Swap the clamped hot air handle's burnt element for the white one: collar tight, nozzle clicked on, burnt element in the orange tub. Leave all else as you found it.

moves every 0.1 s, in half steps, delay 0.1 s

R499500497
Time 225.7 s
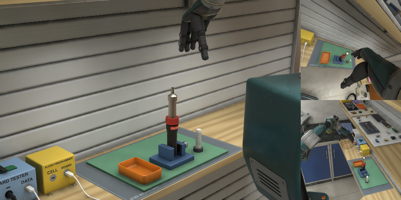C517 R527553525500600500463500593096t515488623i521606624m504606625r487607622l472604602e620502511

hold
Ri501500500r500489501l500498501
Ri502500500m501500500r500458494l502476507
Rm502500500r502437467l506446496
Rm502500500r503449447l507439468
Ri501500500r502476456l505461455
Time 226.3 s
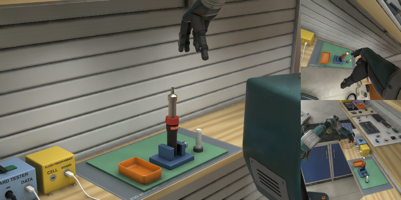C517 R527553525500600500463500593096t515488623i523605624m505606625r488563614l474578609e620502511

Rr501496479l501489465
Rl500501483
Ri500498501r500501495
R498502495516480504500t500506501i500491501m500494500l501500497
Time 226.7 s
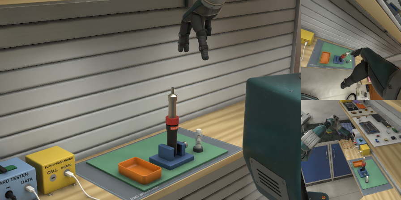C517 R527553525500600500463500593096t515488623i524605624m506606625r490539570l478539563e620502511

R501508494542446511500t500511501i500486501m500488500
R504514493561422516500t500511501i500488500m500488500
R510520494568414517500t500508500i500497499m500489500e600558525
R510524494568412517500t500506500i500497500m500495500e605576528
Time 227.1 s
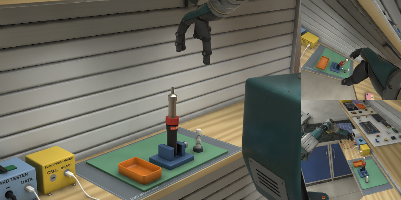C517 R527554525491597522438478575081t515498624i524592626m506596625r490540566l479539560e629506513

R510528494569412516500t500502500i500499500m500499500
R510530494571414515500t500511501i500493501m500496500r500500499l500500498
R513532493576418515500t500502500i500499500m500499500r500499500l500500499
R515534492579422512500t500509500i500497500m500496500r500500499l500500499
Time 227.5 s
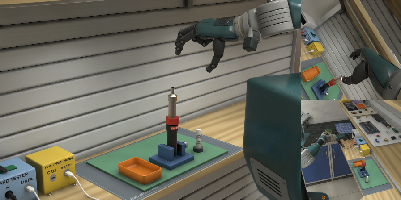C517 R528557525463580547415450519073t515502624i524590625m506591625r490540566l479539560e649523519

R517536493584426512500t500497500i500502500m500501500r500500501l500500501
R520538497587430510500t500497500
R522542500588432508500i500502500m500501500
R525540504589432502500
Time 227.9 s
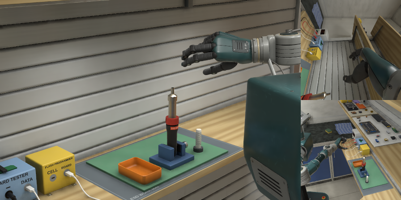C517 R531563524426542553433456440067t515506625i524588626m506589625r490540566l479539559e664546520

R526540507589432499500
R526536507589432494500
R525536508589430490500
R524532510587430485500
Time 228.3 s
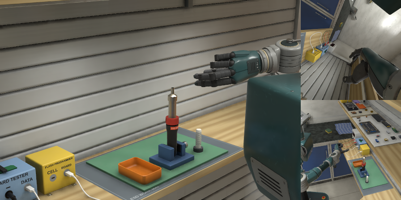C517 R535569524406514530471506404070t515505625i524589626m506589625r490540566l478539560e667555519

R523528512585430479500
R521524511585432472500
R518522509586434466500
R514520507586436461500
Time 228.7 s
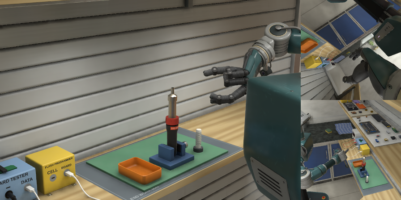C517 R541575525402520491519560422070t515505625i524589626m506589625r490540566l478539560e659550524

R511518508587438460500e434426513
R510516507586440457500e432420505
R507516504587442455500e431420498
R504516500588444453500e427422493
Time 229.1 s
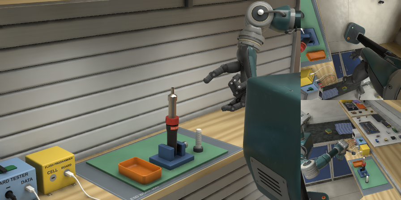C517 R544580527417550474556579474070t515505625i524589626m506589625r490540566l478539560e647536527

R501516498588444453500e422424489
R499514497586444452500e416426483
R497514496586444452500e413432477
R496512495580446456500e414440475
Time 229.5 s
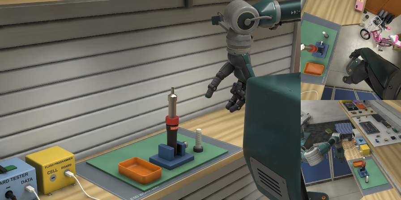C517 R547586528451587491573547550070t515505625i524589626m506589625r490540566l478539560e632521525

R497512494568452461500e420452476
R497506494545468474500
R498504495523486487500
R499500497
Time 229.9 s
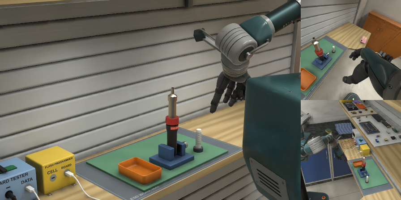C517 R547588529473594521557498582070t515505625i524589626m506589625r490540566l478539560e617511520

hold
hold
hold
hold
R498500495
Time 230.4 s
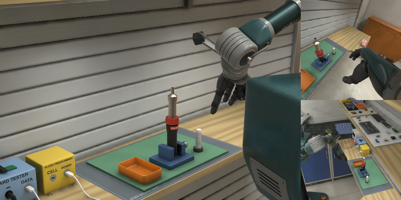C517 R547588529475594523556495582070t515505625i524589626m506589625r490540566l478539560e616511520

R497500494
hold
hold
hold
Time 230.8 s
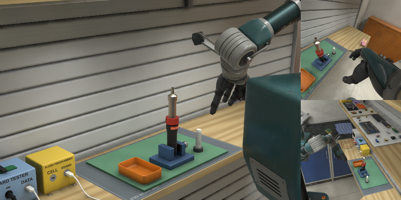C517 R547588529475594523556495582070t515505625i524589626m506589625r490540566l478539560e615511520

B501501501
B506505511
B516513529
B527522547
B533527557
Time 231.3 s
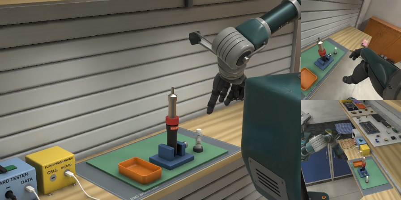C517 R543588528473594523554495584070t515505625i524589626m506589625r490540566l478539560e610511522

B532527555
B525521543
B513511523
hold
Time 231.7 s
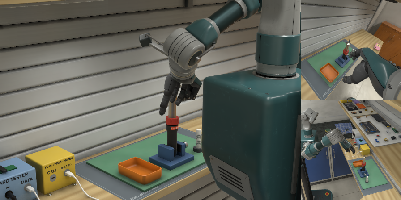C517 R511589530472594518541495591070t515505625i524589626m506589625r490540566l478539560e581511533

hold
hold
hold
hold
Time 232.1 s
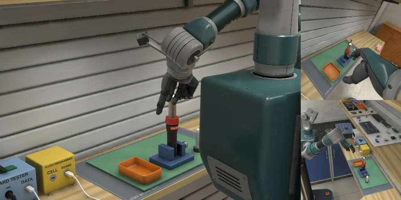C517 R512588529470594518540495592070t515505625i524589626m506589625r490540566l478539560e579511533

hold
hold
hold
hold
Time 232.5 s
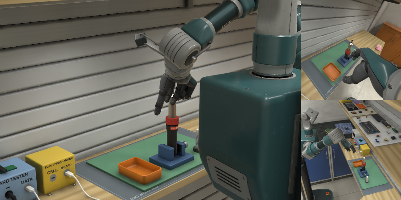C517 R510588529471594518540495592070t515505625i524589626m506589625r490540566l478539560e579511533

hold
R510498512506514501500
R521496529512528502500
R529494540516538504500
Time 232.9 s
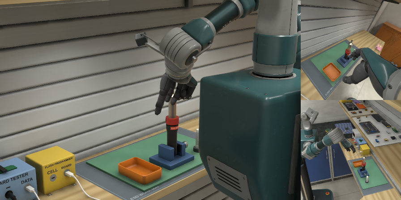C517 R511588529471594518540495591070t515505625i524589626m506589625r490540566l478539560e579511533

R531492544515542506500
R531490544512544506500
R531486545511544508500
R530484543509542509500
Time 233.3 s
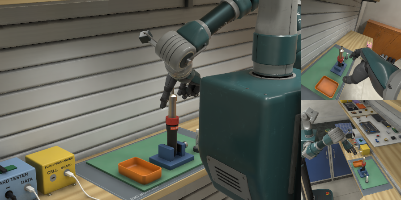C517 R517586540476590537566488574070t515505625i524589626m506589625r490540566l478539560e578510533

R529484540506540510500e515498501
R524482533501534512500
R517482524498528512500
R509486514498516508500
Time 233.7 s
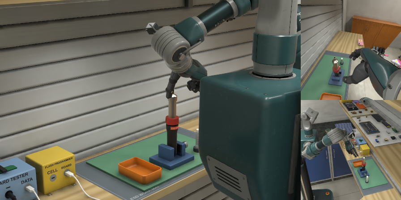C517 R523584548481587546583490555070t515505625i524589626m506589625r490540566l478539560e581510533

hold
R499498497
hold
hold
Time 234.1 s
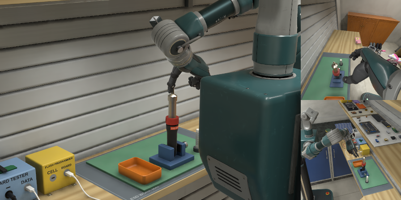C517 R524582551481586546588494547070t515505625i524589626m506589625r490540566l478539560e583510534

hold
R493510501500508500500t500504500i500496500m500495500
R482524504499518502500
R470544514500532500500i500496500m500495500
R463556523500544500500t500504500i500496500m500497500
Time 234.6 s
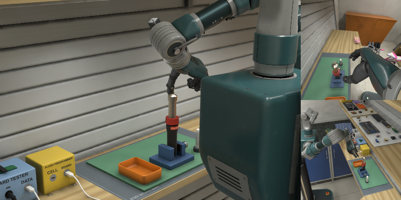C517 R523584551483586547590495542064t515507625i524586626m506586625r490540566l478539560e580512534

R464568531500552500500i500499500r500500499
R469574538500556500500t500513499i500494500m500493499r500500497l500500498
R480576539500558500500t500503500i500496500m500495500r500500499l501500500
R489570539500554500500t500503500i500495500r500500501
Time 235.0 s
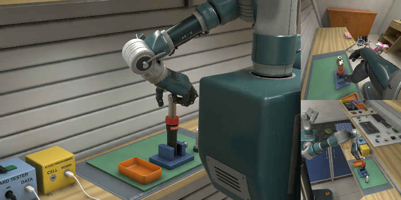C517 R517597558500587550599495510055t515513625i524583626m506582625r490540565l478539559e563522537

R497558532502546501500t500510499i500494499m500495499r500500501l501500500
R500546525502534501500t500499500i500499500m501500500r500500501l500500501
R502530514502520501500t500498500m500501500
R502516505
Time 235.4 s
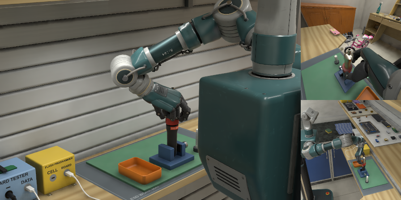C517 R516608564515586548598494479041t515520624i523576625m506576625r490540566l479539559e555535540

R502504501
R501500498
hold
hold
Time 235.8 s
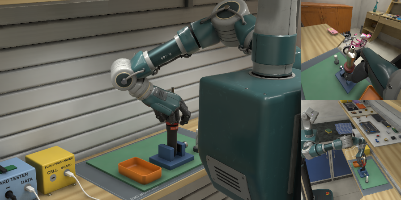C517 R517611566517586547596495474048t515516624i524578626m506578625r490540566l479539560e554537541

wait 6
R501498498
hold
hold
hold
Rt500503500i500497500m500498500
R499498497500498500500t500509500i500491500m500492500
Rt500505500i500494500m500494500l500500499
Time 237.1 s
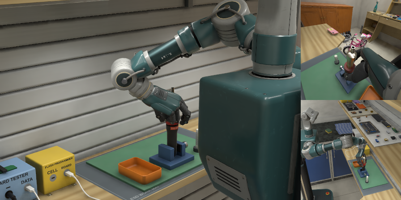C517 R517611566517586547596495474045t515517624i523577626m506577625r490540566l479539560e554536541

R499496497500498500500t500508499i500496499r500500499
R500498496500496500500t501517496i499493498m500494498r500500497l500500497
R502498496500492500500t502527492i499488497m500489496l501500497
R502498496500484500500t502527492i499487497m500488496r500500497e504488497
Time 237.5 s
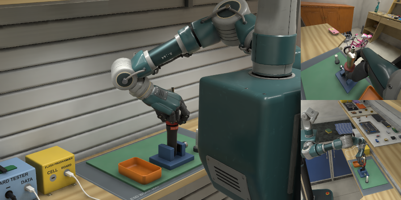C517 R516611566516586548597495476034t515523624i523571625m506572625r490540565l478539559e555536541

R505496496500476500500t502527492i499486497m500488496r500500497l501501497
R505496496500464500500r500500497
R505498496500454500500t501527491r500500497l500500498
R505496498502442501500t499528491m500490497r500500497l500500498
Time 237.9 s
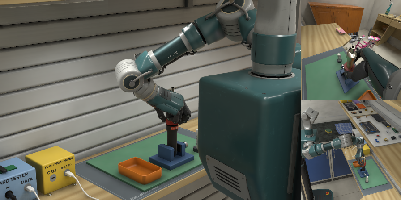C517 R517611566507587549600495495031t518523624i524569625m506569624r490540561l479540555e557533541

R505496498502432501500t497526492i498489497m500492498l500500498
R508496502503418499500t496523493i499490498m500493499r500501498l500501498
R508498502501406498500t497521494i499491498m501494499r500501498l500501498e599492522
R510498503500396500500t499518495i499493498m501494498e648534541
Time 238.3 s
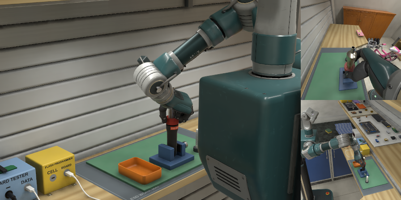C517 R517611566482586547590495544031t515523624i524570625m505570625r490540558l479540552e567527541

R511500506500388500500t500515496i499494498m501494498r500501499l500501499e689568545
R511498508502384501500t500513497m500494498e700568519
R507498508502382501500t501516497r499501499e700576494
R505498507502386501500t501523494i499491498m500492498r499502499e685592475
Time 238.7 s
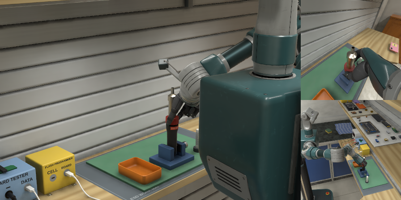C517 R517611567455587520534496594032t515522624i524570625m506570624r490541557l478542551e599536548

R504498509503396499500t501525493i498490498m500491498e648582467
R504498509504414502500i498489498m500490497e594550468
R503496508502436501500t499522493m500491497e557530478
R501496507501464503500t499520494i499489497
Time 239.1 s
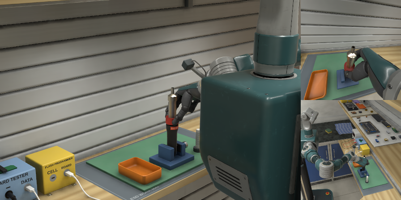C517 R517611567452587488468495595031t516524624i524571625m506571625r490543556l478542551e628549542

Rt499518495i499490497m500492497
Rt499517496i499491498m500493498
Ri498492498
Rt499518495
R502498501t500509498i499496499m500497499
R503498499500506500500t500501500i501500500m500499500
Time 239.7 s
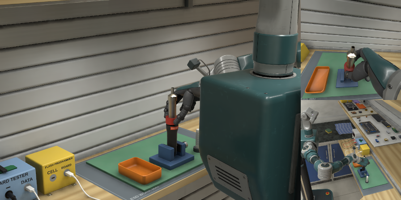C517 R517611567453587483458495591032t516523624i524570625m506570625r490543556l478542551e631551541

R502500496500522500500t500499500i501501500m500501500
R503500495498542499500t500498500i500501500m500501500
R500502491498568499500t500498500i500502500m500502500
R498500490500592500500e414492539
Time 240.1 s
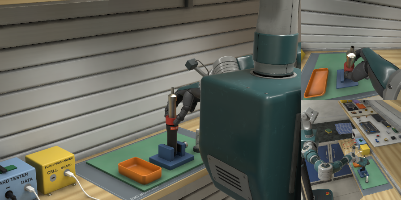C517 R518611567452587488466494594035t516522625i525572625m506572625r490543556l478542551e630552542

R493500487500610500500e364480549
R491498486500622500500e329480546
R490500485500628500500i500499500e306480530
R490502485499630497500e300456502
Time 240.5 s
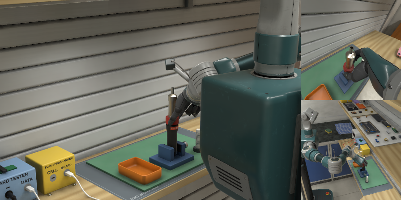C517 R518611567455586523539496592039t516519625i525574625m506573625r490543556l478542551e606550550

R488500489499632497500e307430472
R489496492499634497500i499500500r500499502l500499501e324424449
R488496494501628498500t499505500i499496500m500496500r500497510l501497509e358458448
R488496496500606500500t499506499i499497499m500498499l501498508e402498467
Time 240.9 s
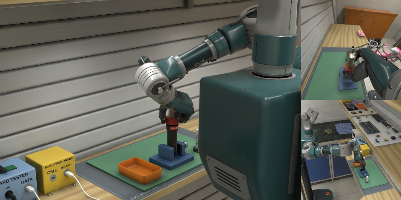C517 R517611566484586548592495538038t516520625i525573625m506573625r490543556l478542551e569539547

R494500499497570501500t500515497i499493499m500494498r500499505l501499504
R501500498497508501500t502524493i498487497m500489496r500501498l500501498
R507498495500452500500t504527491i498485496m499487496r500500497l501500497
R512498495503404499500t504527491i498485496m499487496r500500497
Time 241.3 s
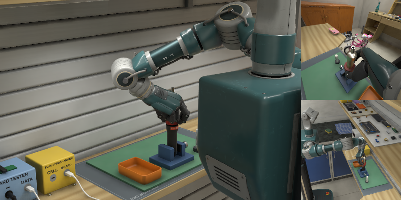C517 R516611566514587548598495480032t515524624i524571625m506571624r490540564l479539558e557538543

R513498498501382498500t503528491r500500497l501501498
R512496502500370500500t502527492m500489497l500500498
R512498504500368500500t501526492i499487497m501491497r500501497l500500498e655486518
R509498505500368500500t501524493i499489498m501492498r500501497l500500498e681506511
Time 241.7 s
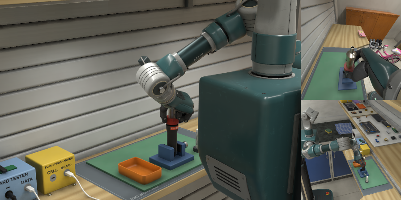C517 R517611566484586548591495541031t516523624i524570625m505569624r490540561l479540555e574530545

R507498508503372499500t500520494i499491498m501494498l500501498e693518497
R504496509503378499500t500517496i499493498m500495499r500501498l500501498e682526480
R501498507503386499500t500513497i499494499m500497499e657530471
R499498506502400501500t500506499i500497500m500498500l501500500e619536472
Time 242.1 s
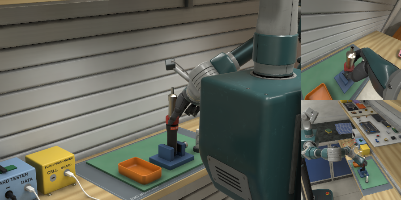C517 R518611567452587512517495598032t516523624i524570625m506569624r490541557l478541552e609532544

R500498504502416501500t500499500i500499500m500499500r500499501l500499501e581538479
R500498500502468501500i500500499m500500499e549554496
R500498496502526501500t500498500i500501500m500501500e513560514
R501498489500574500500t500498500i500502500m500502500
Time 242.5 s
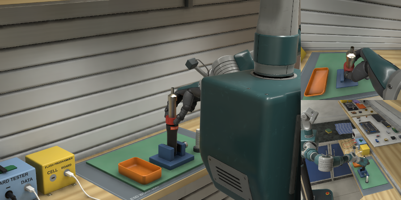C517 R518611567452587487465495594035t516521624i524571625m506570625r490541558l478540552e626540541

R498498487499600502500t500497500i499502500m500502500
R493498487502614501500t500498500
R491500486500624500500m500501500e317484535
R490500488501630498500t499500500r500500503l501500503e306484518
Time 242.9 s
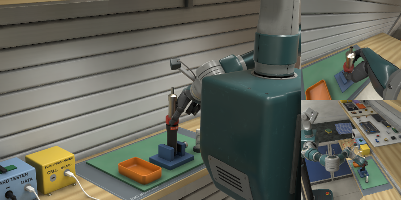C517 R518611566451586511515496599039t516519624i524574625m506573625r490541558l478540553e611543548

R489500487501632498500t499501500l501499503e310480496
R488500489499630497500e321462467
R488496494501632498500r500500502l500500502e344468457
R488494496501622498500t500505500i500495500m500496501r500500505l500500504e382496463
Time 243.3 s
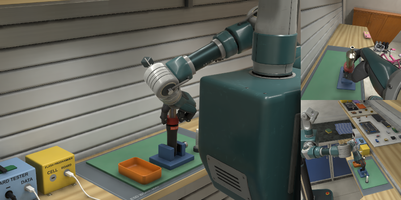C517 R517611566478586545585495552040t515519624i524574625m506573625r490540561l479539555e574538548

R488496498500600500500e422528482
Rt500505500e465522493
R501498498500490500500t501507499m500498499
R507498495500432500500t502517496i499492498m500492497r500500497l500501498
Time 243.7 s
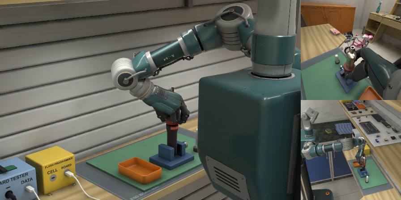C517 R516611566516586548597494477035t515522625i524572626m506571626r490540565l479539559e557540543

R511498497502394501500t503527492i498488497m499488495l501500497
R513498500502376501500t502525492m499490496l501501497
R512498502500370500500t502526492i499487497m500488496r500500497l501501498
R511496506501370498500l501500498e661494516
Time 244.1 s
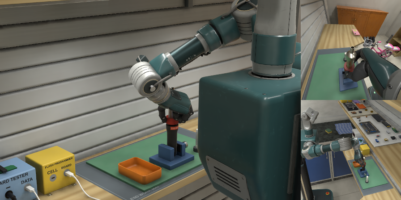C517 R517611566485586548593495537032t516523624i523570625m505569624r490540563l479539557e570532545

R510496507501370498500t501525493m500489497r500500497l500500498e686514507
R507496508502374501500t501523493i498489497m500490497r500500497l500500498e693524490
R503496508502382501500t500521495i498491498m500492498l500500498
R501498507502392501500t500513497i499494499m500495499
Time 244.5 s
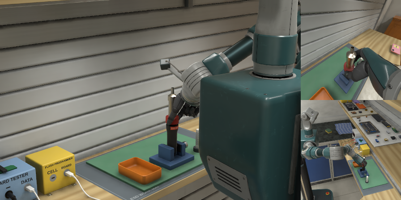C517 R518611566454587519530495595031t516523624i524570625m506569625r490540560l479540554e604532545

R499498506502406501500t500504500i500498500m500498500r500500501l500500501e604538473
R500498504502430501500t500499500i501500500m500500499e567538483
R500498500502486501500t500498500i500500499m500500499e536556501
R500500496500542500500t500498500i500501500m500501500e497558519
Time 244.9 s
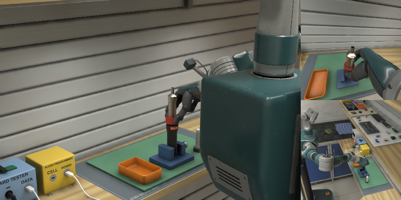C517 R518611567452587487466495594034t516523625i524572626m506571625r491540559l479540554e625539541

R500500491499586502500t500497500i500502500m500502500
R498498490499606502500
R495498488500620500500e340480543
R492500489500628500500r500500501e308476531
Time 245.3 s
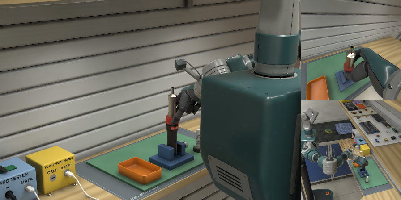C517 R518611566450587504500495600038t516520625i524574626m506573625r491540560l479540554e617545546

R488500489500632500500t499500500i499499500r500500502l501499502e304480513
R488500489499634497500l500499504e307466485
R489498492499634497500t499501500r500500502e323460464
R488496494501634498500t499503500i500498500m500499501r499500505l500500503e350474455
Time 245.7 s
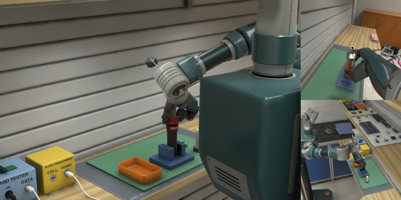C517 R517611566475587543582496557040t516519625i524574626m506573625r491540562l479539556e580540549

R488496496501616498500m501500500e393504467
R490498497500590500500t501511498i500494499m500496499r500500501e431524482
R497498496500534500500t502520495i499489498m500490497r500500497l500500498
R505498496500474500500t503529491i498485496m499486496l501500497
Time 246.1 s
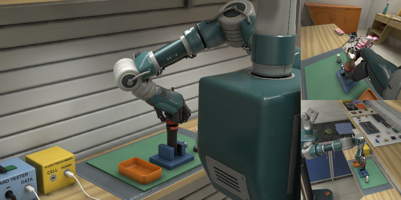C517 R516610566511586549599495488036t515521625i524572626m506573625r490540566l479539559e558538543

R509498496500420500500r500500497
R513498498500388500500t503528491i498485496r500500497l501501497
R513498500502374501500t503527491
R512498504500370500500t502526492i499487497m500490497r500500497l500500498e640476517
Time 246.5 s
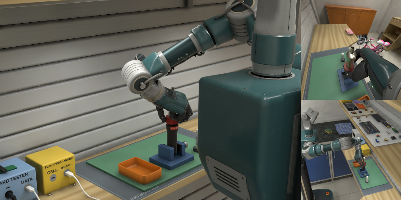C517 R517610566493587550597495522032t515523624i523570625m506570625r490540562l479539556e566533544

R511498506501370498500t502523493i499488497m500492497r500501497l500500498e670500516
R507498508503370499500t501521495i499490498m500493498e690518504
R505498507502376501500t501518495i499491498m500494498r500501498l500501498e688526485
R503498508502384501500t500517496i499492498m500495499r500501498e668530473
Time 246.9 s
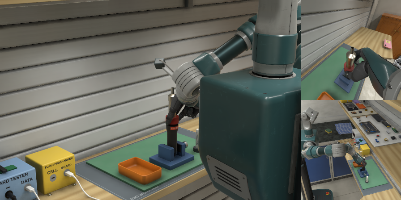C517 R518611566457587525544495590032t515523624i524570625m506569624r490541558l479540553e597531546

R501498507502396501500t500509498i499495499m500497499r500500499e628534470
R499498506502410501500t500501500i500499500m500499500r500500501l500499501e593538477
R497498505502434501500t500499500i500499500m500500499e557532487
R498498504501464503500t500498500i500500499m500500499r500500501
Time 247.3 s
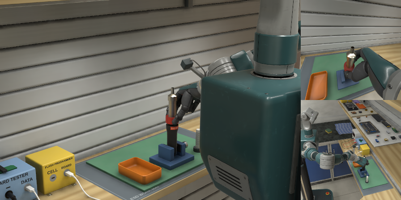C517 R518611567451587494480495598033t515523624i524572625m506571625r490541557l478541552e623536541

Rt500498500i500501500m500501500
Rt500498500i500502500m500502500
Rt500498500
Ri499500500m500501500
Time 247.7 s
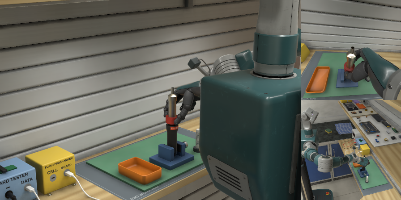C517 R517610567453586483458495591037t516520624i524573625m506572625r490541558l478540553e626538540

Ri500499500r500500502l501500502
Rm500500501r500499504l501499502
R500498500i501500500l501500505
Ri500501500r500498503
Rt500501500r500500502l500500503
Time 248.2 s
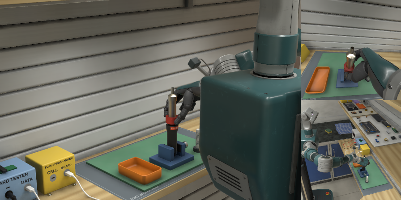C517 R517610567452586483458495591039t515519624i524573625m506573625r491540561l479539555e627539540

R499500497m500501500r500500502l500500502
hold
R499500497501504498500r500500502
R499500493501526498500e500530509
R500500491501552498500t499500500r499501501e493550519
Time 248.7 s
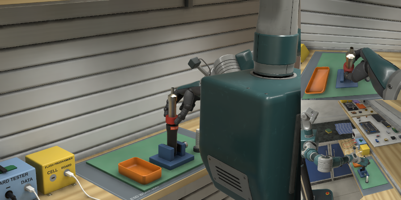C517 R518610567452586483459495591040t516520624i524574625m506574625r491539564l479539559e626539540

R501500489500582500500e456538531
R499498488499602502500e404504540
R494498486500616500500e349482543
R490500485500624500500e315478534
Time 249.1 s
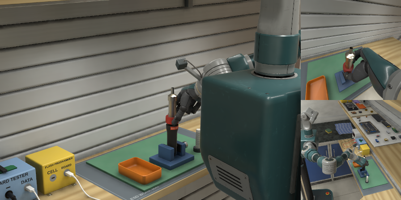C517 R518610567450587507507496600040t515519624i524574625m506574625r490540565l479539559e618544546

R489500487501630498500t501501500e304486517
R490500488501632498500e310482493
R489500490499632497500e324468469
R488496494499632497500i500499500r500500501e345466455
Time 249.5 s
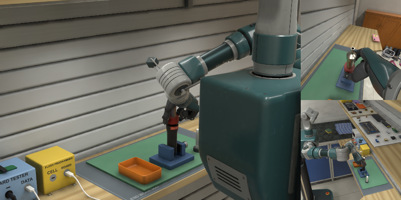C517 R517611567473586543581496559040t515519624i524574625m506574625r490540565l479539559e582541550

R487494495500618500500t500502500i500495500m501495500e383496464
R490496497500596500500t500501500e424524481
R498500499500544500500t500502500i500499500m501500500
R501498498500484500500t500508499i499497499m500498499r500500499l500500499
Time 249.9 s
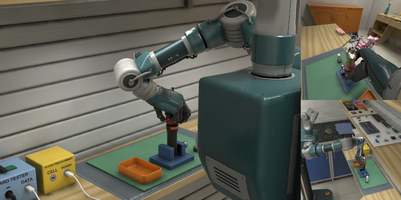C517 R517610566513586549598495483036t515520624i524571626m507572626r490540566l479539559e558539543

R507498495500428500500t501519496i499493498m499493497r500500497l500500497
R511496497500394500500t502528491i499487496m499487495
R513496498500376500500i499488497r500500497l501501497
R513498500500368500500t501528491i499486497m500487496r500500497l501501498
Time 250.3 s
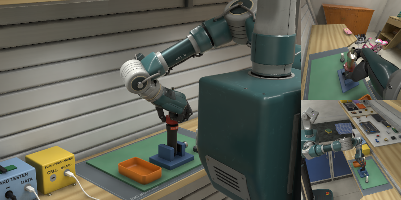C517 R517610567496587550598495517032t516523624i524570625m506571624r490540564l478539557e565534544

R512496502503368499500i498487497l501501498e667498517
R511496506503368499500r500500497l500500498e690516507
R508496506503374499500t500525492i498489497m499490497l500500498e693528490
R507496508503382499500t499521494i499491498m499492498r500501497l500500498e677528473
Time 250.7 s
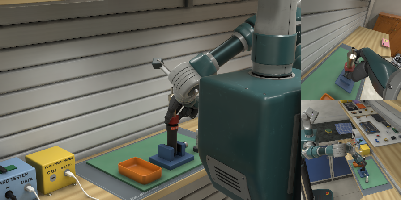C517 R517611567458587528548495588031t516523624i524569625m507570624r490540561l479540555e595532546

R505498507502392501500t499513497i500495499m500495499r500500499e641534468
R503498506500406500500t500503500i500498500m500499500r500500501l500500501e604536473
R502498505502434501500t500499500i499500500m501500500e566542485
R502498501502490501500t500498500i499500500m500500499e533556501
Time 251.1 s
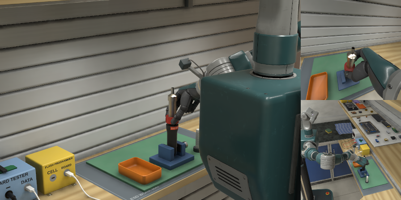C517 R517611567450587495483496598032t517523624i524570625m507571625r490540559l479540553e623537541

R503500495502546501500t499498499i500501499m500501499e495554518
R501498489500588500500t499499500i500502500m500503500
R498498487500606500500t499499500i500502500m500502500
R493498487500618500500
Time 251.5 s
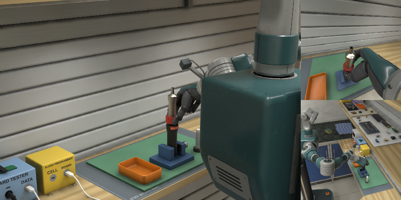C517 R518611567450587501494496600038t517519624i524572625m507572625r490540560l478540554e623546544

R491500486500626500500e311478530
R489500487501630498500e303476510
R488500489502632496500e307458480
R487500491499632497500t500499500r500500501e324456460
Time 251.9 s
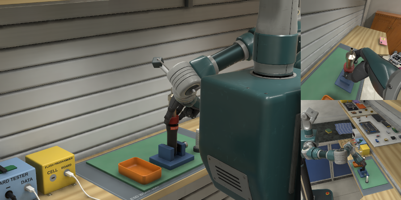C517 R518610567467586538570496571040t516518625i524573625m507573625r490540560l478540554e589542550

R488494494501630498500t499503500i500498500m500499501r500500506l501499505e354474455
R488494496500612500500t499506500i500496500m500496501e397506469
R491498500500586500500i500496500e436526485
R498500499500526500500t500504499i500498499m499498499
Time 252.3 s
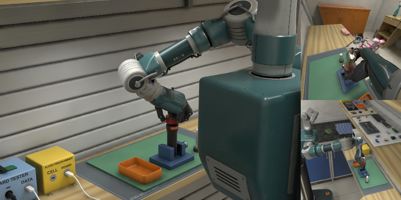C517 R517610566504586551600495502038t516519625i524572625m507573625r490540564l479539557e560537543

R502500496500468500500t501514496i499493498m499493497r500501498l500500499
R509498496500416500500t502524493i499489497m499488495r500500497l500500497
R511498497500386500500t502527492i499487497m500488496
R513496500500372500500t502527492i499487497m500487496r500500497l501500497
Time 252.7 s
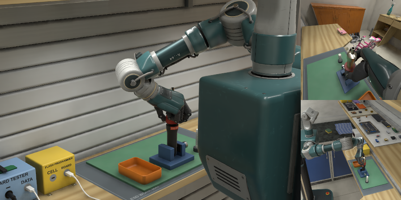C517 R517610566503586550600495503032t516523624i524570625m506570625r490541564l479539558e562535543

R512498502500368500500r500500497e647478516
R511496506500368500500i498488497l501501498e678502514
R508496506502370501500t501526493i498490498m499490497r500500497l500500498e693518502
R505496507503376499500t500523494i498491498m499491498l500500498e686526485
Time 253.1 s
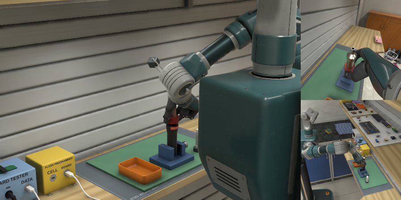C517 R517610567463587533561496579031t517522624i524569625m507569624r490540561l479540555e589530546

R503498506503384499500t499521494i499493498m500493498r500501497l500500498e662530472
R503498506503396499500t499510498i500496499m500496499r500500499l500500499e628536470
R503498506502410501500t500499500i500499500m500499500r500500502l500500501e592538476
Rt500498500i500499500m500500499r500500502e555548490
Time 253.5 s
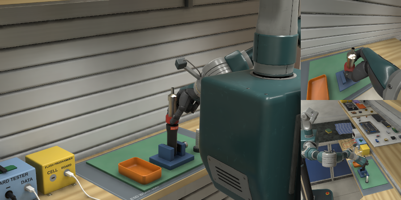C517 R517610567451587501494496600032t517523624i523570625m506570625r490541558l479540553e620535542

R501498498501508503500t499498500i499500500m500500499e523560508
R502500492500562500500t499498500i500501500m500501500
R501498489500596500500t500498500i500501500m500502500
R495496488502610501500t500498500i500501499
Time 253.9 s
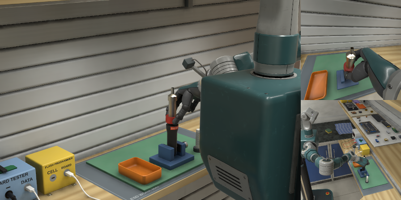C517 R518610567451587495482496598037t517520624i524572626m506571625r490540560l479540554e625544543

R491498486502622501500m500501500
R490500488500628500500r500500501l501500501e309482524
R489500487499630497500t499500500r500500502l500500502e303478501
R488500489499632497500t499501500i500501501m500501500r500499503l500500503e314462475
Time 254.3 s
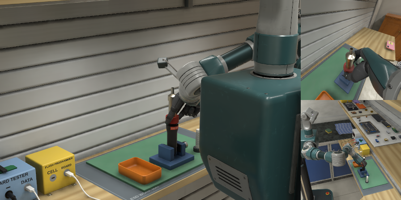C517 R518610567461586532558496581040t517518624i524573625m506573625r490540560l479540554e595542550

R487498491499632497500r500500502l500500503e333464458
R487496495501626498500t499505500i500498501m500497501r500500504l500499504e367488460
R488496498500606500500t499506500i500495500m500496500
R493498501500570500500t499502500i500499500m501500500l500500502
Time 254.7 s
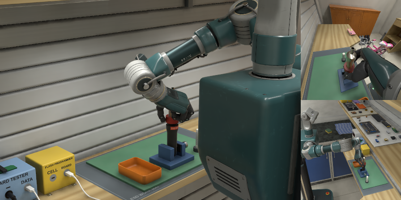C517 R517610566501586550600495506039t516520625i524573626m506573625r491540564l479539558e563536544

R501498498500508500500t501509498i500495499m500496498r499500500l500500499
R505498496500450500500t502520495i499491498m499491497r500500497l501500497
R511496497502404501500t503528491i498486496m499486495l501500497
R513496498502382501500r500500497l501501497
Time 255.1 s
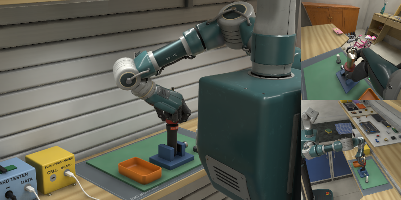C517 R517610566509587549600495492033t516523624i524570625m506571625r490540565l479539558e560538544

R513496500500370500500t502528491i499486496m500487496r500500497l501501497e618452507
R512496504501368498500i499487497e644464505
R511496506501368498500t501526492i499488497m500489497r500500497l500500498e669484500
R508496506502372501500t501524493i498490498m500491497r500500497l500500498e684508493
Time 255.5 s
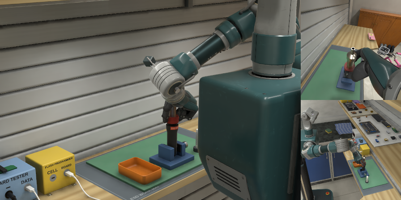C517 R517610567473587542580495560031t516523624i524569625m506570624r490540561l479540555e582529545

R505496507502382501500t500520495i499492498m500492498l500500498e674522483
R503496506502392501500t500517496i499493499m500494499e654542477
R503498508503404499500t500508498i500496499m500497499e624558479
R501498507502416501500t500499500i500499500m500499500r500500501l500500501e592556483
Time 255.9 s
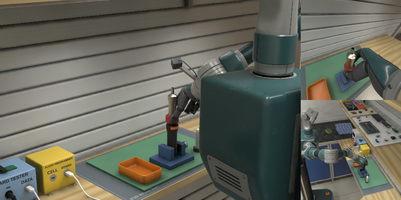C517 R517610567451587508508496600032t516523624i524569625m506570625r491540558l479540553e615532542

R502498505502442501500i500500499m500500499e551536488
R501496503501470503500t499498500i499501500m500501500
R500496500502492501500t499498500i499502500m500502500
Rt499498500m500503500
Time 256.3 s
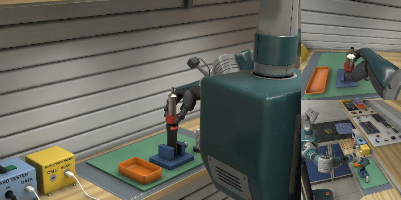C517 R518610567453587483459495591036t517521625i524572625m506571625r491540559l479540553e627539540

Ri500501500m500502500
R499500497500506500500t500499500m500500499r500500501l500500501
R498502495500530500500t499500500m500499500r500500502l500500503e503536511
R500500491500558500500m500500501e489552521
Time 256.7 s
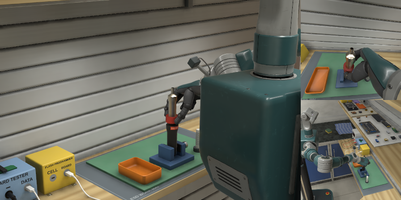C517 R518610567453587483459495591039t516519625i524573626m506574625r491540559l479540553e627539540

R501500489500588500500m500501501r500500502l500500503
R498498487500604500500i500501500r500500502
R492498485500618500500t500501500l500500502e337480544
R490500485500626500500r500500502e310474531
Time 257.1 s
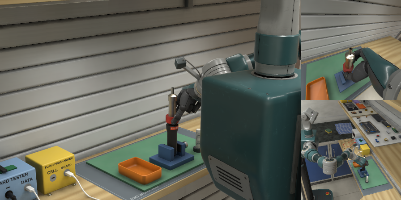C517 R518610567451587509511496599040t515518625i524573626m506574625r491540562l479540557e617545546

R489500487501630498500r500500502e304478513
R489500487499630497500e310464484
R489498490499632497500r499500502l500499501e326454461
R488494494501632498500t500502500i500498500m500498500e348470454
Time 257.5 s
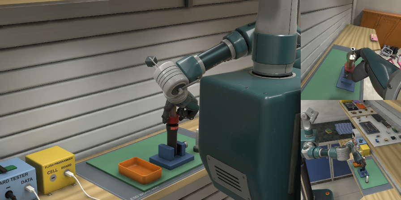C517 R517610567470586541576496565040t515519625i524574626m506574625r491540564l478540558e580540549

R488496496501616498500i500499500m500499500e389504467
R489498499500590500500t500511498i500495499m500495499r500501499l501500499e431524482
R498500499500532500500t501521495i499490498m500490497r500500497l501501498
R504498497500472500500t503529491i498485496m500486495l501501497
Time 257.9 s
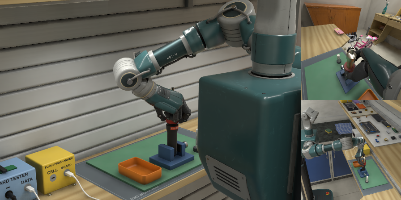C517 R516610566514586548598495481035t515522624i524572625m506572625r490540565l478539559e557538543

R511496497500418500500r500500497
R513496498500388500500t503528491m500487496r500500497l501500498
R513496500500374500500i499487497l500500498
R512498504500370500500t502527491i499488497m500489496r500500497l500500498e643476516
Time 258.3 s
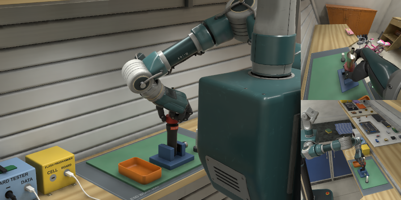C517 R517610566498586550599495512031t515524624i523570625m506570624r490540562l479540556e566532544

R511496506502368501500t502525493i499489498m500490497l500500498e671502515
R509496509503370499500t501522494i499491498m500492498r500501497l500501498
R506496510503376499500t501520495i499492499m500493498l500501498
R504496509503384499500t500517496i499494499m500495499r500501498l500501498e668532473
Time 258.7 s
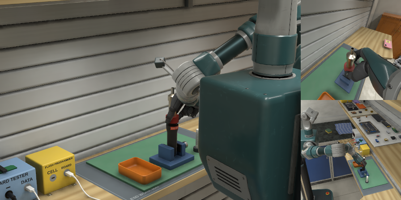C517 R518610567457587525544496590032t516523624i524569625m506569625r490540559l478540553e597531546

R503498508502394501500t500510498i499497499m500497499r500500499l500500499e631534469
R501498507502408501500t500501500i500499500m500499500r500499501l500499501e594536475
R500498504502446501500t500499500i500500499m500500499e557544489
R500498500502504501500t499498500i500500499m500501500e526558507
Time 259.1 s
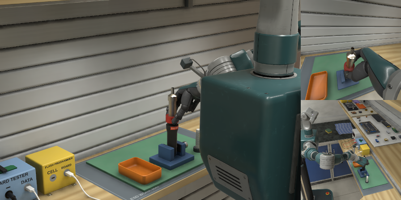C517 R518610567452587490473496596033t517523624i524571625m506571625r490540557l478541552e624537541

R501498494500556500500t499498500i500501500m500502500e486550522
R499498488499592502500t499498500i500502500m500503500
R496498487501610503500t500498500m500501500
R491498486502620501500e332478541
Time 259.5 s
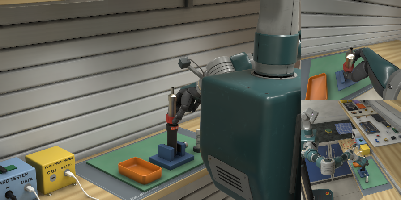C517 R518610567450587502498496600038t516519625i524573625m506572625r490540558l478540553e622545544

R490500488501628498500r500500502l501500502e306472525
R488498489499632497500t500500499m500501500l501499503e305482506
R488500489499632497500r500500505l501498503e314470480
R489500492499632497500t499501500r500501504l501499503e333464460
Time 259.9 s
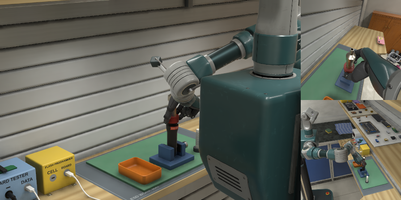C517 R517610567469586539573496568040t516518624i524574625m506573625r490539560l479540555e587541550

R487496495501628498500t499503500i500498500m500497500r500501505l500500504e362480457
R486494497500608500500t499504500i500496500m500496500e404512472
R492498498500574500500t500505500m500496500
R501498498500514500500i500501500m500501500
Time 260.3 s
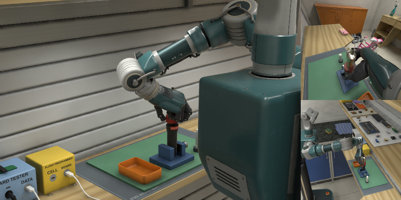C517 R516610566509587549599495490036t515521624i524572625m506572625r490540565l479539559e559537543

R505498496500456500500t501510498i499497499m500495498r500500499l500500499
R509498496502408501500t502520495i498491498m500491497r500500497l501500497
R513498498502382501500t502527491i498487497m500486495
R513498500502370501500t501526492m500487496r500500497l501501497
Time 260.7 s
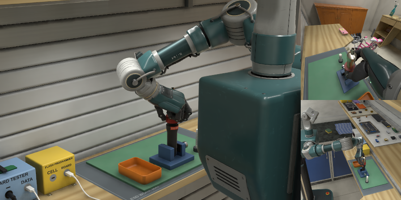C517 R517610566506587550600495498034t516522624i524571625m506571625r490540565l479539559e563535544

R512498504501368498500t501527491i499488497m499487496r500500497l501500497e652486516
R511496506501370498500l500500498e679508512
R509498509501370498500r500500497l500500498e695522498
R507498508502376501500t501527492i499489498r500500497l500500498e687528478
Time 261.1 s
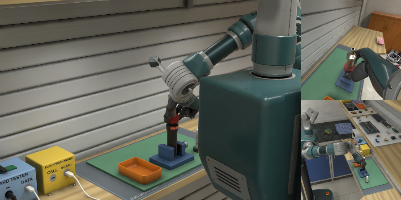C517 R517610567462587532557495582031t516523624i524569625m505569624r491540561l479539555e591531546

R505498507502382501500t500522494i499492498m501491497
R503498508502396501500t500509498i499497499m500496499r500500501l501500500e622540469
R501498507502416501500t499499500i499500500m499500500l500500501e583542480
R501498503502468501500i500501500m499501500e545552496
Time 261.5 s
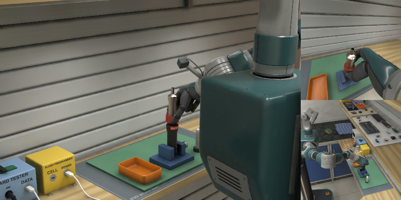C517 R517610567450587498489496599032t517523624i524570625m506569624r491540558l479539553e622537541

R502498496502526501500t499498500i500501500m500502500l500500501e511558513
R501498489500574500500i500502500
R498498487502600501500
R493498487502614501500t500499500
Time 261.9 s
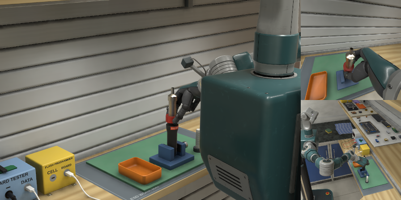C517 R518610567450587497487496599037t516520624i524572625m505571625r491540560l479539554e625545543

R491500486500624500500i500499500e319478536
R490500488500630500500e306478518
R489500487499630497500t500501500e306466491
R488498489499630497500e317452465
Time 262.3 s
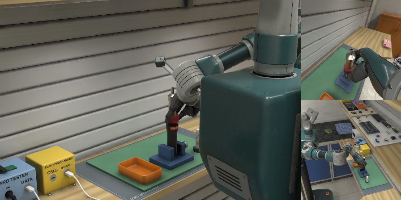C517 R518610567463586535564496577038t516519624i524572625m505572625r491540560l479539554e593542550

R488496494499632497500m500501500r500500502l500500502e341464455
R488494496501622498500t499505500i500497500m501497500r499500506l500500505e377494463
R489496499500600500500e416522479
Rt499501500i500501500m501501500
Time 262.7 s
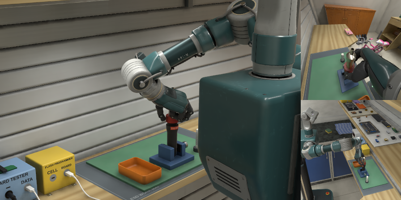C517 R517609566504586550600495500037t516520624i524571625m506572625r490540563l479539557e562536544

R501498498500490500500t501510498i499496499m500497499r500500499l501500500
R506498497500434500500t503520495i499490498m499491497r500500497l500500497
R511498497500396500500t503527492i498486497m499487496l501500497
R512498499500376500500r500500497
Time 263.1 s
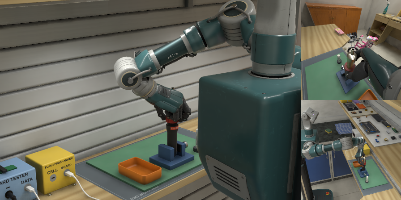C517 R517609566506586550600495496033t515523624i523570625m506571625r490540565l479539558e560535543

R512498502500370500500t502528491i498486496m500487496r500500497l501501498
R512498504500370500500l501500498e663496515
R510498507502370501500t502527492i499488497m500489497r500500497l500500498e688516508
R507498508502372501500t501525493i499489497m500490497l500500498e694530491
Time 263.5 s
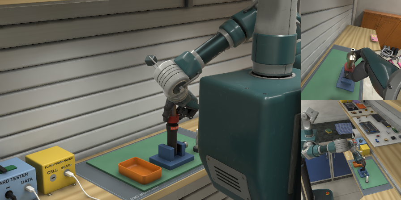C517 R517609567466587537568495573031t516523624i523569625m505569624r490540561l479540555e585529545

R505494507503378499500t501523494i499491498m500492498r500501497l500500498e680532475
R503494508503388499500t500518495i499493498m500494498l500501498
R501492507502404501500t500515496i499493498m500494498r500501498e602534472
R501492507501426503500t500512497i499493498m501495498r500501498l500501499e564530481
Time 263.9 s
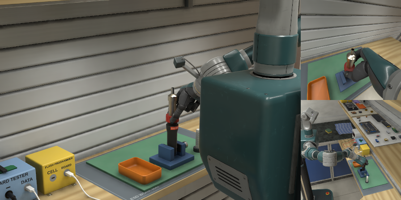C517 R517609567451587500491495599032t516523624i524570625m505570625r490540558l479540553e619534542

R499492506501460503500t500514497i499492498m500493498l500501499e536522492
Rt501520495i499489498m500490497r500501499e513510498
Rt501525493i499487497m500488496r499502499l500501499
R500498500i499488497
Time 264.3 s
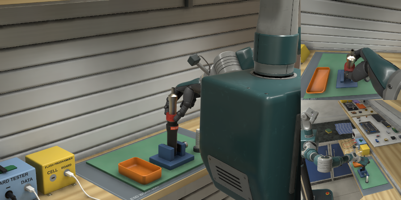C517 R517608567453587483458495591032t516523624i524570625m506570625r490541556l478541551e627538540

Rt501523494
R501480498t501522495i498489498m500490497e509502496
R501452498t501520495i498490498e518504491
R501430498t501519495i498491498m499491497e524506488
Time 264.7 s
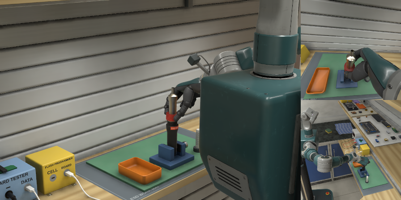C517 R517607567453587483459495591032t515523624i524569625m506570625r489543556l478542551e628538539

R499422497t501516496i499492498m499493498e523508490
R499422497t501513497i499494498m500494498e520512492
R497420496t501512498e513510496
R499426497t501513497e510498494
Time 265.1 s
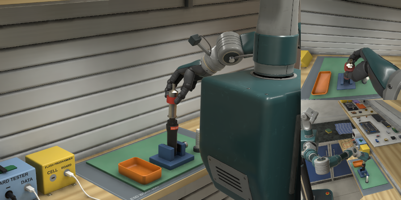C517 R518595567453587483459495591032t515523624i524569625m506570625r489543556l478542551e632540537

R499432497t502515497i499493499m500493498e506486492
R499452515t502518496i499492499m500492498e500486496
R498474538t502519495e495496502
R501492568t502517496i499492498e486502509
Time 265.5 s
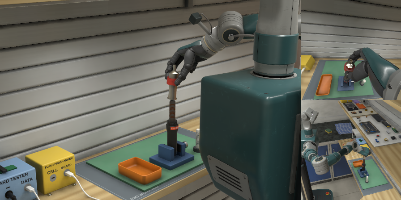C517 R518581567453587483459495591032t516522625i524569625m506570625r489543556l478542551e633538536

R502496591500502500500t501515497i499493498m500493498e479504514
R502512600502508501500t501513497m500494498e475508518
R502536596502512501500t501512498i499494499e471512521
R504564579502516501500e472514519
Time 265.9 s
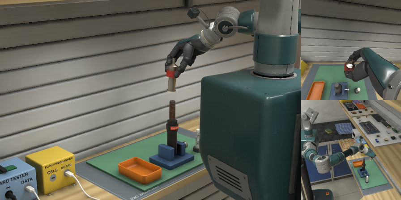C517 R518579583453587483459495591032t516523625i524569625m506570625r489543556l478542551e628538539

R503584563500520500500t501513497e477534522
R503598551500524500500t501512497e476544524
R501604546500526500500
R500600543502524501500t501511498
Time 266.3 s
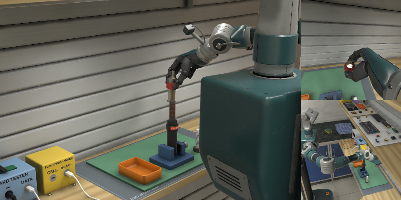C517 R518592598451586489470495595032t516523625i524570626m506570625r489543556l478542551e623544543

R501596541502522501500t501513497
R500584530503516499500t502515497i499493498m499493498
R501574516501510498500
R500560504500506500500
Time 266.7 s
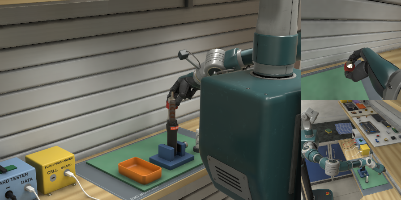C517 R519615609450586497486495599032t516522624i524569626m506570625r489543556l478542551e617551547

R501550498t501516496i499492498
R500532496t501517496m500492497
R499512497
hold
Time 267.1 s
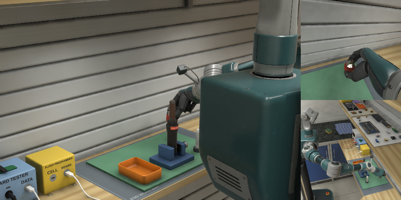C517 R519625610450586498489495599032t516523624i524569625m505570625r489543556l478542551e615556549

Ri499491498
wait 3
R500498496
hold
hold
R497502496502500492500e487490502
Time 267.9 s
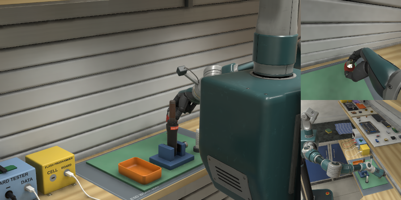C517 R518625610450586498489495599032t516523624i524569625m505570625r489543556l478542551e615557549

R497508496503500486500e477488506
R496518498
R499532497
R502540496501500498500
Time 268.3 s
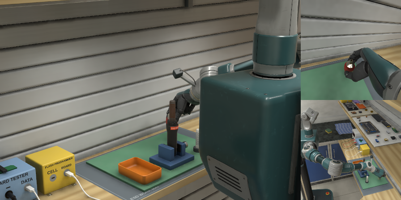C517 R518628610455589500488495599032t516523624i524569625m505570625r489543556l478542551e612555550

R500538496
R499538497
R499538497
R499538497
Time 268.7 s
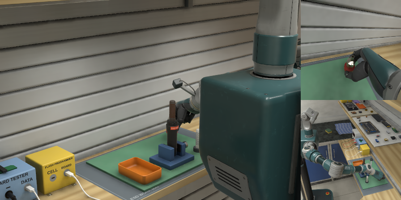C517 R518635610456590500488494599032t516523624i524569625m505570625r489543556l478542551e611560550

R500532496t500513497i499494498m501494498
R500520496t500504499i500498499m500498499
Rt500499500i500501500m500501500
Rt500499500i500501500
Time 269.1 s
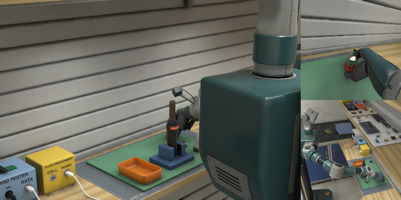C517 R518642610456590500488494599033t516522624i524570625m506570625r489543556l478542551e610564551

R501500498t500499500i500502500m500502500
Rt500498500i500503500m500503500
Rt500495500i500506500m500507500r500499501l500499501
Rt499495500i500506500m500508501r500499502
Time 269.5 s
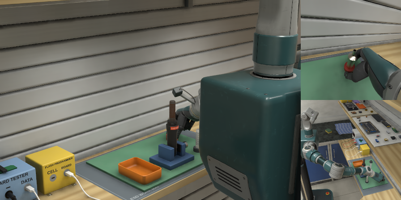C517 R518642610456590500488494599038t516519624i524573625m506572624r489543556l478542551e610564551

Rm500508501r500498506l501498505
Rm500506501r500499504l501499504
Rt499499500m501505501l501499506
Rr501498503
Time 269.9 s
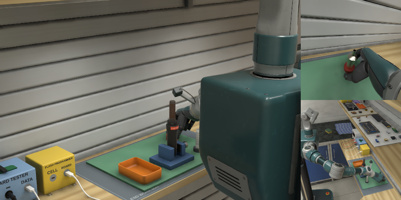C517 R519642610456590500488494599047t516516624i524578625m506579625r490541561l478540555e610564551

Rt498499500r501498503l501499504
Rm500501500r500499503l500500502
Rm500500501l500500501
Rm500499500r500501501
R506486497t498495500i499504500m500503500r500501501
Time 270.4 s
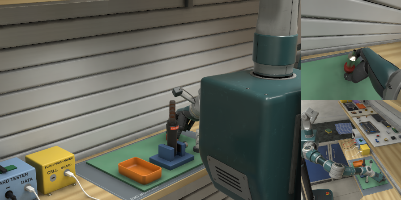C517 R518642610456590500488494599049t515516624i524578625m507581626r490539564l478539559e610564551

R518464496t499494500r500501502
R526434498t500496500m500501500e531456489
R526414498t501499500i500501500e537456485
R517398498t501501500e534466486
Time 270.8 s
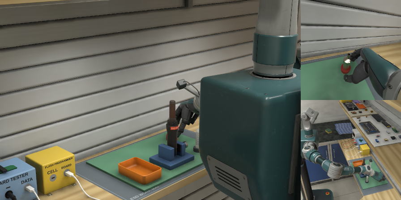C517 R522633610456590500488494599057t514511624i523582625m507583626r490540566l478539559e614560550

R507386495499502497500m500499500
R497376485499506488500t500506500i500495500m500494500
R489378465499512479500t500505500
R481390438498518470500t500505500i500495500m500494500e466430496
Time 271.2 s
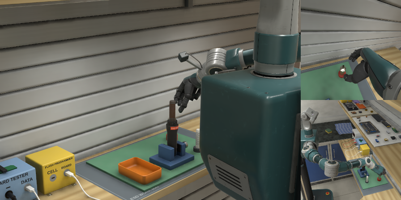C517 R524611609460592501491495599051t515514624i523579625m507580626r490540566l478539559e619551547

R476406413499522463500t500504500i500495500m500494500e446418495
R472420398499524459500t500504500
R472432389499524459500t500504500i500497500
R474452385498522465500m500497499
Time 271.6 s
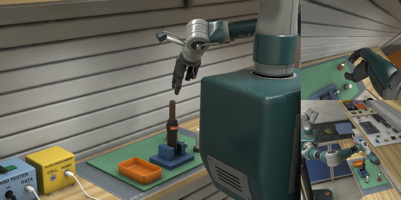C517 R521593592484599505505496600039t515519624i523574625m507573626r490540566l478539559e610536545

R473480382499516472500t501511498i500495499m499494498r500500498l501500498
R479502394500510482500t500503499i500499500m500499499r500500499l501500500
R484512417t500499500m500502500r500499500
R491510448499502497500m500504501r500500501l500500501
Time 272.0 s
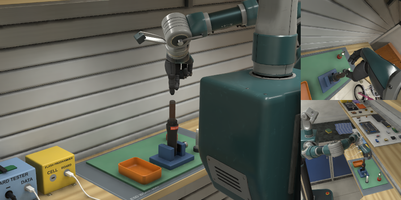C517 R517590571500600506514494599029t515526623i523571625m506569624r490540565l479539559e596526544

R495504475
hold
R497500496
hold
hold
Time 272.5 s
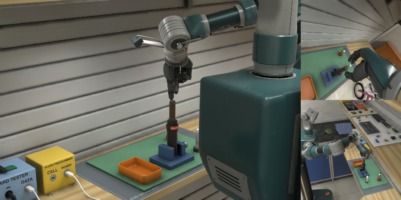C517 R517591567501600506515494599035t515522624i523572625m506572625r490540566l479539559e594525543

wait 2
R499518497t500501500i500501500
R501538498t500506499i500498500m500498499r500500499l500500499
R501548498t500502500i500499500m500498500r499500500l500500501e493518510
R501542498t500504500i500496500m500496500r499500500l500500501e494514508
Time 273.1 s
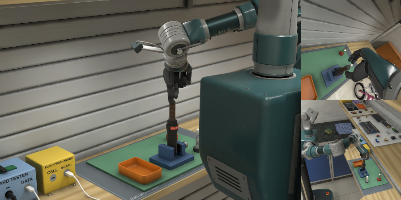C517 R516594567501600505514495599034t515523624i523572625m506572625r490540566l479539559e593526544

R499526497i500496501m500496501r500500501e495508504
Rt500503500i500496500m500496500
Rt500503500i500495500m500495500
Rt500503500i500494500m500495500l500500499
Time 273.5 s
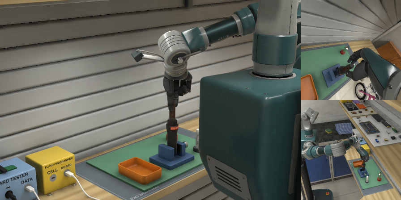C517 R516600567501600505514495599026t515527624i523567626m506567625r490540566l478539560e592528545

Rt500503500m500495500
Rt500503500i500495500m500495500
Rt500503500i500494500m500495500
Rt500503500i500494500m500495500
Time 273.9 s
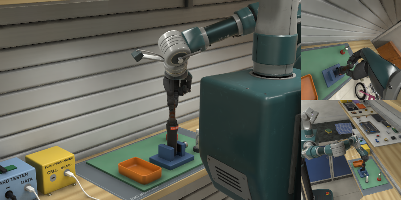C517 R517600567501600505514495599016t515530624i523561626m506561625r490540567l478539559e592528545

Rt500504501i500494500m501500500
Rt500504499i500497499m500497499r500500499
Rt501512496i499494497m500494497r500500497l501500498
Rt502518493i498491496m499490495
R499500497t501514495i498493497m499492496r500500497l501501497
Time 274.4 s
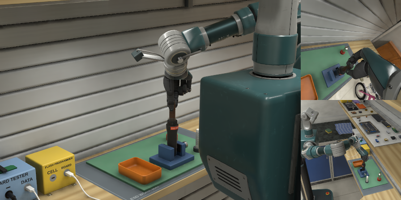C517 R517600567501600505514495599012t515532625i524557626m506560626r490540566l478539559e592528545

Rt501515495i498492497m499491496r500500497
Rr500500497l501500498
Ri498491497r500500497l500500498
Rt502516495r500500497l500500498
Rl500500498
Rt502517495r500501497l500501498
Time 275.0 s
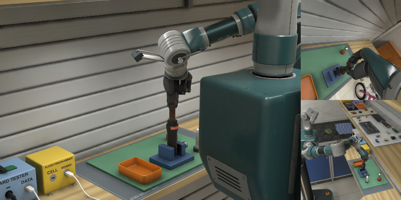C517 R516600567501600505514495599009t515533624i524556625m506558625r490540561l479540555e592528545

Rt502517494m500491496l500501498
Rt502518494i498491496l500501498
Ri498490496m500490496r500501499
Rl500501499
R499490497t502519493r499501499
R499472497t502520493r499501499
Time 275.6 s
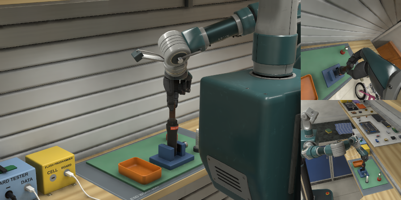C517 R517600567501600505514495599009t515533624i524556625m506558625r490541557l478541551e592528545

R494460490i498489496m499489495
R483464476r500501499
R463480454502504505500t502521492
R443498427506512514500
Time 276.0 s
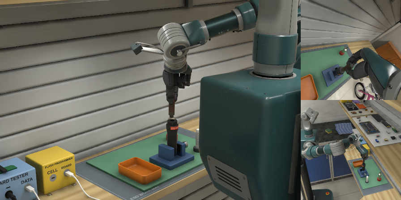C517 R516595566501600505514495599009t515533624i524556625m506558625r490542556l478542551e592526544

R435526417513522527500
R444556421519532537500
R459576436523538546500
R471582448527542552500
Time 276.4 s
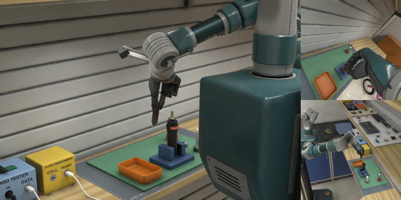C517 R504599551486598514529490595008t515533624i524556625m505558625r490543556l478542551e578526543

R474580455528542555500e406560498
R476578456526542554500
R478566459522538548500
R483550468519530537500
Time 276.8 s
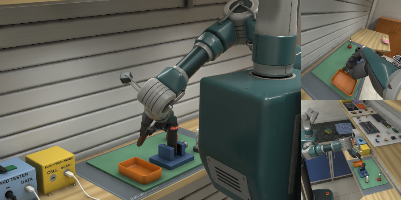C517 R497614543460583539558489581008t515534624i524556625m505558625r490543556l478542551e559537543

R490532481512520524500
R496514491
hold
hold
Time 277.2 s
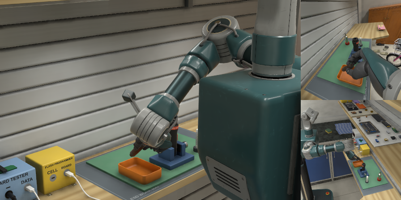C517 R494621540453571553571495570008t515534624i524556625m505558625r490543556l478542551e549548541

hold
R499514497
R499530497
R499542497
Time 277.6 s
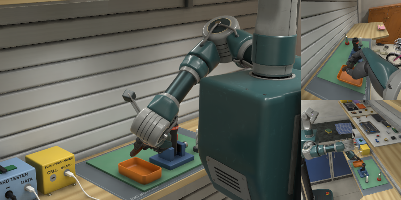C517 R494622540453571553571495570008t515534624i524556625m505558625r490543556l478542551e549548541

R499542497
R499538497
R499530497t502516495i498492497m500492497
R501518498t501505499i499497499m500497499
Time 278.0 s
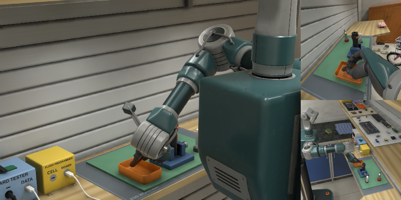C517 R494630540453571553571495570008t515534624i524556625m505558625r490543556l478542551e546554541

Rt500499500i500501500m500501500
Rt500499500i500501500
Rt500499500i500502500m500502500
Rt500498500i500502500m500502500
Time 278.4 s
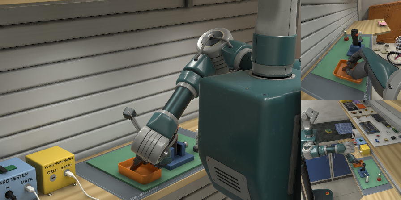C517 R494633540453571553571495570012t515531624i525557626m505559626r490543556l478542551e546555541

Rt500495500i500507500m500506500r500499501l500499501
Rt500492500i500511500m500510500r500499502
Rt500495500i499509500m501508500r500498506l501498505
Rr500499505l501499503
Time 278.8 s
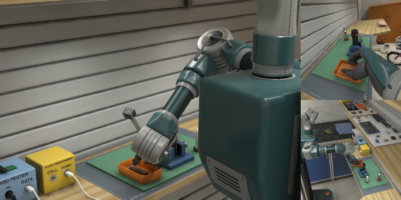C517 R494633540453571553571495570023t515527624i525564626m505565626r490542557l478541551e546555541

Rl501499506
Rr500500502
Rr500500502l500499504
Rr500500502l500500502
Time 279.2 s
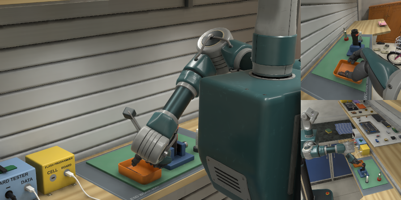C517 R494633540453571553571495570030t515524624i524569626m506570626r490541562l479540557e546555541

Rr500500502l500500501
Rr500500502
Rr500500502
hold
R504484493t500497500i500503500m500503500
R509456487
R519424485i500503500
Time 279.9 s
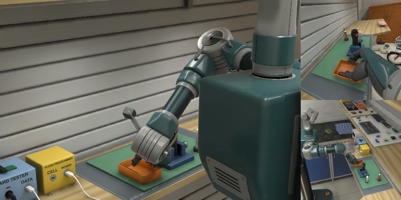C517 R495632540453571552571495570031t515524624i524569626m506570626r490541566l478539559e546555541

R532400487
R547396509
R563408540e590404509
R574426570497492492500e622400508
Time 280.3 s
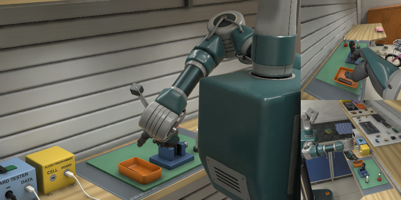C517 R500614538453571552571495571036t515521624i524572626m506573626r490541566l478539559e554542543

R579438586491476475500e663420508
R580454594485464460500e687456510
R576470596483458455500e687496505
R565484592484454453500e666528501
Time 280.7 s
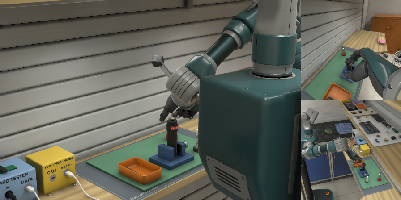C517 R516602554457580542559490580036t515521624i524572626m506573626r490541566l478539559e584527544

R552494581483450450500e632546499
R546504576481450450500e599544496
R549516580481450450500e577544495
R549542580483456455500e554550501
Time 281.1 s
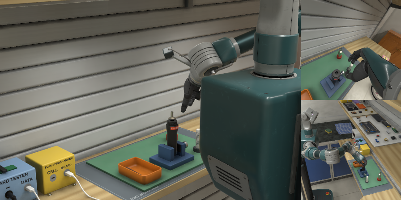C517 R527601569473594522531487594036t515521624i524572626m506573626r490541566l478539559e612533544

R544572568487464464500e527560509
R530588547492476476500e510560515
R519576528498488487500e505550512
R511548513e499528506
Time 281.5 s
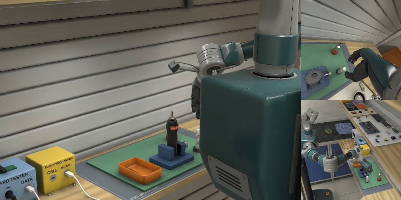C517 R537611583497600506501494600036t515521624i524572626m506573626r490541566l478539559e619544545

R505522503
hold
hold
hold
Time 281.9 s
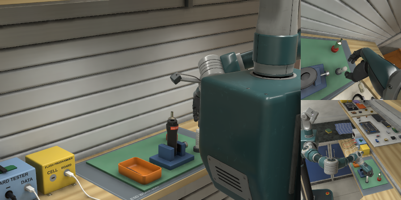C517 R539620586500600505497495600036t515521624i524572626m506573626r490541566l478539559e619547546

hold
hold
R499498497
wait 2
R497518496t500503499i500498499m500498499
R496538495t501510498i500494499m500494498r500500498l501500499
R496550495t500505500i500495500m500494500r500499500l501500500
R496542495r500500501
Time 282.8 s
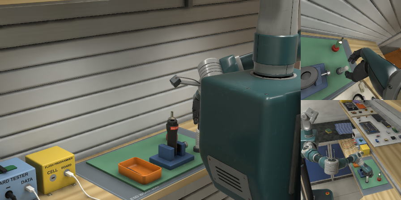C517 R539624586500600505498495600031t515525624i524570625m506571625r490541565l479539559e618548547

R498526495t499500501i500496500m500497500r500500501
Rt500502501i500495500m500495500
Rt500503500i500495500m500495500
Rt500504500i500496500m500496500
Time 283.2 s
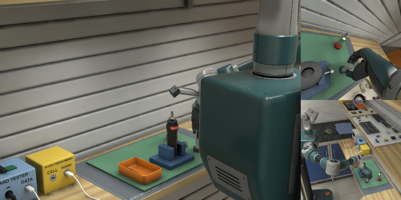C517 R538630586500600505497495600022t515528624i524564625m506565625r490540566l479539559e616551548

Rt500505500i500495500m500495500
Ri500495500m500495500
Rt500505500i500495500m500495500
Rt500502500i500498500m500499500
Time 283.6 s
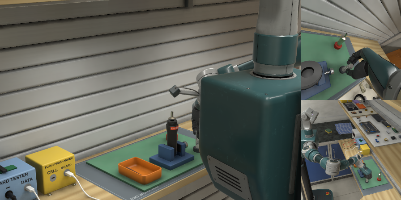C517 R538630586500600505497495600014t515531625i524560625m506560625r490540566l479539559e616551548

R499500497t501513496i499496498m499495497r500500499l500500499
Rt502522492i498491496m499490495r500500497l500500497
Rt503528488i497488495m499487493
Rt501519493i498491497m500490495r500500497
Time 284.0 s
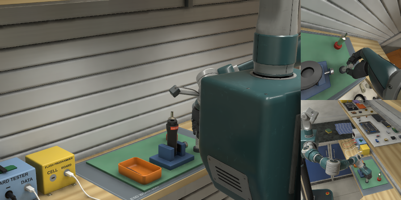C517 R538630586500600505498495600010t516534624i524558625m506559625r490540565l479539558e616551548

Rt501517494r500500497l501500498
Rl501501498
Rr500500497l501501498
Rr500500497l500500498
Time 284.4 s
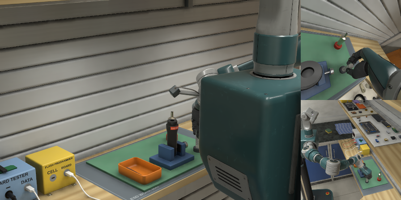C517 R538630586500600505498495600009t516534624i524557625m506559625r490540561l479540555e616551548

hold
Rr500501497l500500498
hold
hold
R499476497r499501499l500501499
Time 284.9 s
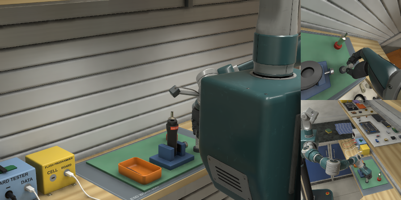C517 R538630586500600505498495600009t516534624i524557625m506559625r490541557l479540552e616551548

R499452497
R495430493t501519493r499501499
R487420486t501517494r500502499l500501499
R479398480e494454490
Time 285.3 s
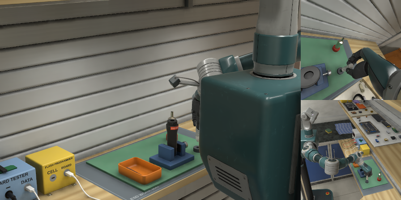C517 R538620585500600505498495600009t516534624i524558625m506559625r490542556l478541551e618548547

R469380473500502500500
R454380458500506500500t501519493
R439400443500514500500
R424442433498520499500t501521492i498490496m499489495
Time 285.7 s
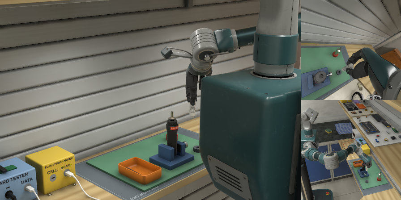C517 R531598579499600506500494600009t516534624i524557625m506559625r490543556l478542551e615538545

R420482429498522499500t501524490i498488495m499487494
R438508443498516499500t501525490
R462514464500510500500e447490502
R488510485500506500500
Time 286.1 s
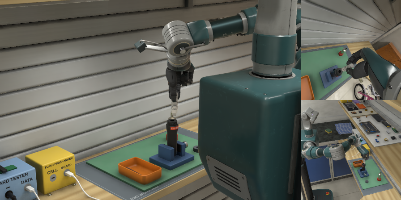C517 R517595568501600505513495599008t515535624i524556625m506559625r490543556l478542551e597532546

Rt501517493i498493497m500490495
Rt501517494
hold
hold
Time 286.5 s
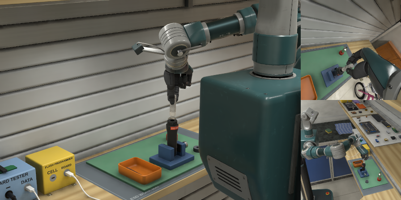C517 R517596567501600505515495599009t515534624i524557625m507559625r490543556l478542551e594531546

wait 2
R497498496501500498500
R497500496504500497500
R496504495504500497500
R497510496
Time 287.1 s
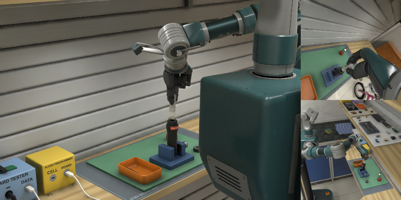C517 R516596567502600506515494599009t515534624i524556625m507559625r490543556l478542551e593530546

R499512497
R501512498
R500510496
R500512496
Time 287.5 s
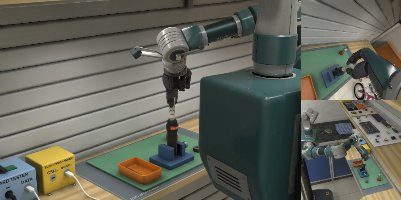C517 R516598567502600507515493599009t515534624i524556625m507559625r490543556l478542551e592531546

R499516497t502521492i498492497m499489495
R501520498t503523491i498491497m499488495
R501524498t503526490i497490496m499487494
R498500499500500500500t503525490
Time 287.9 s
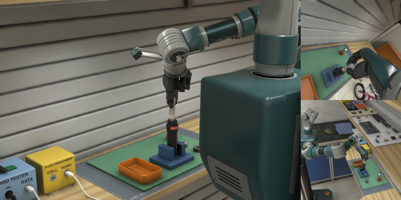C517 R516598567502600507515492599008t515534624i524556624m506559625r490543556l478542551e592532547

R498500499498500499500
Ri498489496
hold
hold
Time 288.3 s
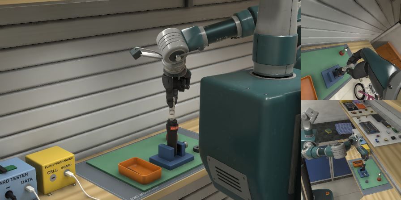C517 R516598567502600507515493599008t515535624i523556625m506559625r490543556l478542551e592532547

R502502496
hold
R502498496499500497500
R500494496
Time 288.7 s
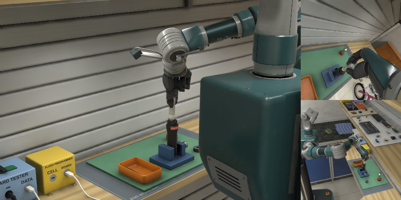C517 R516598567502600507515493599008t515534624i524556625m506559625r490543556l478542551e592532547

R501492494t503524491i498490496m499488495
R502492492t502517494i498493497m500491496
R503494490
R501496494m500490496
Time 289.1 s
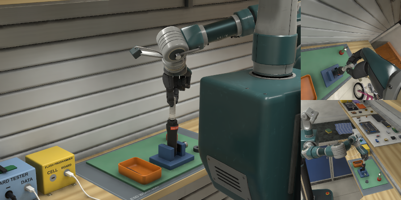C517 R517597566503600506514493599008t515535624i524556625m505559625r490543556l478542551e592531546

Ri498492497
hold
hold
R499502497
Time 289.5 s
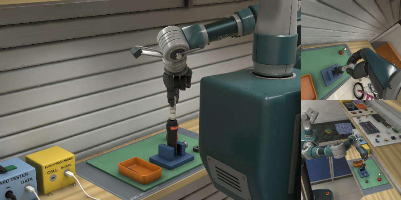C517 R517597566503600506515493599009t515535624i524557625m506559625r490543556l478542551e593531546

R498504499
hold
hold
hold
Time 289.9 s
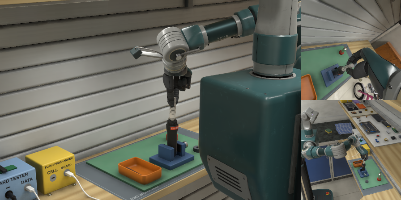C517 R517597566503600506515493599009t515535624i524557625m506559625r490543556l478542551e592531546

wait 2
R499502497
R499506497
R499510497t500517494m500490495
R499510497
R500510496
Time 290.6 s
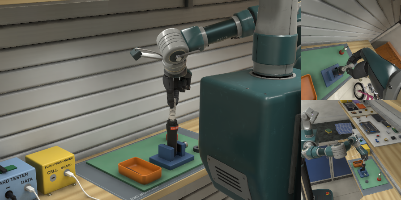C517 R517599566503600506515493599009t515535624i524557625m506559625r490543556l478542551e592532547

R500512496
R501512498
R501516498t501519493i498490496m500488495
R501520498t502522492i498489496
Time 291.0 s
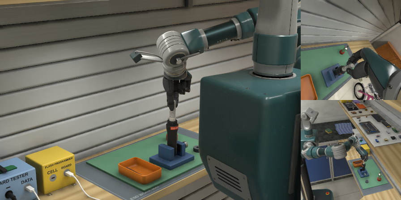C517 R516600566503600507515493599008t515535624i524557625m506559625r490543556l478542551e592532547

R502524496t502524490i498488495m500486494
R502526496
R501500498498500499500t503525490i497489496
Rm499487494
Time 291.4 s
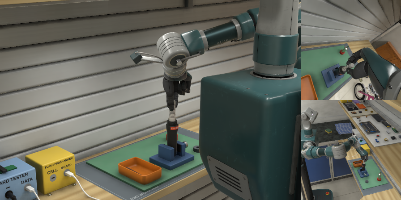C517 R516601566502600508515492599008t515535624i525556624m507559625r490543556l478542551e592533547

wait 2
R500502496
hold
R502500496
R502496496
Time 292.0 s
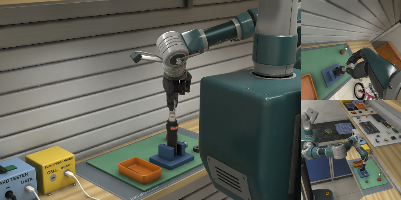C517 R516600566503600507515493599008t515535624i524557625m507559625r490543556l478542551e592533547

R500494496
R500492496
hold
hold
R500496496t501514495i498493497m499492497
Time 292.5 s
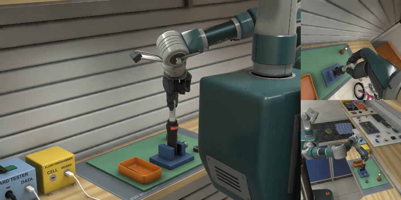C517 R516600566503600506515493599008t515535624i524557625m507560625r490543556l478542551e592532547

R501498494t500501500i500499500m500499500
Rt500499500i500501500m500501500
R502498496t500498500i500501500m501501500
Rt500498499i499501499m500501499
Rt500497499i499502499m500502499
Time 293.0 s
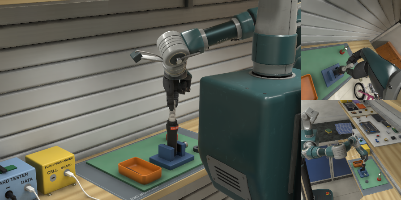C517 R516600566503600507515493599012t516534624i525559626m506562626r490543556l478542551e592532547

Rt500494500i500507499m500506499r500499502l500499501
Rt500495501i499507500m500505500r500498506l501498505
R499490497t500495501i500507500m500504500r500499505l500499504
R499468497t500493500i500507500m500506500r500499503l501498504
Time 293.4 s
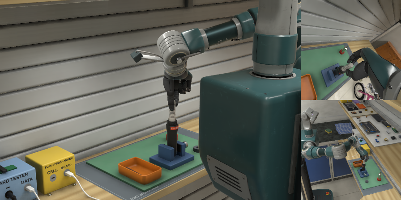C517 R517600566503600507515493599023t515528624i524566625m507567625r490542558l478541552e592532547

R500448500t500495500i500504500m500504500r500498504l501498503
R504440509t500491500i500507500m500508500r500499505l501498503
R511452531t500488500i500511500m500511500l500500502
R527478566r500500502l500500501
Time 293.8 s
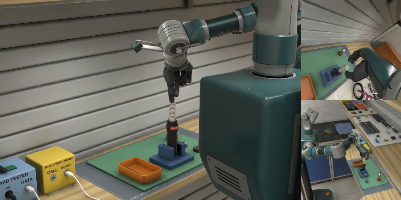C517 R517592567503600507515493599036t515521624i524572625m507573625r490540564l479538557e594529546

R539502597501498503500r500500501l500500501
R551518615501494512500l500500501
R553532615501488521500e582548502
R551556606501484532500l500501501
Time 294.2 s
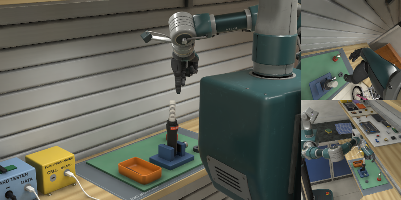C517 R524590584500600506513494599056t515511624i524582625m507582625r490540566l479538559e604533546

R545576591500478543500
R538594574500472552500
R531590557501472555500
R523574537502476548500
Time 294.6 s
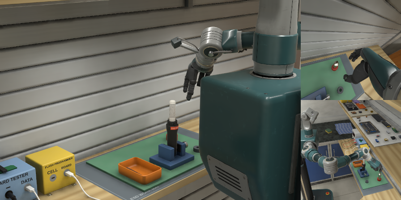C517 R532604604473596503500497600056t515511624i524582625m507582625r490540566l478539560e622548545

R515546524502484535500
R506520510501492519500
hold
hold
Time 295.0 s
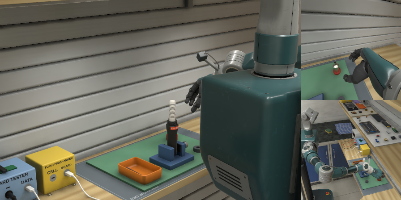C517 R535615610450587498489496599056t515511624i524582625m507582625r490540566l478539560e631557542

R498500495502500501500
hold
hold
hold
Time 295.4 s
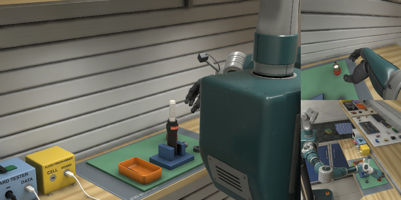C517 R534615610450586499489495599056t515511624i524582625m507582625r490540566l478539560e631558542

R493508496
R486518497
R477536497
R471548496e468512517
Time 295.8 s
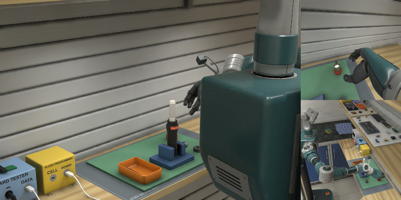C517 R533617610450586499489495599056t515511624i524582625m507582625r490540566l478539560e630558543

R464560495e463516519
R460564495t500503500i500497500m500497500
R462568496t500505500i500498500m500498500
R463562497t500513499i499494500m500495499r500500498l501500498
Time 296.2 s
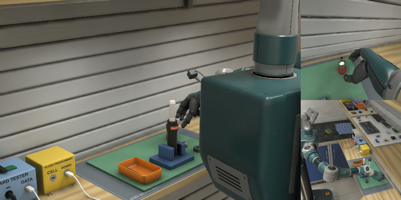C517 R525629609450586498488495599054t515512624i524581625m507581625r490540566l478539560e623561546

R471552496t500504500i500496500m500496500r499500500l501500500
R475540496t500504500i500497500r500500499
R482530495t501512498i500493499m499492499r500500498l500500499
R488520498t500503500i500496500m500497500r500500501l500500501
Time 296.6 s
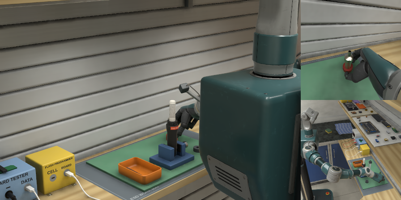C517 R520640609450586499489495599042t515520624i524576625m507576625r490540565l479539559e616568549

R493510496t500502501i500496501m500496501l500500501
Rt500501500i500499500m500499500l500500501
Rt501515497i499494499m500493498r500500498l500500498
Rt502526492i499490497m499489496r500500497
R499498497t502527491i498488497m499488496l501500497
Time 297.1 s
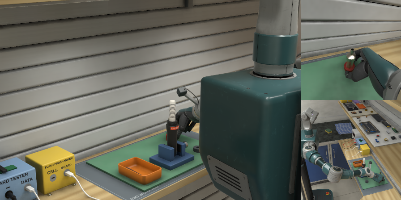C517 R519642609449586499489495599034t515524624i524573625m506573625r490540566l479539559e614569549

Rt502527491i498485497m500485496r500500497l501501497
Rr500500497
Rl501501498
Rt502520494i499490498m500490497r500500497l500500498
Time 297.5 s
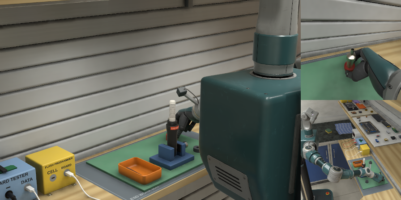C517 R519642609449586499489495599031t515526624i523572625m506572625r490540562l479540556e614569549

Rt502517495i499492498m499491497l500500498
Rt501515496m500492498r500501497l500500498
R499488497t501514497i499493499m500493498l500501498
R499470497t501515496r500501498l500501498
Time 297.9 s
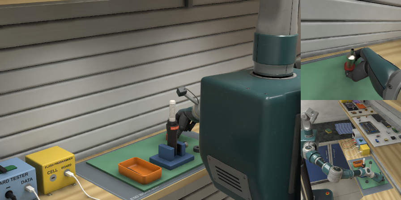C517 R519641609449586499489495599032t516525624i524572625m506572625r490540559l479540553e614569549

R499452497t501517496i499492499m500492498r500501498
R500446496r500501499l500501499
R499444497r500501499
R499442497t501516496r499502499e506464497
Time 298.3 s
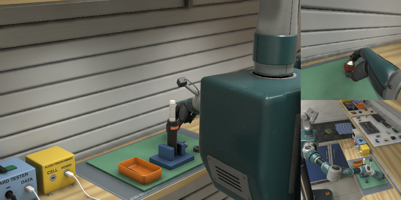C517 R519634609449586499489495599032t516525624i524573625m506572625r490542556l478541551e616566549

R497428496
R498406495t501515496i499493498
R501390489t501514496
R501382485t501515496i499492498
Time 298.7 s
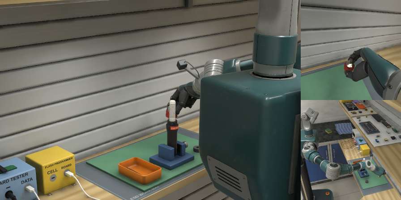C517 R519617609450586499489495599032t515525624i524572625m506572625r489543556l478542551e618558548

R501380480t502519495i499491499m500490497
R500380478500498500500t503525492i499488497m500488495e514456487
R502386470500494500500t503526491i499487497m499487495e517456484
R503396459500488500500t503527491i498486496m499486495e520464483
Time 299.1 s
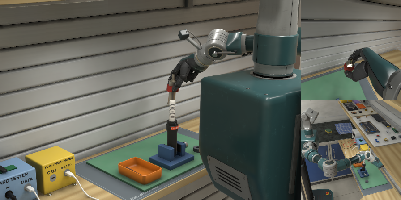C517 R519594606450586499488494599031t516525624i524572625m506571625r489543556l478542551e622550545

R506418442500486500500t502526492i498487497e527480483
R508446429500484500500t502525492m500487496
R510472420498484499500t502524493i499488498m500488497
R510486417498482499500t502522493i499489498m500489497
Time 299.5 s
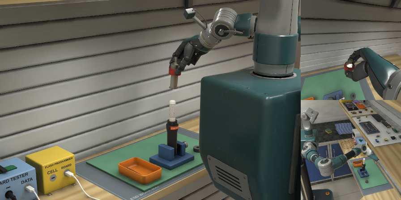C517 R521580594450586494479494598031t516525624i524572625m505571625r489543556l478542551e627545542

R509494414500478500500t502521494i499490498m500490497
R509496414500476500500t501518495i499491498m501491497
R509496421500478500500t501516496i499492498m501492497
R507496434500482500500t501515496i499493498
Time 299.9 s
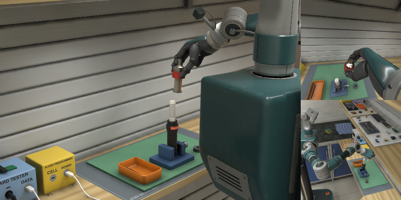C517 R523578577452586487465495594032t516525624i524572625m506571625r489543556l478542551e634547538

R504496453500488500500t501514497i499493499m500493498
Rt501515496
Rt501519495i498491498m499491497
hold
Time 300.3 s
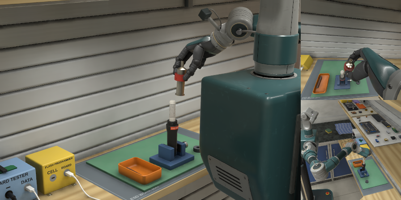C517 R524578570453586484459495591032t516525624i524572626m506571625r489543556l478542551e638548536

hold
hold
Rt502521494i499490498m500490497
Rt502522494
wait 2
R489498490502500496500
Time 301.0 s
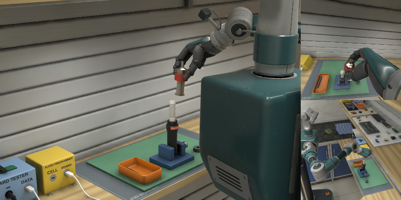C517 R524578570453586483459495591031t515525624i524572625m505571625r489543556l478542551e638548536

R479496484504500493500t502520494
R470496480504498488500e468470513
R470498480504500488500
R477500483
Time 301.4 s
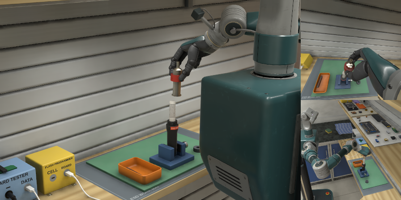C517 R521578568456589485458495591032t515525624i524572625m505571625r489543556l478542551e634545538

R486504488
R494510495
R497516496
R498518495
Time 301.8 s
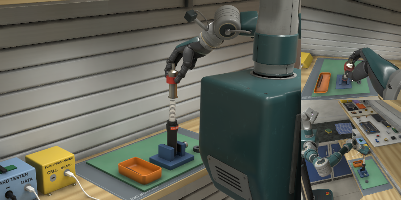C517 R518580566459590486458496591031t515525624i524572625m505571625r489543556l478542551e631543539

R500518496
R499522497
R499526497
R499526497
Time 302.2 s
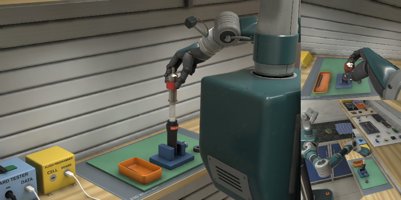C517 R518584566459590486458496591031t516525624i524572625m505571625r489543556l478542551e631544539

R499520497t501517496i499492499m501492498
R499510497t501514497i499493499m501493498
hold
Rt501513497i499493499m500493498
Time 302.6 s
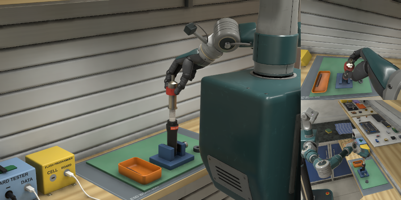C517 R518587566459590486458495591032t515525624i524572626m506572625r489543556l478542551e631546540

Ri499494499
Rt501512497m500494498
R499510497
R499528497
R499546497
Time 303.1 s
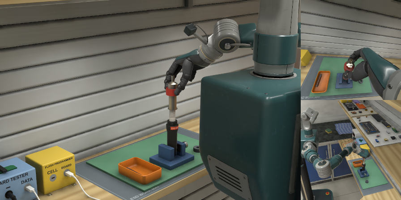C517 R518588566459590486458495591032t515524624i524572626m506572625r489543556l478542551e631546540

R499550497t501513497
R499550497t501516496i499493498m500492498
R499550497t502518495i499492498
R499548497t502520495i499491498m500491497e498512504
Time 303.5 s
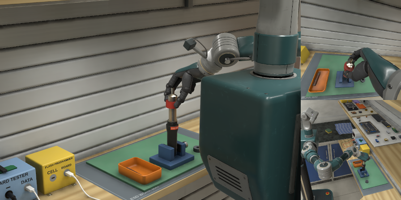C517 R517599566459590485458496591032t515524624i524572625m506571625r489543556l478542551e631550541

R499546497t502521494i499490498m500490497
R500534496t502518495i499491498m500491497
R500520496t501514497i499493499m500492498
hold
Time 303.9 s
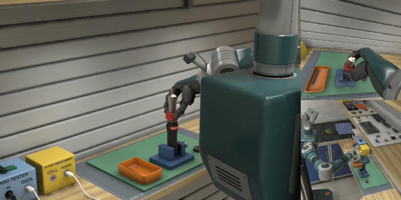C517 R517607566459590485458496591032t516525624i524572625m507572625r489543556l478542551e630552542

hold
Rm500493498
Rt501514497i499494499
R499500497t501513497m500494498
R502504496
R502506496t501512497
R502508496500502500500
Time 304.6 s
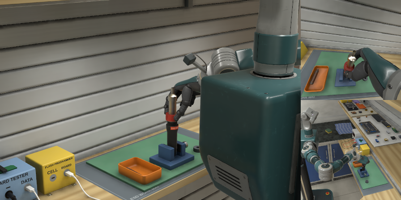C517 R518608566459590486458495591032t516524624i524572626m507572626r489543556l478542551e630553542

R500506496500522500500
R500506491500548500500t501512497
R499502488501578498500t501515496i499492498m499492497e440492529
R498502487498596499500t501517496i499490498m499490497e396480538
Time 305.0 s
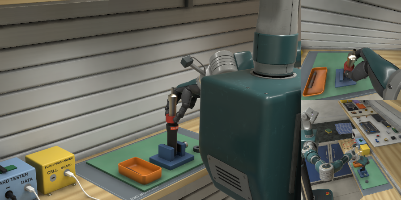C517 R518609566457590492472495596032t516525624i524573626m507572625r489543556l478542551e628554543

R495500488498608499500t501520494i498488497m499489496
R495500488500610500500t501523493i498487497m500488496
R494502490501610498500e341492523
R492502489499610497500i498488498m500489497e342466503
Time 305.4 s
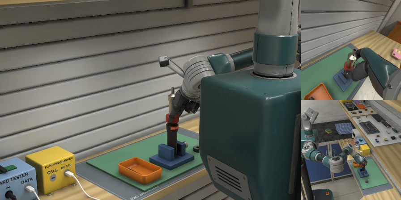C517 R517609566461590521540496592031t516525624i524572625m506571625r489543556l478542551e604550551

R491502491497610496500e346440483
R492500494499610497500e356428465
R493500496498610499500t501521494i499489497m500490497e368434454
R492500498498608499500t501516496i499492498m500493498e386460454
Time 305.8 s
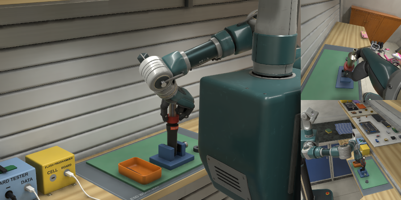C517 R517609566486590541591495540031t516525624i524572626m506571625r489543556l478542551e575540549

R494498499499592502500t500506499i500498500m500498500e421492470
R496496500500566500500t500501500i500501500m500501500
R501496498500512500500t500499500i500502500m500501500
R505498496503458499500t501499500i499503500m500502500
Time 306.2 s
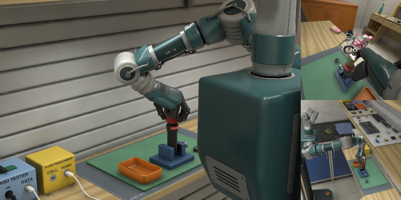C517 R516609566514590541598495478034t515523625i524572626m506572625r489543556l478542551e558536542

R510498494506410501500t501499500m500502500
R511500497506384501500i500501500
R510500498506370501500
R510502503505368503500t499500499m500499500e644488519
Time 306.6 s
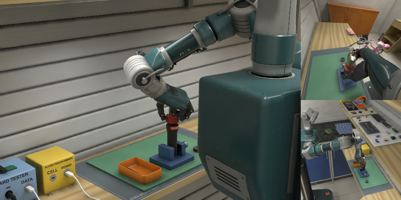C517 R517609566492589545596495526038t516521625i523575626m506574625r489543556l478542551e567530543

R508502502506368505500t499501499m500499500e674510517
R506500505504370505500
R503498504504376505500
R500498504504382502500t499499500i500498500m500499500r500498505l501498504e665536473
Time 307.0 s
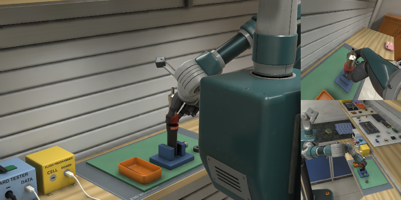C517 R518610566457587523540496592038t516521624i524575626m506573625r489543556l478542551e599530545

R501498503502394501500i500494500m500496500r501497510l501497509e626538471
R498496504502412501500m500499500e586536477
R497496501501462503500t500508499i499496499m500496499l500499504e550552495
R498498495501520503500t501519496i498491498m500490497r500501499l500501498e514562512
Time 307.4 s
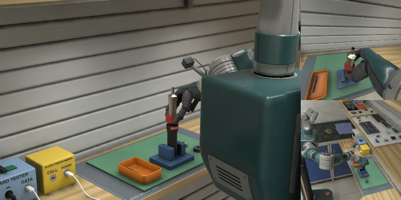C517 R518610566452587489469496595038t515520624i524573626m506573626r490540564l479539558e624536540

R500498491500570500500t503529492i498487496m500486495r500500497l501500497
R500498491500600500500i498486496m499485494l501501497
R497498489500616500500t503526492i498484496m499483494r500500497l501501498
R494498490502624501500r500500497l500500498
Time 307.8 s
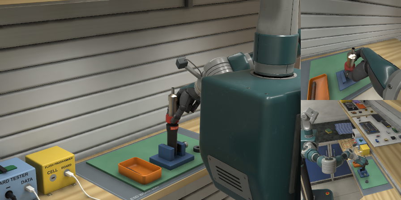C517 R517610566451587505502496600031t516525624i524572625m506572625r490540563l479539556e619543545

R494498490500630500500t502526491m500485495l500500498e310482518
R493498492500632500500t501525492i499487497m500487496r500500497l500500498e312480497
R491498491499634497500t500523493i499489497m500489497l500501498e319464471
R492498494501634498500t500521494i499491498m500490497r499501497l500501498e342468458
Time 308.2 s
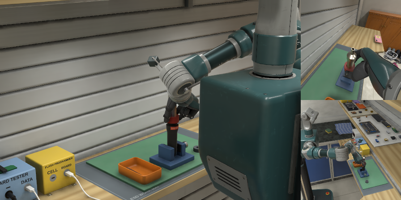C517 R517610566471587541577496564031t516524624i524570625m506570625r491540560l479540554e584539549

R491496495501624498500t500512498i499495499m500495499r500500499l500500499e375494462
R492496498500600500500t500501500i500499500m500499500r500500501l500499501e420524481
R496498498500556500500t500499500i500501500m500501500
R502498496500496500500t501499500i500502500m500501500
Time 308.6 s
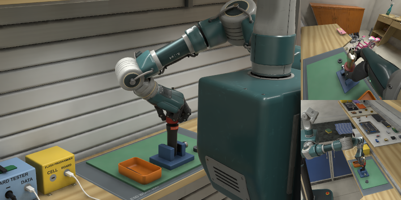C517 R517610566511586549599495486033t515523624i524570625m506571625r490540558l479540552e559537543

R507498495500438500500t501499500i500502500m500502500r500500501
R509498496500398500500i500502500
R510498498500378500500
R509500500501370498500t500500499m500500499
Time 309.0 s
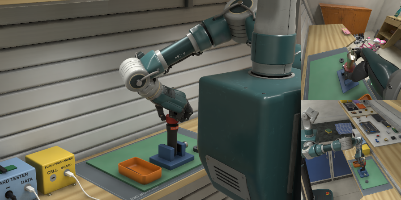C517 R517609566497587550599495514038t516520625i524573625m506573626r490540559l478540554e565533544

R508500502502370501500e656494516
R505498503502370501500
R504498505502372501500r500500501l500500501
R503496504502378501500t499500501r500500502l500500502
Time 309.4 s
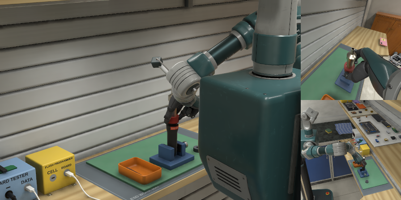C517 R517610566463587534561495579038t516520624i524573625m506573625r490540560l478540554e594530546

R501498503502386501500t499502501i500496500m501498501r500500506l501499506
R500498504502402501500t499504501i500495500m501501501e610536472
R498498504502428501500t500501500i499499500e567538483
R498498499502486501500t500508499i499496499m500496499l500501500e533556501
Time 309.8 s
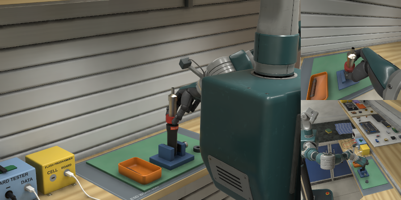C517 R518610566450587496484495599038t515521625i524573626m506574625r491540564l479539558e623537541

R498498495499542502500t501517495i498491498m499491497r500500497l500500498e500558518
R500500491499586502500t502527491i498485496m499486495l500500497
R497498492499606502500t503525491i498485496m499485495l501500497
R497498492500620500500t503526491i498482496m500483495r499500497e338480542
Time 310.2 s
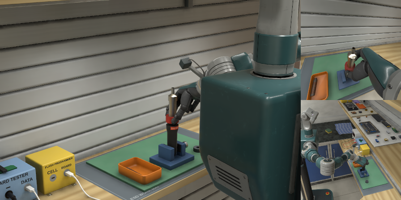C517 R517610566450587499491495599032t515526624i524573625m506574625r491540563l479539558e623545544

R496498491500628500500i498483496m500484495l501501498e311476530
R496498491500634500500i498484496r500500497l500500498e305480511
R493500492498634499500t501524493i498487497m500488497r500501497l500500498e310470484
R492498494499634497500t501520494i499490497m500491497l500500498e329462465
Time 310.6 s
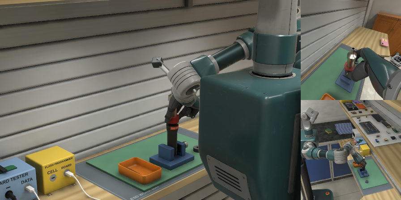C517 R517610566466586537568496573031t516525624i524570625m506571625r490540560l479540555e589541550

R492498494499632497500t500516496i499493498m500493498r500500498e352470454
R493498496501614498500t500507498i500497499m500497499r500499500e393502467
R495498497500588500500t500501500i500501500m500501500r500499501l500500501e432524483
R500498496500532500500t501500500i500501500m500501500
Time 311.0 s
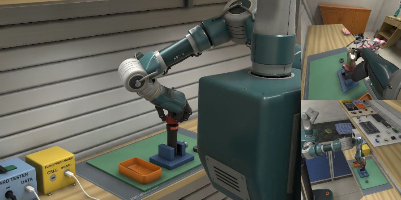C517 R517610566507586550600495495032t516523624i524570625m507571625r490540558l479540553e560536543

R503498495500472500500t501500500i500502500m500502500
R509498496500418500500t501499500i500503500m500502500
R510498498500388500500
R510498498500372500500m499500500
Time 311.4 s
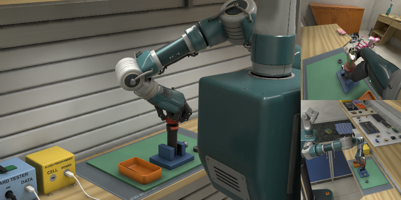C517 R517610566504586550600495501037t517520625i524572625m507573625r490540559l478540554e561535543

R507498499500368500500t499500499m500499500e640478517
R506500501500368500500t499501499
R504500505502368501500
R503498504502372501500
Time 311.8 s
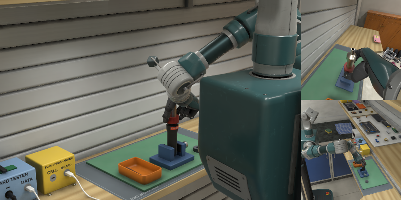C517 R518610567464587534563495577039t516520624i524574625m506573625r490540559l478540554e587529546

R501496503502378501500
R499496502502390501500t499499501i499495500m500496500r500500507l501499506
R499496502502406501500t499498501e596538476
R497496501504434502500i500499500m499500500e557530487
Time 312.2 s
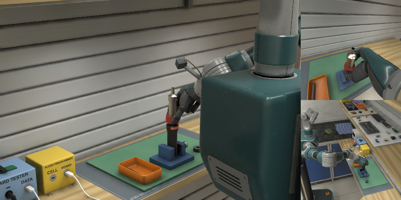C517 R518610566451587497487496599038t516520624i524573625m507573625r490540561l479539555e620535542

R496496498503466504500t500507499i500497499m500497499r500501501l500501500
Rt501518496i499493498m500492497r500500498l500500498
Rt502528492i498488497m500487495r500500497l501500497
Rt502526492i498487497m500486495r500500497l501500497
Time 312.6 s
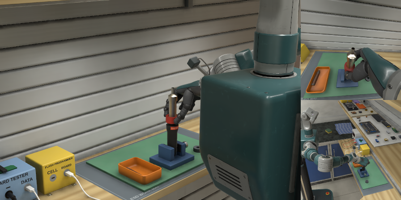C517 R517610566453587483458495591034t515523624i524572625m506572625r490540565l479539559e626538540

R500498496500504500500t502526492i499485497m500484495r500500497
R499498493500528500500r500500497l500500497e504534509
R500500491500556500500r500500497e492552520
R501500489500586500500t503525492i498487496m499485495r500500497l500500498
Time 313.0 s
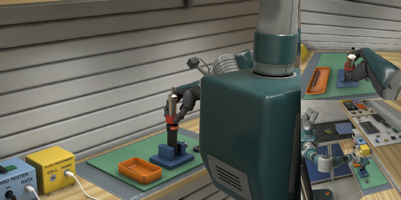C517 R517610566452587486464495593031t515525624i524570625m506571625r491540562l479539555e627540541

R498498490500604500500t503521494i498488497m499486496r500500497l500501498
R495498488500618500500t502519495i498489497m499488496
R495500488500626500500t502518495i498490497m500489496r499501498l500501498e315476530
R492500489501630498500t502517496i498491498m500490497l500501499e310480514
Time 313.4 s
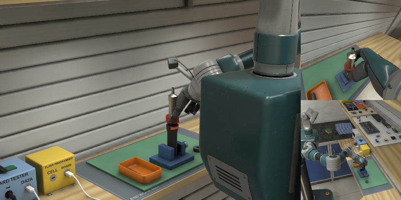C517 R517610566453586518529496596031t515524624i524570625m506571625r491540558l479540553e609543548

R491500491499632497500t501517496i498492498m500491497l500501499e316476490
R491500491499632497500t502519495m500490497r500502499l500501499e330466467
R489498494501632498500t501518495m500491497r500501499e349472457
R490498497501616498500t500508498i500497499m500496499e391502468
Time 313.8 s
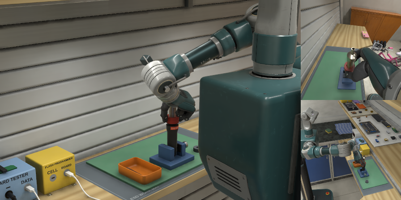C517 R517610566485587547592496538032t516523624i524570625m506570625r490541557l478541551e573537547

R494498499500592500500t499500500i500501500m500501500r500499501l500499501
R499498497500538500500t500499500i500501500m500501500r500499501
R503498495500478500500t500499500i500502500m500502500
R507498495500424500500t501499500i500502500m500502500
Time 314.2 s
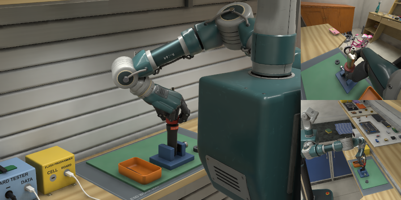C517 R517610566516587548597495477035t515522624i524571625m506571625r490541557l478541551e557539543

R511498497500390500500
R510498498502374501500
R509498500500370500500e637474515
R508498502500370500500e666498515
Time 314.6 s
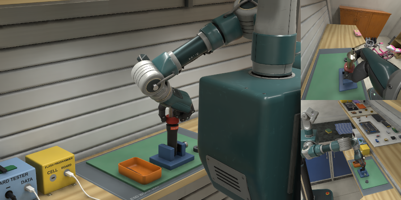C517 R517610566483586547591495541039t516520624i524573625m506574625r490541557l478540552e572531545

R506498505502370501500r500500502l501500501
R504498505502374501500t499500500l500500503
R502498505502380501500e670532472
R500498504502390501500t499504500i500496500m500495500r500500507l501499507e637534468
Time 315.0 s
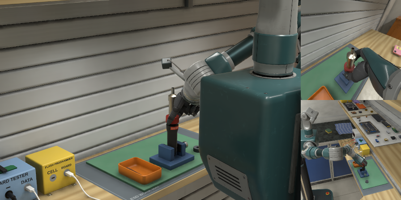C517 R518610566453587516526496597038t516520624i524573625m506574625r490541559l478540553e606533545

R498498504502406501500i500501500m500495500e597538474
R498498504502446501500t500501500i499500500m500499500l501499504e557548489
R497498496501504503500t501508498i499496499m500496498r500500501l500500499e526560507
R499498493499558502500t502519495i499490498m500491496r500500497l500500497e483552523
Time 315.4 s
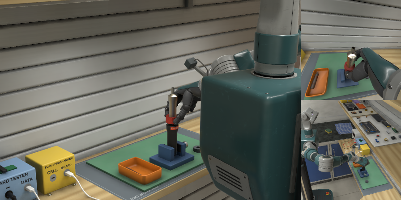C517 R518610566452587488467495594036t515523624i524574625m506573626r490540565l479539559e626540541

R500498491499592502500t503527491i499485497m500486495
R497498492500610500500t502524492m499485495r500500497l501501497
R496498491500622500500t502525492i498485497m499484495r500500497e330476540
R493498492500630500500l501501498e306476525
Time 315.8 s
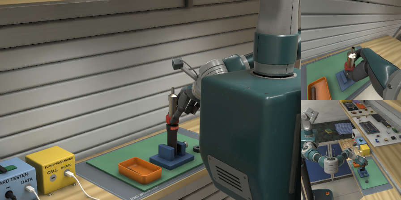C517 R517610566451587511515496599031t515526623i524572625m506572625r490540562l479539556e615545547

R493498492501634498500r500500497l500500498e306476505
R493500492499634497500i499488497m500487496l500500498e312460476
R492500494501634498500t502524493m500489497r500501497l500500498e333458458
R491498495501628498500t501516496i499493499m500493498r500500499e364482458
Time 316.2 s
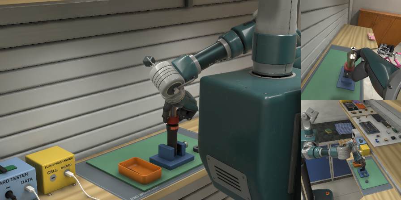C517 R517610566478587544586496551031t516525624i524571625m506571625r490540559l479540554e578539549

R492498498500608500500t500505499i499498500m500498499r500500501l500500501e407516474
R496498500500576500500t499500500i499501500m500501500e449526489
R502498496500514500500t500499500i500501500m500501500
R506498497500456500500t500499500i500502500m500502500
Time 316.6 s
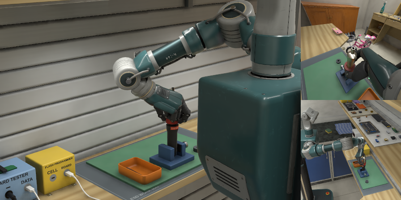C517 R517610566515587548598495479034t515522624i524571625m506571625r491540559l479540554e558538543

R511498497500408500500i500502500m500502500
R510498498502382501500i500501500
R508498497502370501500t499501499m500499500
R507498499500368500500m500499500e647484516
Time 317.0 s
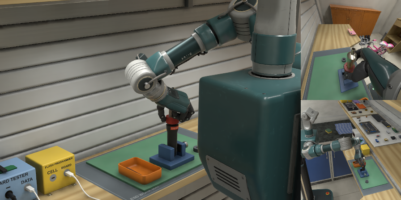C517 R517610566490587549596495528039t516520625i524574625m506574625r490540560l479540554e568532544

R507498504501368498500t499502499
R506498505503370499500
R503496504502374501500t500501500
R501496503502382501500t500499500i500498500m501499500r500500507l500499506
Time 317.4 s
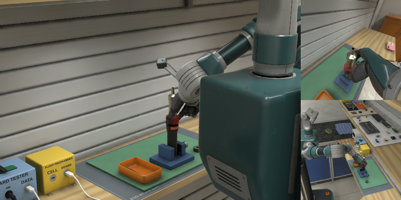C517 R518610567456587523538496592038t515520624i524573625m506573625r490540560l479540554e600531546

R498496504502396501500t500501501i500499500m501500500e621538471
R496498503504416502500t501509499i500495499m500495499r499500504l500500503e581536479
R496498498503466504500t501520496i499489498m500491498r499500498l500501498e546550495
R498496495501524503500t502528491i498485496m499486495l501500497e514560512
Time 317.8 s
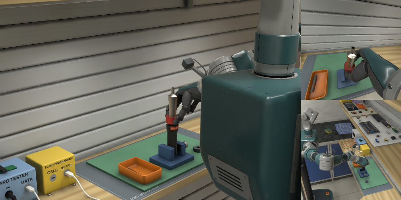C517 R518611566452587488469496595036t515523624i524573625m506573625r490540566l478539559e624538541

R500496491500574500500r500500497l501501497
R498496490500600500500t503526491i498484496m500484495r500500497
R497496489502616501500l501501498
R494498490502624501500r500500497l500500498e321482535
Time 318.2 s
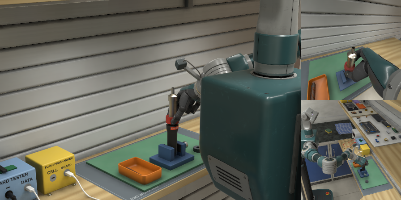C517 R517611566451587506505496600031t515525624i524571625m506572625r490540562l479540556e618544546

R492498489500630500500t504526492i498486497m499486496l500500498e308482517
R491498491501632498500t504524493i498488497m499488496r500501497l500500498e311468491
R490498493499632497500t503522494i499490498m500490497l500501498e324462469
R491496495501632498500t502519495i499491498m500492497r500501498l500501498e346470458
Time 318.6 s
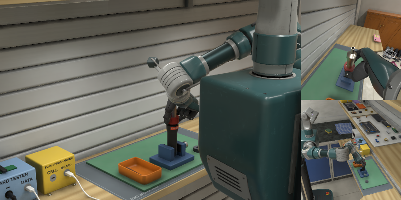C517 R517611566472587542579496561031t515524624i524570625m506570625r490540559l478541553e582540550

R490496497500620500500t501510498i499496499m500496499r500500499l500500499e386502468
R494496499500598500500t500501500i499500500m499500500r500499501l500499501
Rt500499500i500501500m500501500
R502498496500490500500t501499500i500502500m500501500
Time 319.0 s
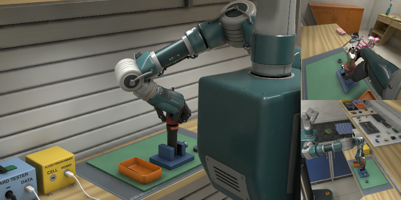C517 R517610566509586549600495492033t515523624i524571625m506571625r490541557l478541552e559539544

R506498497502434501500t501499500i500503500m500502500
R509498496502396501500m500503500
R510498498500376500500i500501500m500502500
R509498500500370500500t500500499m500500499
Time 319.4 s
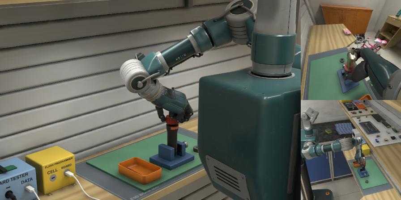C517 R517610566496586550599495516039t516520624i524573625m506573625r490540558l478540553e565535544

R508498502500370500500m500499500e655494514
R505498503502374501500e679514508
R504500505502376501500t500499500r500500501l501500501
R502498505502382501500t500500501r500500503l501499504
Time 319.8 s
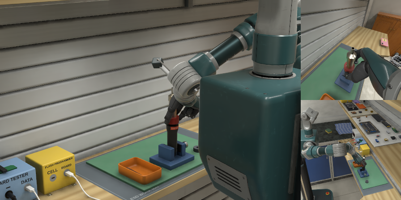C517 R518610566459587528550496586039t516520624i524574625m506573625r490540558l478540553e594531546

R502498505503388499500t499502501i500496500m501497500r500500507l501499507
R500498504502402501500t500504501i500495500m501500500e608534471
R498498504501422503500t500505500i500499500e569532480
R496496503501456503500t500504499i500497499m500498499l500500501
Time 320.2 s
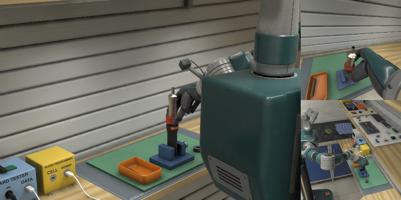C517 R518611566451587493477495597037t515521625i524573626m506573625r490540565l479539559e623538541

Rt501512497i499492498m500492498r500501498l500500498
Rt502521493i499487497m500487496r500500497
Rt502527491i498485496m500485495l501500497
Rr500500497l501501497
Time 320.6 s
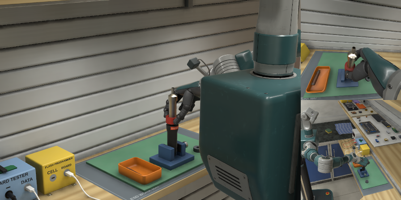C517 R517610566453587483458495591032t515525624i524571625m506573625r490541564l479539558e627540540

R500498496500516500500t502527491i498485496m499485495r500500497e504522505
R501500494500544500500l500500498e499548515
R502500492500576500500r500500497l500500498
R500500491500598500500t503525492i498486497m500486496l500500498
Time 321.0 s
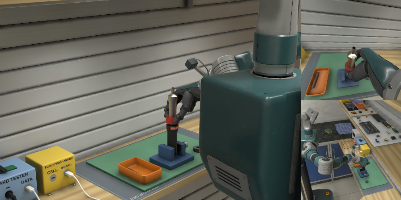C517 R517610566452587486464495593031t515525624i524571625m506572625r490540561l479540556e627544541

R497498489500612500500t502523493i498487497m500487496r500501497l500501498
R497500489500622500500t502521494i498488498m500488497l500501498e325484537
R494500490500628500500t501519495i498490498m500490497l500501498e313480522
R494500490499632497500t501518495i499492498m500491498r500501499e311476498
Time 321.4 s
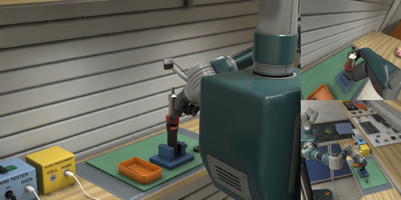C517 R517610566456586524541496591031t516524624i524570625m506571625r490541558l478541553e603544549

R491500491499632497500t501515496i499493498m500493498l500501499e319456471
R492500494499632497500t501514497i499494499r499501499e338458456
R491498495500624500500t500509498i499497499m500496499r500501500e369478457
R493498496500602500500t500502500i500499500m500499500r500499500l500499500e413510472
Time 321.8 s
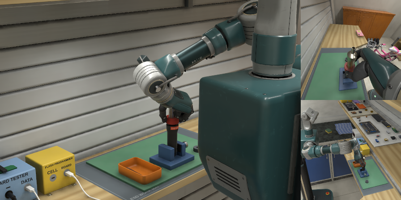C517 R517610566492586550597495525032t516523624i524570625m506571625r490542556l478542551e568536546

R496498498500562500500t499500500i500501500m500501500
R502498496498502499500t500499500i500501500m500501500
R506498497499444502500t500499500i500502500m500502500
R509498496499400502500t500499500i500503500m500503500
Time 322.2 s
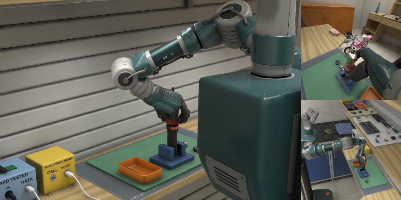C517 R517610566516586548597494477035t515521625i524571625m506572625r490541557l478541551e557537542

R511498497502380501500t500499500i500502500m500502500
R510500498501372498500m500499500
R508500502500370500500t500500499m500499500e653490519
R505498503500368500500
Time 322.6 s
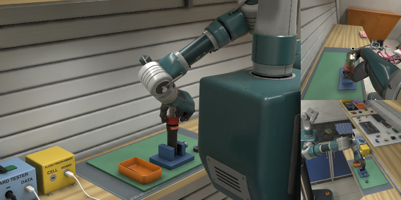C517 R518610566477586545585495553040t516519625i524574625m506574625r490541557l478541551e575529544

R504498505502372501500r500500503l501500501
R503498504502378501500r500499504l501499505
R500498504502386501500t499502501i500497500m501497500r500500509l501498508
R500498504502400501500t499504501i500495500m501500500e614534472
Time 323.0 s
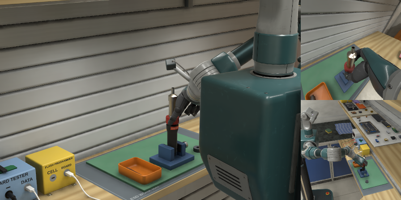C517 R518611566452587511514496599039t516520624i524574625m506574625r490540559l478541553e609532544

R498498504502424501500i500499500e573534482
R498498499501480503500t500502500i499498500m500498500e541552499
R498498495501536503500t501510497i499493498m500493498r500500499l500500499e510560516
R501498494500582500500t502520494i499488497m499488496r500500497l500500497
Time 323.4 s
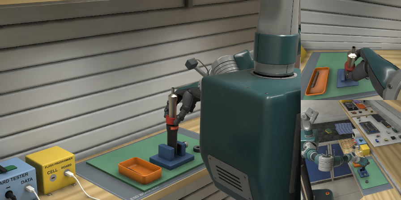C517 R517611566452587487466495594036t515523625i524573626m507574626r490541566l479539559e625539541

R499498493500604500500t503527491i498484496m499484494l501500497
R496498491500618500500m499485495r500500497
R496498491500626500500t502527491i498485496m500485495r500500497l501501497e320478530
R494498490500632500500e308484513
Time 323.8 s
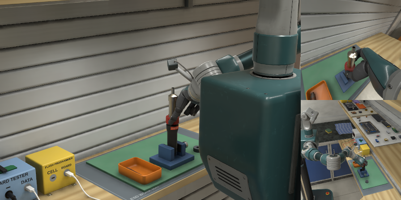C517 R517611566453587518528495596031t515525624i524571625m506572625r490541563l479539557e608542548

R494498490501634498500t502526491m500487496r500500497e316478490
R493498492499632497500t502524492i498488497m500488497r499500497l500500498e330470467
R491498495499632497500t501520494i498490498m500490497e353476457
R493496496500616500500t500510498i499496499m500496499r500501500e391504468
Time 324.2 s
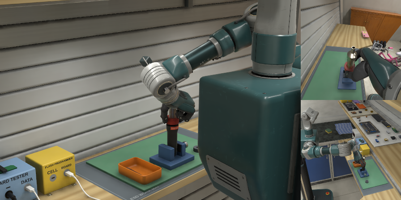C517 R517611566485587548592495538031t516524624i524570625m506571625r490541559l479540554e572537547

R495498497500592500500t500501500i500501500m500501500r501500502l500500501e432524483
R499498497500536500500t500499500i500501500m500501500
R503498495500478500500i500502500m500502500
R507498495502424501500t500499500i500503500m500502500
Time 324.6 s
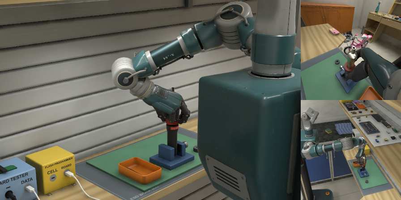C517 R517611566516587548597495477035t515522624i524571625m507572625r491541560l479540554e557538543

R509498496500390500500i500502500
R510498498500372500500m500500499
R509500500500368500500i500499500e637476518
R508500502500368500500m500499500e667500517
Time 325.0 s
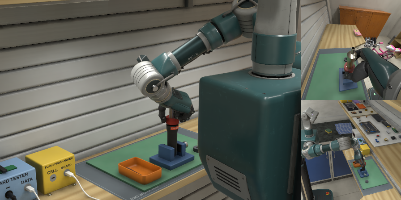C517 R517610566484587547591495541039t515520624i524573625m507574625r491540560l479540554e571530544

R505498503500370500500
R504496505502374501500t500501499
R501498503502378501500e674532474
R501498503502390501500t499500500i500496500m500496500r499500506l500499506
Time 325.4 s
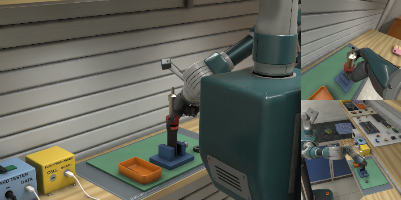C517 R518611566453587517527496596037t515520624i524572625m507573625r491540560l479540554e605532545

R498498504502406501500t500509499i499496499m500496499r499500505l500499505e599536475
R496496500504444502500t501520496i499490498m499491497r499500501l500500502e559548490
R497498494501502503500t503529491i498485496m499487495r500500497l501500497e530562507
R498498490500556500500l501501497e488550523
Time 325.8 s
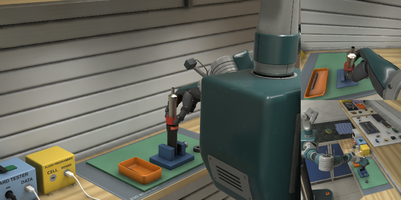C517 R518611566452587487466495594033t515524624i524572625m506571625r490540565l479539558e625539541

R498498490500592500500i498484496m500486495r500500497l501501498e433522537
R497498489502610501500r500500497l500501498e376492543
R494498490501622503500l500500498e333482539
R492498489500628500500m500486496r500501497l500500498e313478524
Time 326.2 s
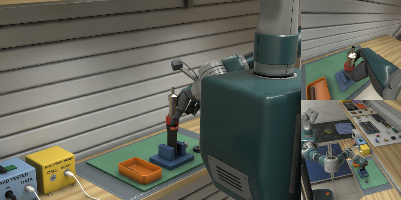C517 R517611566452587512517496599031t514525624i524571625m506571624r490540561l479540555e613544547

R491498491501632498500t503525492i498486496m500488496l500501498e314488507
R490498493501632498500t503524493i499488497m500489497r500501498l500501498e319474480
R489498494501632498500t503522494i499489498m500490497r500501498e337468462
R490496497501628498500t502515496i499493498m500493498e366482459
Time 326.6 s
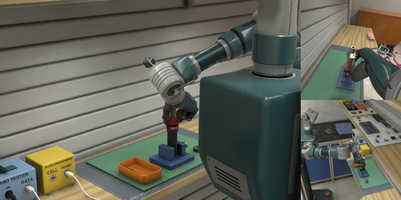C517 R517611566478587545586495551031t514524624i524570625m506570624r490541558l479541552e578540549

R492498498500610500500t501505499i499498499m500498499r500500501e407514474
R496498500500576500500t500499500i499501500m500501500l500500501
R501498498500516500500t500499500i500501500m500501500
R505498496502458501500t500499500i500502500m500502500
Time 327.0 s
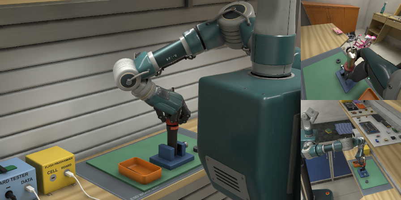C517 R517611566514587548598495480034t514522624i524571625m506571625r490541558l478541552e558539543

R509496496502410501500i500502500m500502500
R511498497502384501500i500501500
R510498498501372498500m500499500
R509500500501370498500i500499500m500499500e646486518
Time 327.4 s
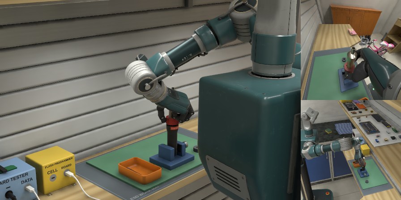C517 R517611566489586549596495529038t514520624i524573625m506573625r490541558l478541553e568533545

R507498504500370500500e676508513
R505498507502372501500e692522499
R503498506502376501500e685528479
R500498504502382501500t501499500r500499507l501498506
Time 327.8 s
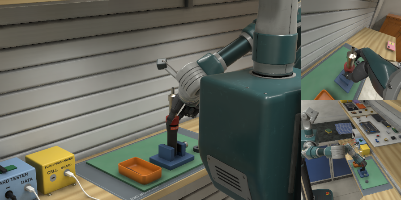C517 R518611566456587522538495592037t514521624i524573625m506572625r490541558l478541553e600532546

R500498504500398500500t501502500r500499508l501498507e621538471
R498498504502416501500t502514498i499493499m500493499r500500504l500499504e581536479
R498498504501446503500t503525494i499487498m500488497r499501498l500501498
Rt503527491i499485496m500485495r500500497l501500497
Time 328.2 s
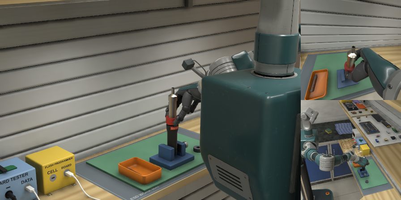C517 R518611566452587488468495595035t515524624i524574625m506573625r491540565l479539559e625538541

Rr500500497l501501498
Rt502527491i498484496m500484495r500500497l501501498
Rl500500498
R497498496500510500500t502524493i498486497m500486496r500500497l500500498e504524505
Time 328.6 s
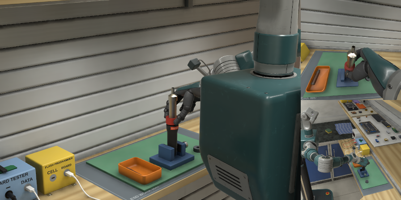C517 R518611566453587483458495591031t515526624i524572625m506572625r490541561l479540556e626539540

R498500495500536500500t502520494i498488498m500488497l500500498e502546513
R499500493500566500500t502516496i499491498m500490497r500501497l500501498e478550525
R498500490500594500500t502511498i499492499m500492498l500501498
R496500491499610502500t502508498i499494498m500493498
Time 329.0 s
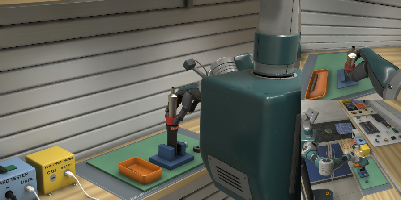C517 R518611566451587493478495597032t515526624i524572626m506572625r490541558l479540553e626545542

R494500490499622502500t501507499i499495499m500494499r499501499l500501499e332482541
R494500490500628500500t501506499m500495499e308480526
R491500491501632498500t501510498i499495499m500495498e307480507
R491500491499634497500t503514497i499494499m500493498r500501500e314466480
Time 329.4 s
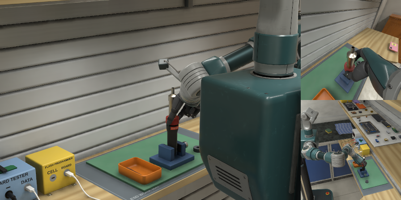C517 R517611566457586525544496590033t515524624i524572625m506572625r490542556l478541551e597543550

R491500495499636497500t504514497e331460461
R491496495501632498500t503511498i499495499m500495499e354466451
R492496498501612498500t502504500i500498500m500498500e394500465
R495498502500584500500t503499500i500501500m500501500r500499500e437522483
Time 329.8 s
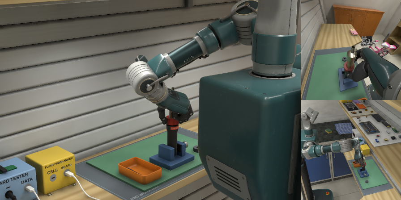C517 R517611566499587550599495512032t511524624i524572625m506571625r490543556l478542551e564536544

R500498500500530500500t502498500m500502500
R505498496502476501500t502498500i500502500m500503500
R506498492502434501500m500502500
R508498493500416500500t502501500i500496500m500496500r500498510l501497509
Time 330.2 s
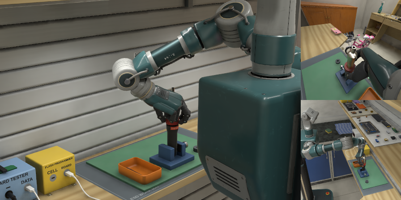C517 R517611566512587549599495486037t513521624i524573625m506573626r490542556l478542551e558536542

R506498497500424500500t502501500i499494500m500494500
R504498497500444500500
R499500497500472500500t501506499i499498499m500498499l500500502
R497500496501494498500t501518496i499493498m500494497r500501498l500501498
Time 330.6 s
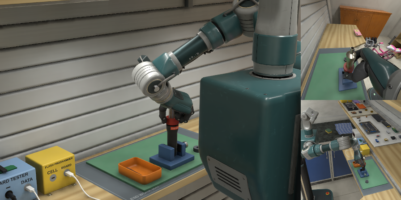C517 R518611566487587548594495535035t515519624i524570626m506570626r490540566l479539559e569530543

R495500497500514500500t502528492i499487496m499489495r500500497l501500497
R495498497500530500500t502530491i499484496m499487495r500500497l501500497
R495498497500546500500m499486495r500500497l501500497
R494498499500556500500r500500497
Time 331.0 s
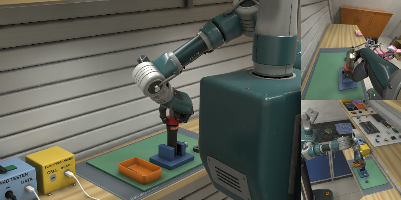C517 R517611566489587549595495530031t513523624i524570625m506569625r490540563l479539557e567531543

R496500500500562500500t507524494i497485496m500487496r500500497l500500498
R496500500501562498500t509526492i497483495m500485495r500500497l500500498
R496500500501550498500t511527492l500500498
R498500499501536498500r500501497l500501498e473516495
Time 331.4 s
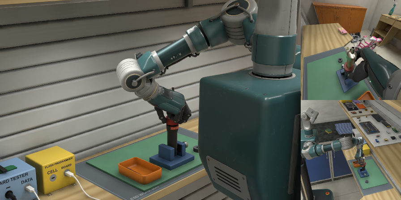C517 R517610566509587549599495491030t509524623i525570626m506570625r490540560l479539554e559536543

R499498497502520501500t510527492i496484495l500501498
hold
R500500496t512528492m499484494r500501499l500501499
hold
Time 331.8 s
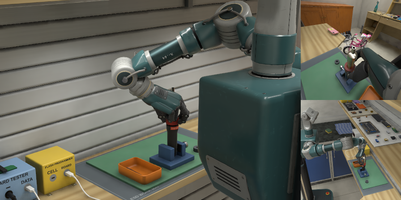C517 R517611566517587547597495475031t510524623i525569626m506570626r490541557l479540552e556538542

hold
Rt506514497i498492498m500492497
R501500494t499500500i500500501m501500500
R499498493t500499500i500501500m500501500r500499500
Rt500499500i500502500m500502500
Rt500499500i500502499m499502500
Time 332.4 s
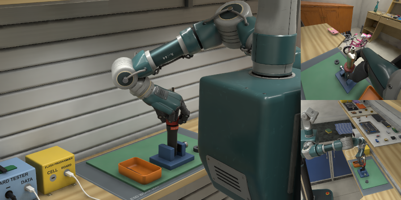C517 R517611566517587547597495475034t510522624i525570626m507571626r490541557l478541551e556538542

Rt500498500i500502500m500503500
Rt502492500i499508500m500508500r500499502l500499503
Rt503488500i499513500m500512500r499501505
Rt504490500r500500505l501497504
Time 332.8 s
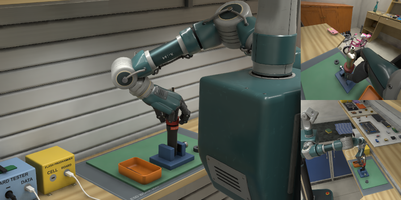C517 R517610566517587547597495474045t511516624i524576626m506577626r491540558l478540553e556538542

Rt503495500r500499504l501499505
Ri500501500r500499503
R498494495t501499501i500501500
R495474484t501493501i500506500m500506500r500500502l500500502
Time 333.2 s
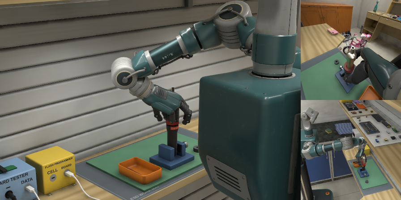C517 R517610566517586547597495474061t514509624i524584626m506585626r490539563l479539558e556538542

R492448469500496500500t501488501i500512500m500512500r500500502
R493428453498482499500t500484500i500516500m500516500
R500422444496466498500t500485498i500515499m500516500r500501501
R510426438494450499500m500510499e538422475
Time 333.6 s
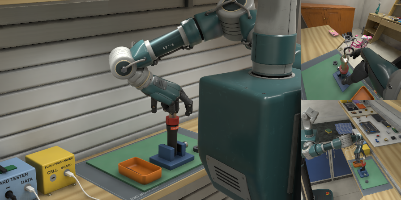C517 R515600560513587548598495482090t515494625i524600626m506599626r490540566l479539560e557533540

R520436436494440499500e546402459
R526444437494432499500e556402453
R526450441492430498500e569426466
R522458453492440498500
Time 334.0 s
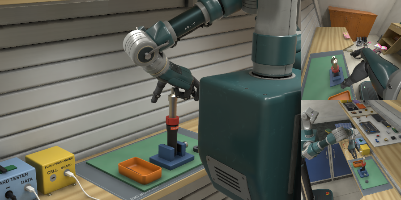C517 R519588547494589546597494525096t515488623i524603625m506606625r490540566l479539560e566515533

R517468464494454499500
R507482479496474498500
hold
hold
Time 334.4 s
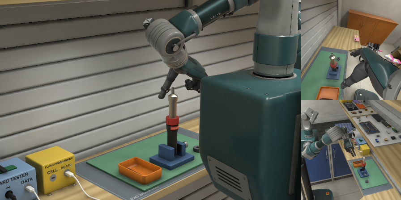C517 R522583541483591539586495551096t515488623i524603625m506606625r490540566l479539560e578508531

hold
R502500496
hold
hold
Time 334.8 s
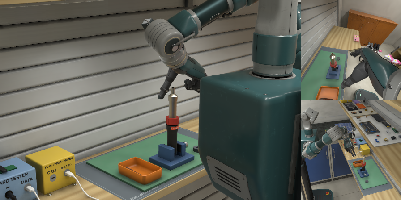C517 R521583541483591539586495550096t515488623i524603625m506606625r490540566l479539560e578508531

hold
hold
hold
hold
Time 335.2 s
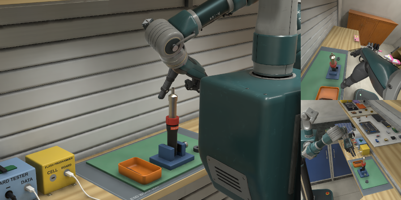C517 R521583541483591539586495550096t515488623i524603625m506606625r490540566l479539560e578508531

hold
hold
hold
hold
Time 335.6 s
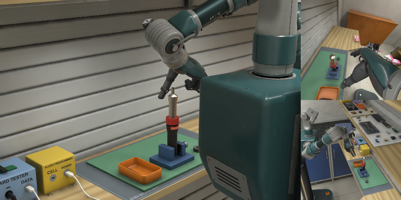C517 R521583541483591539586495550096t515488623i524603625m506606625r490540566l479539560e578508531

done
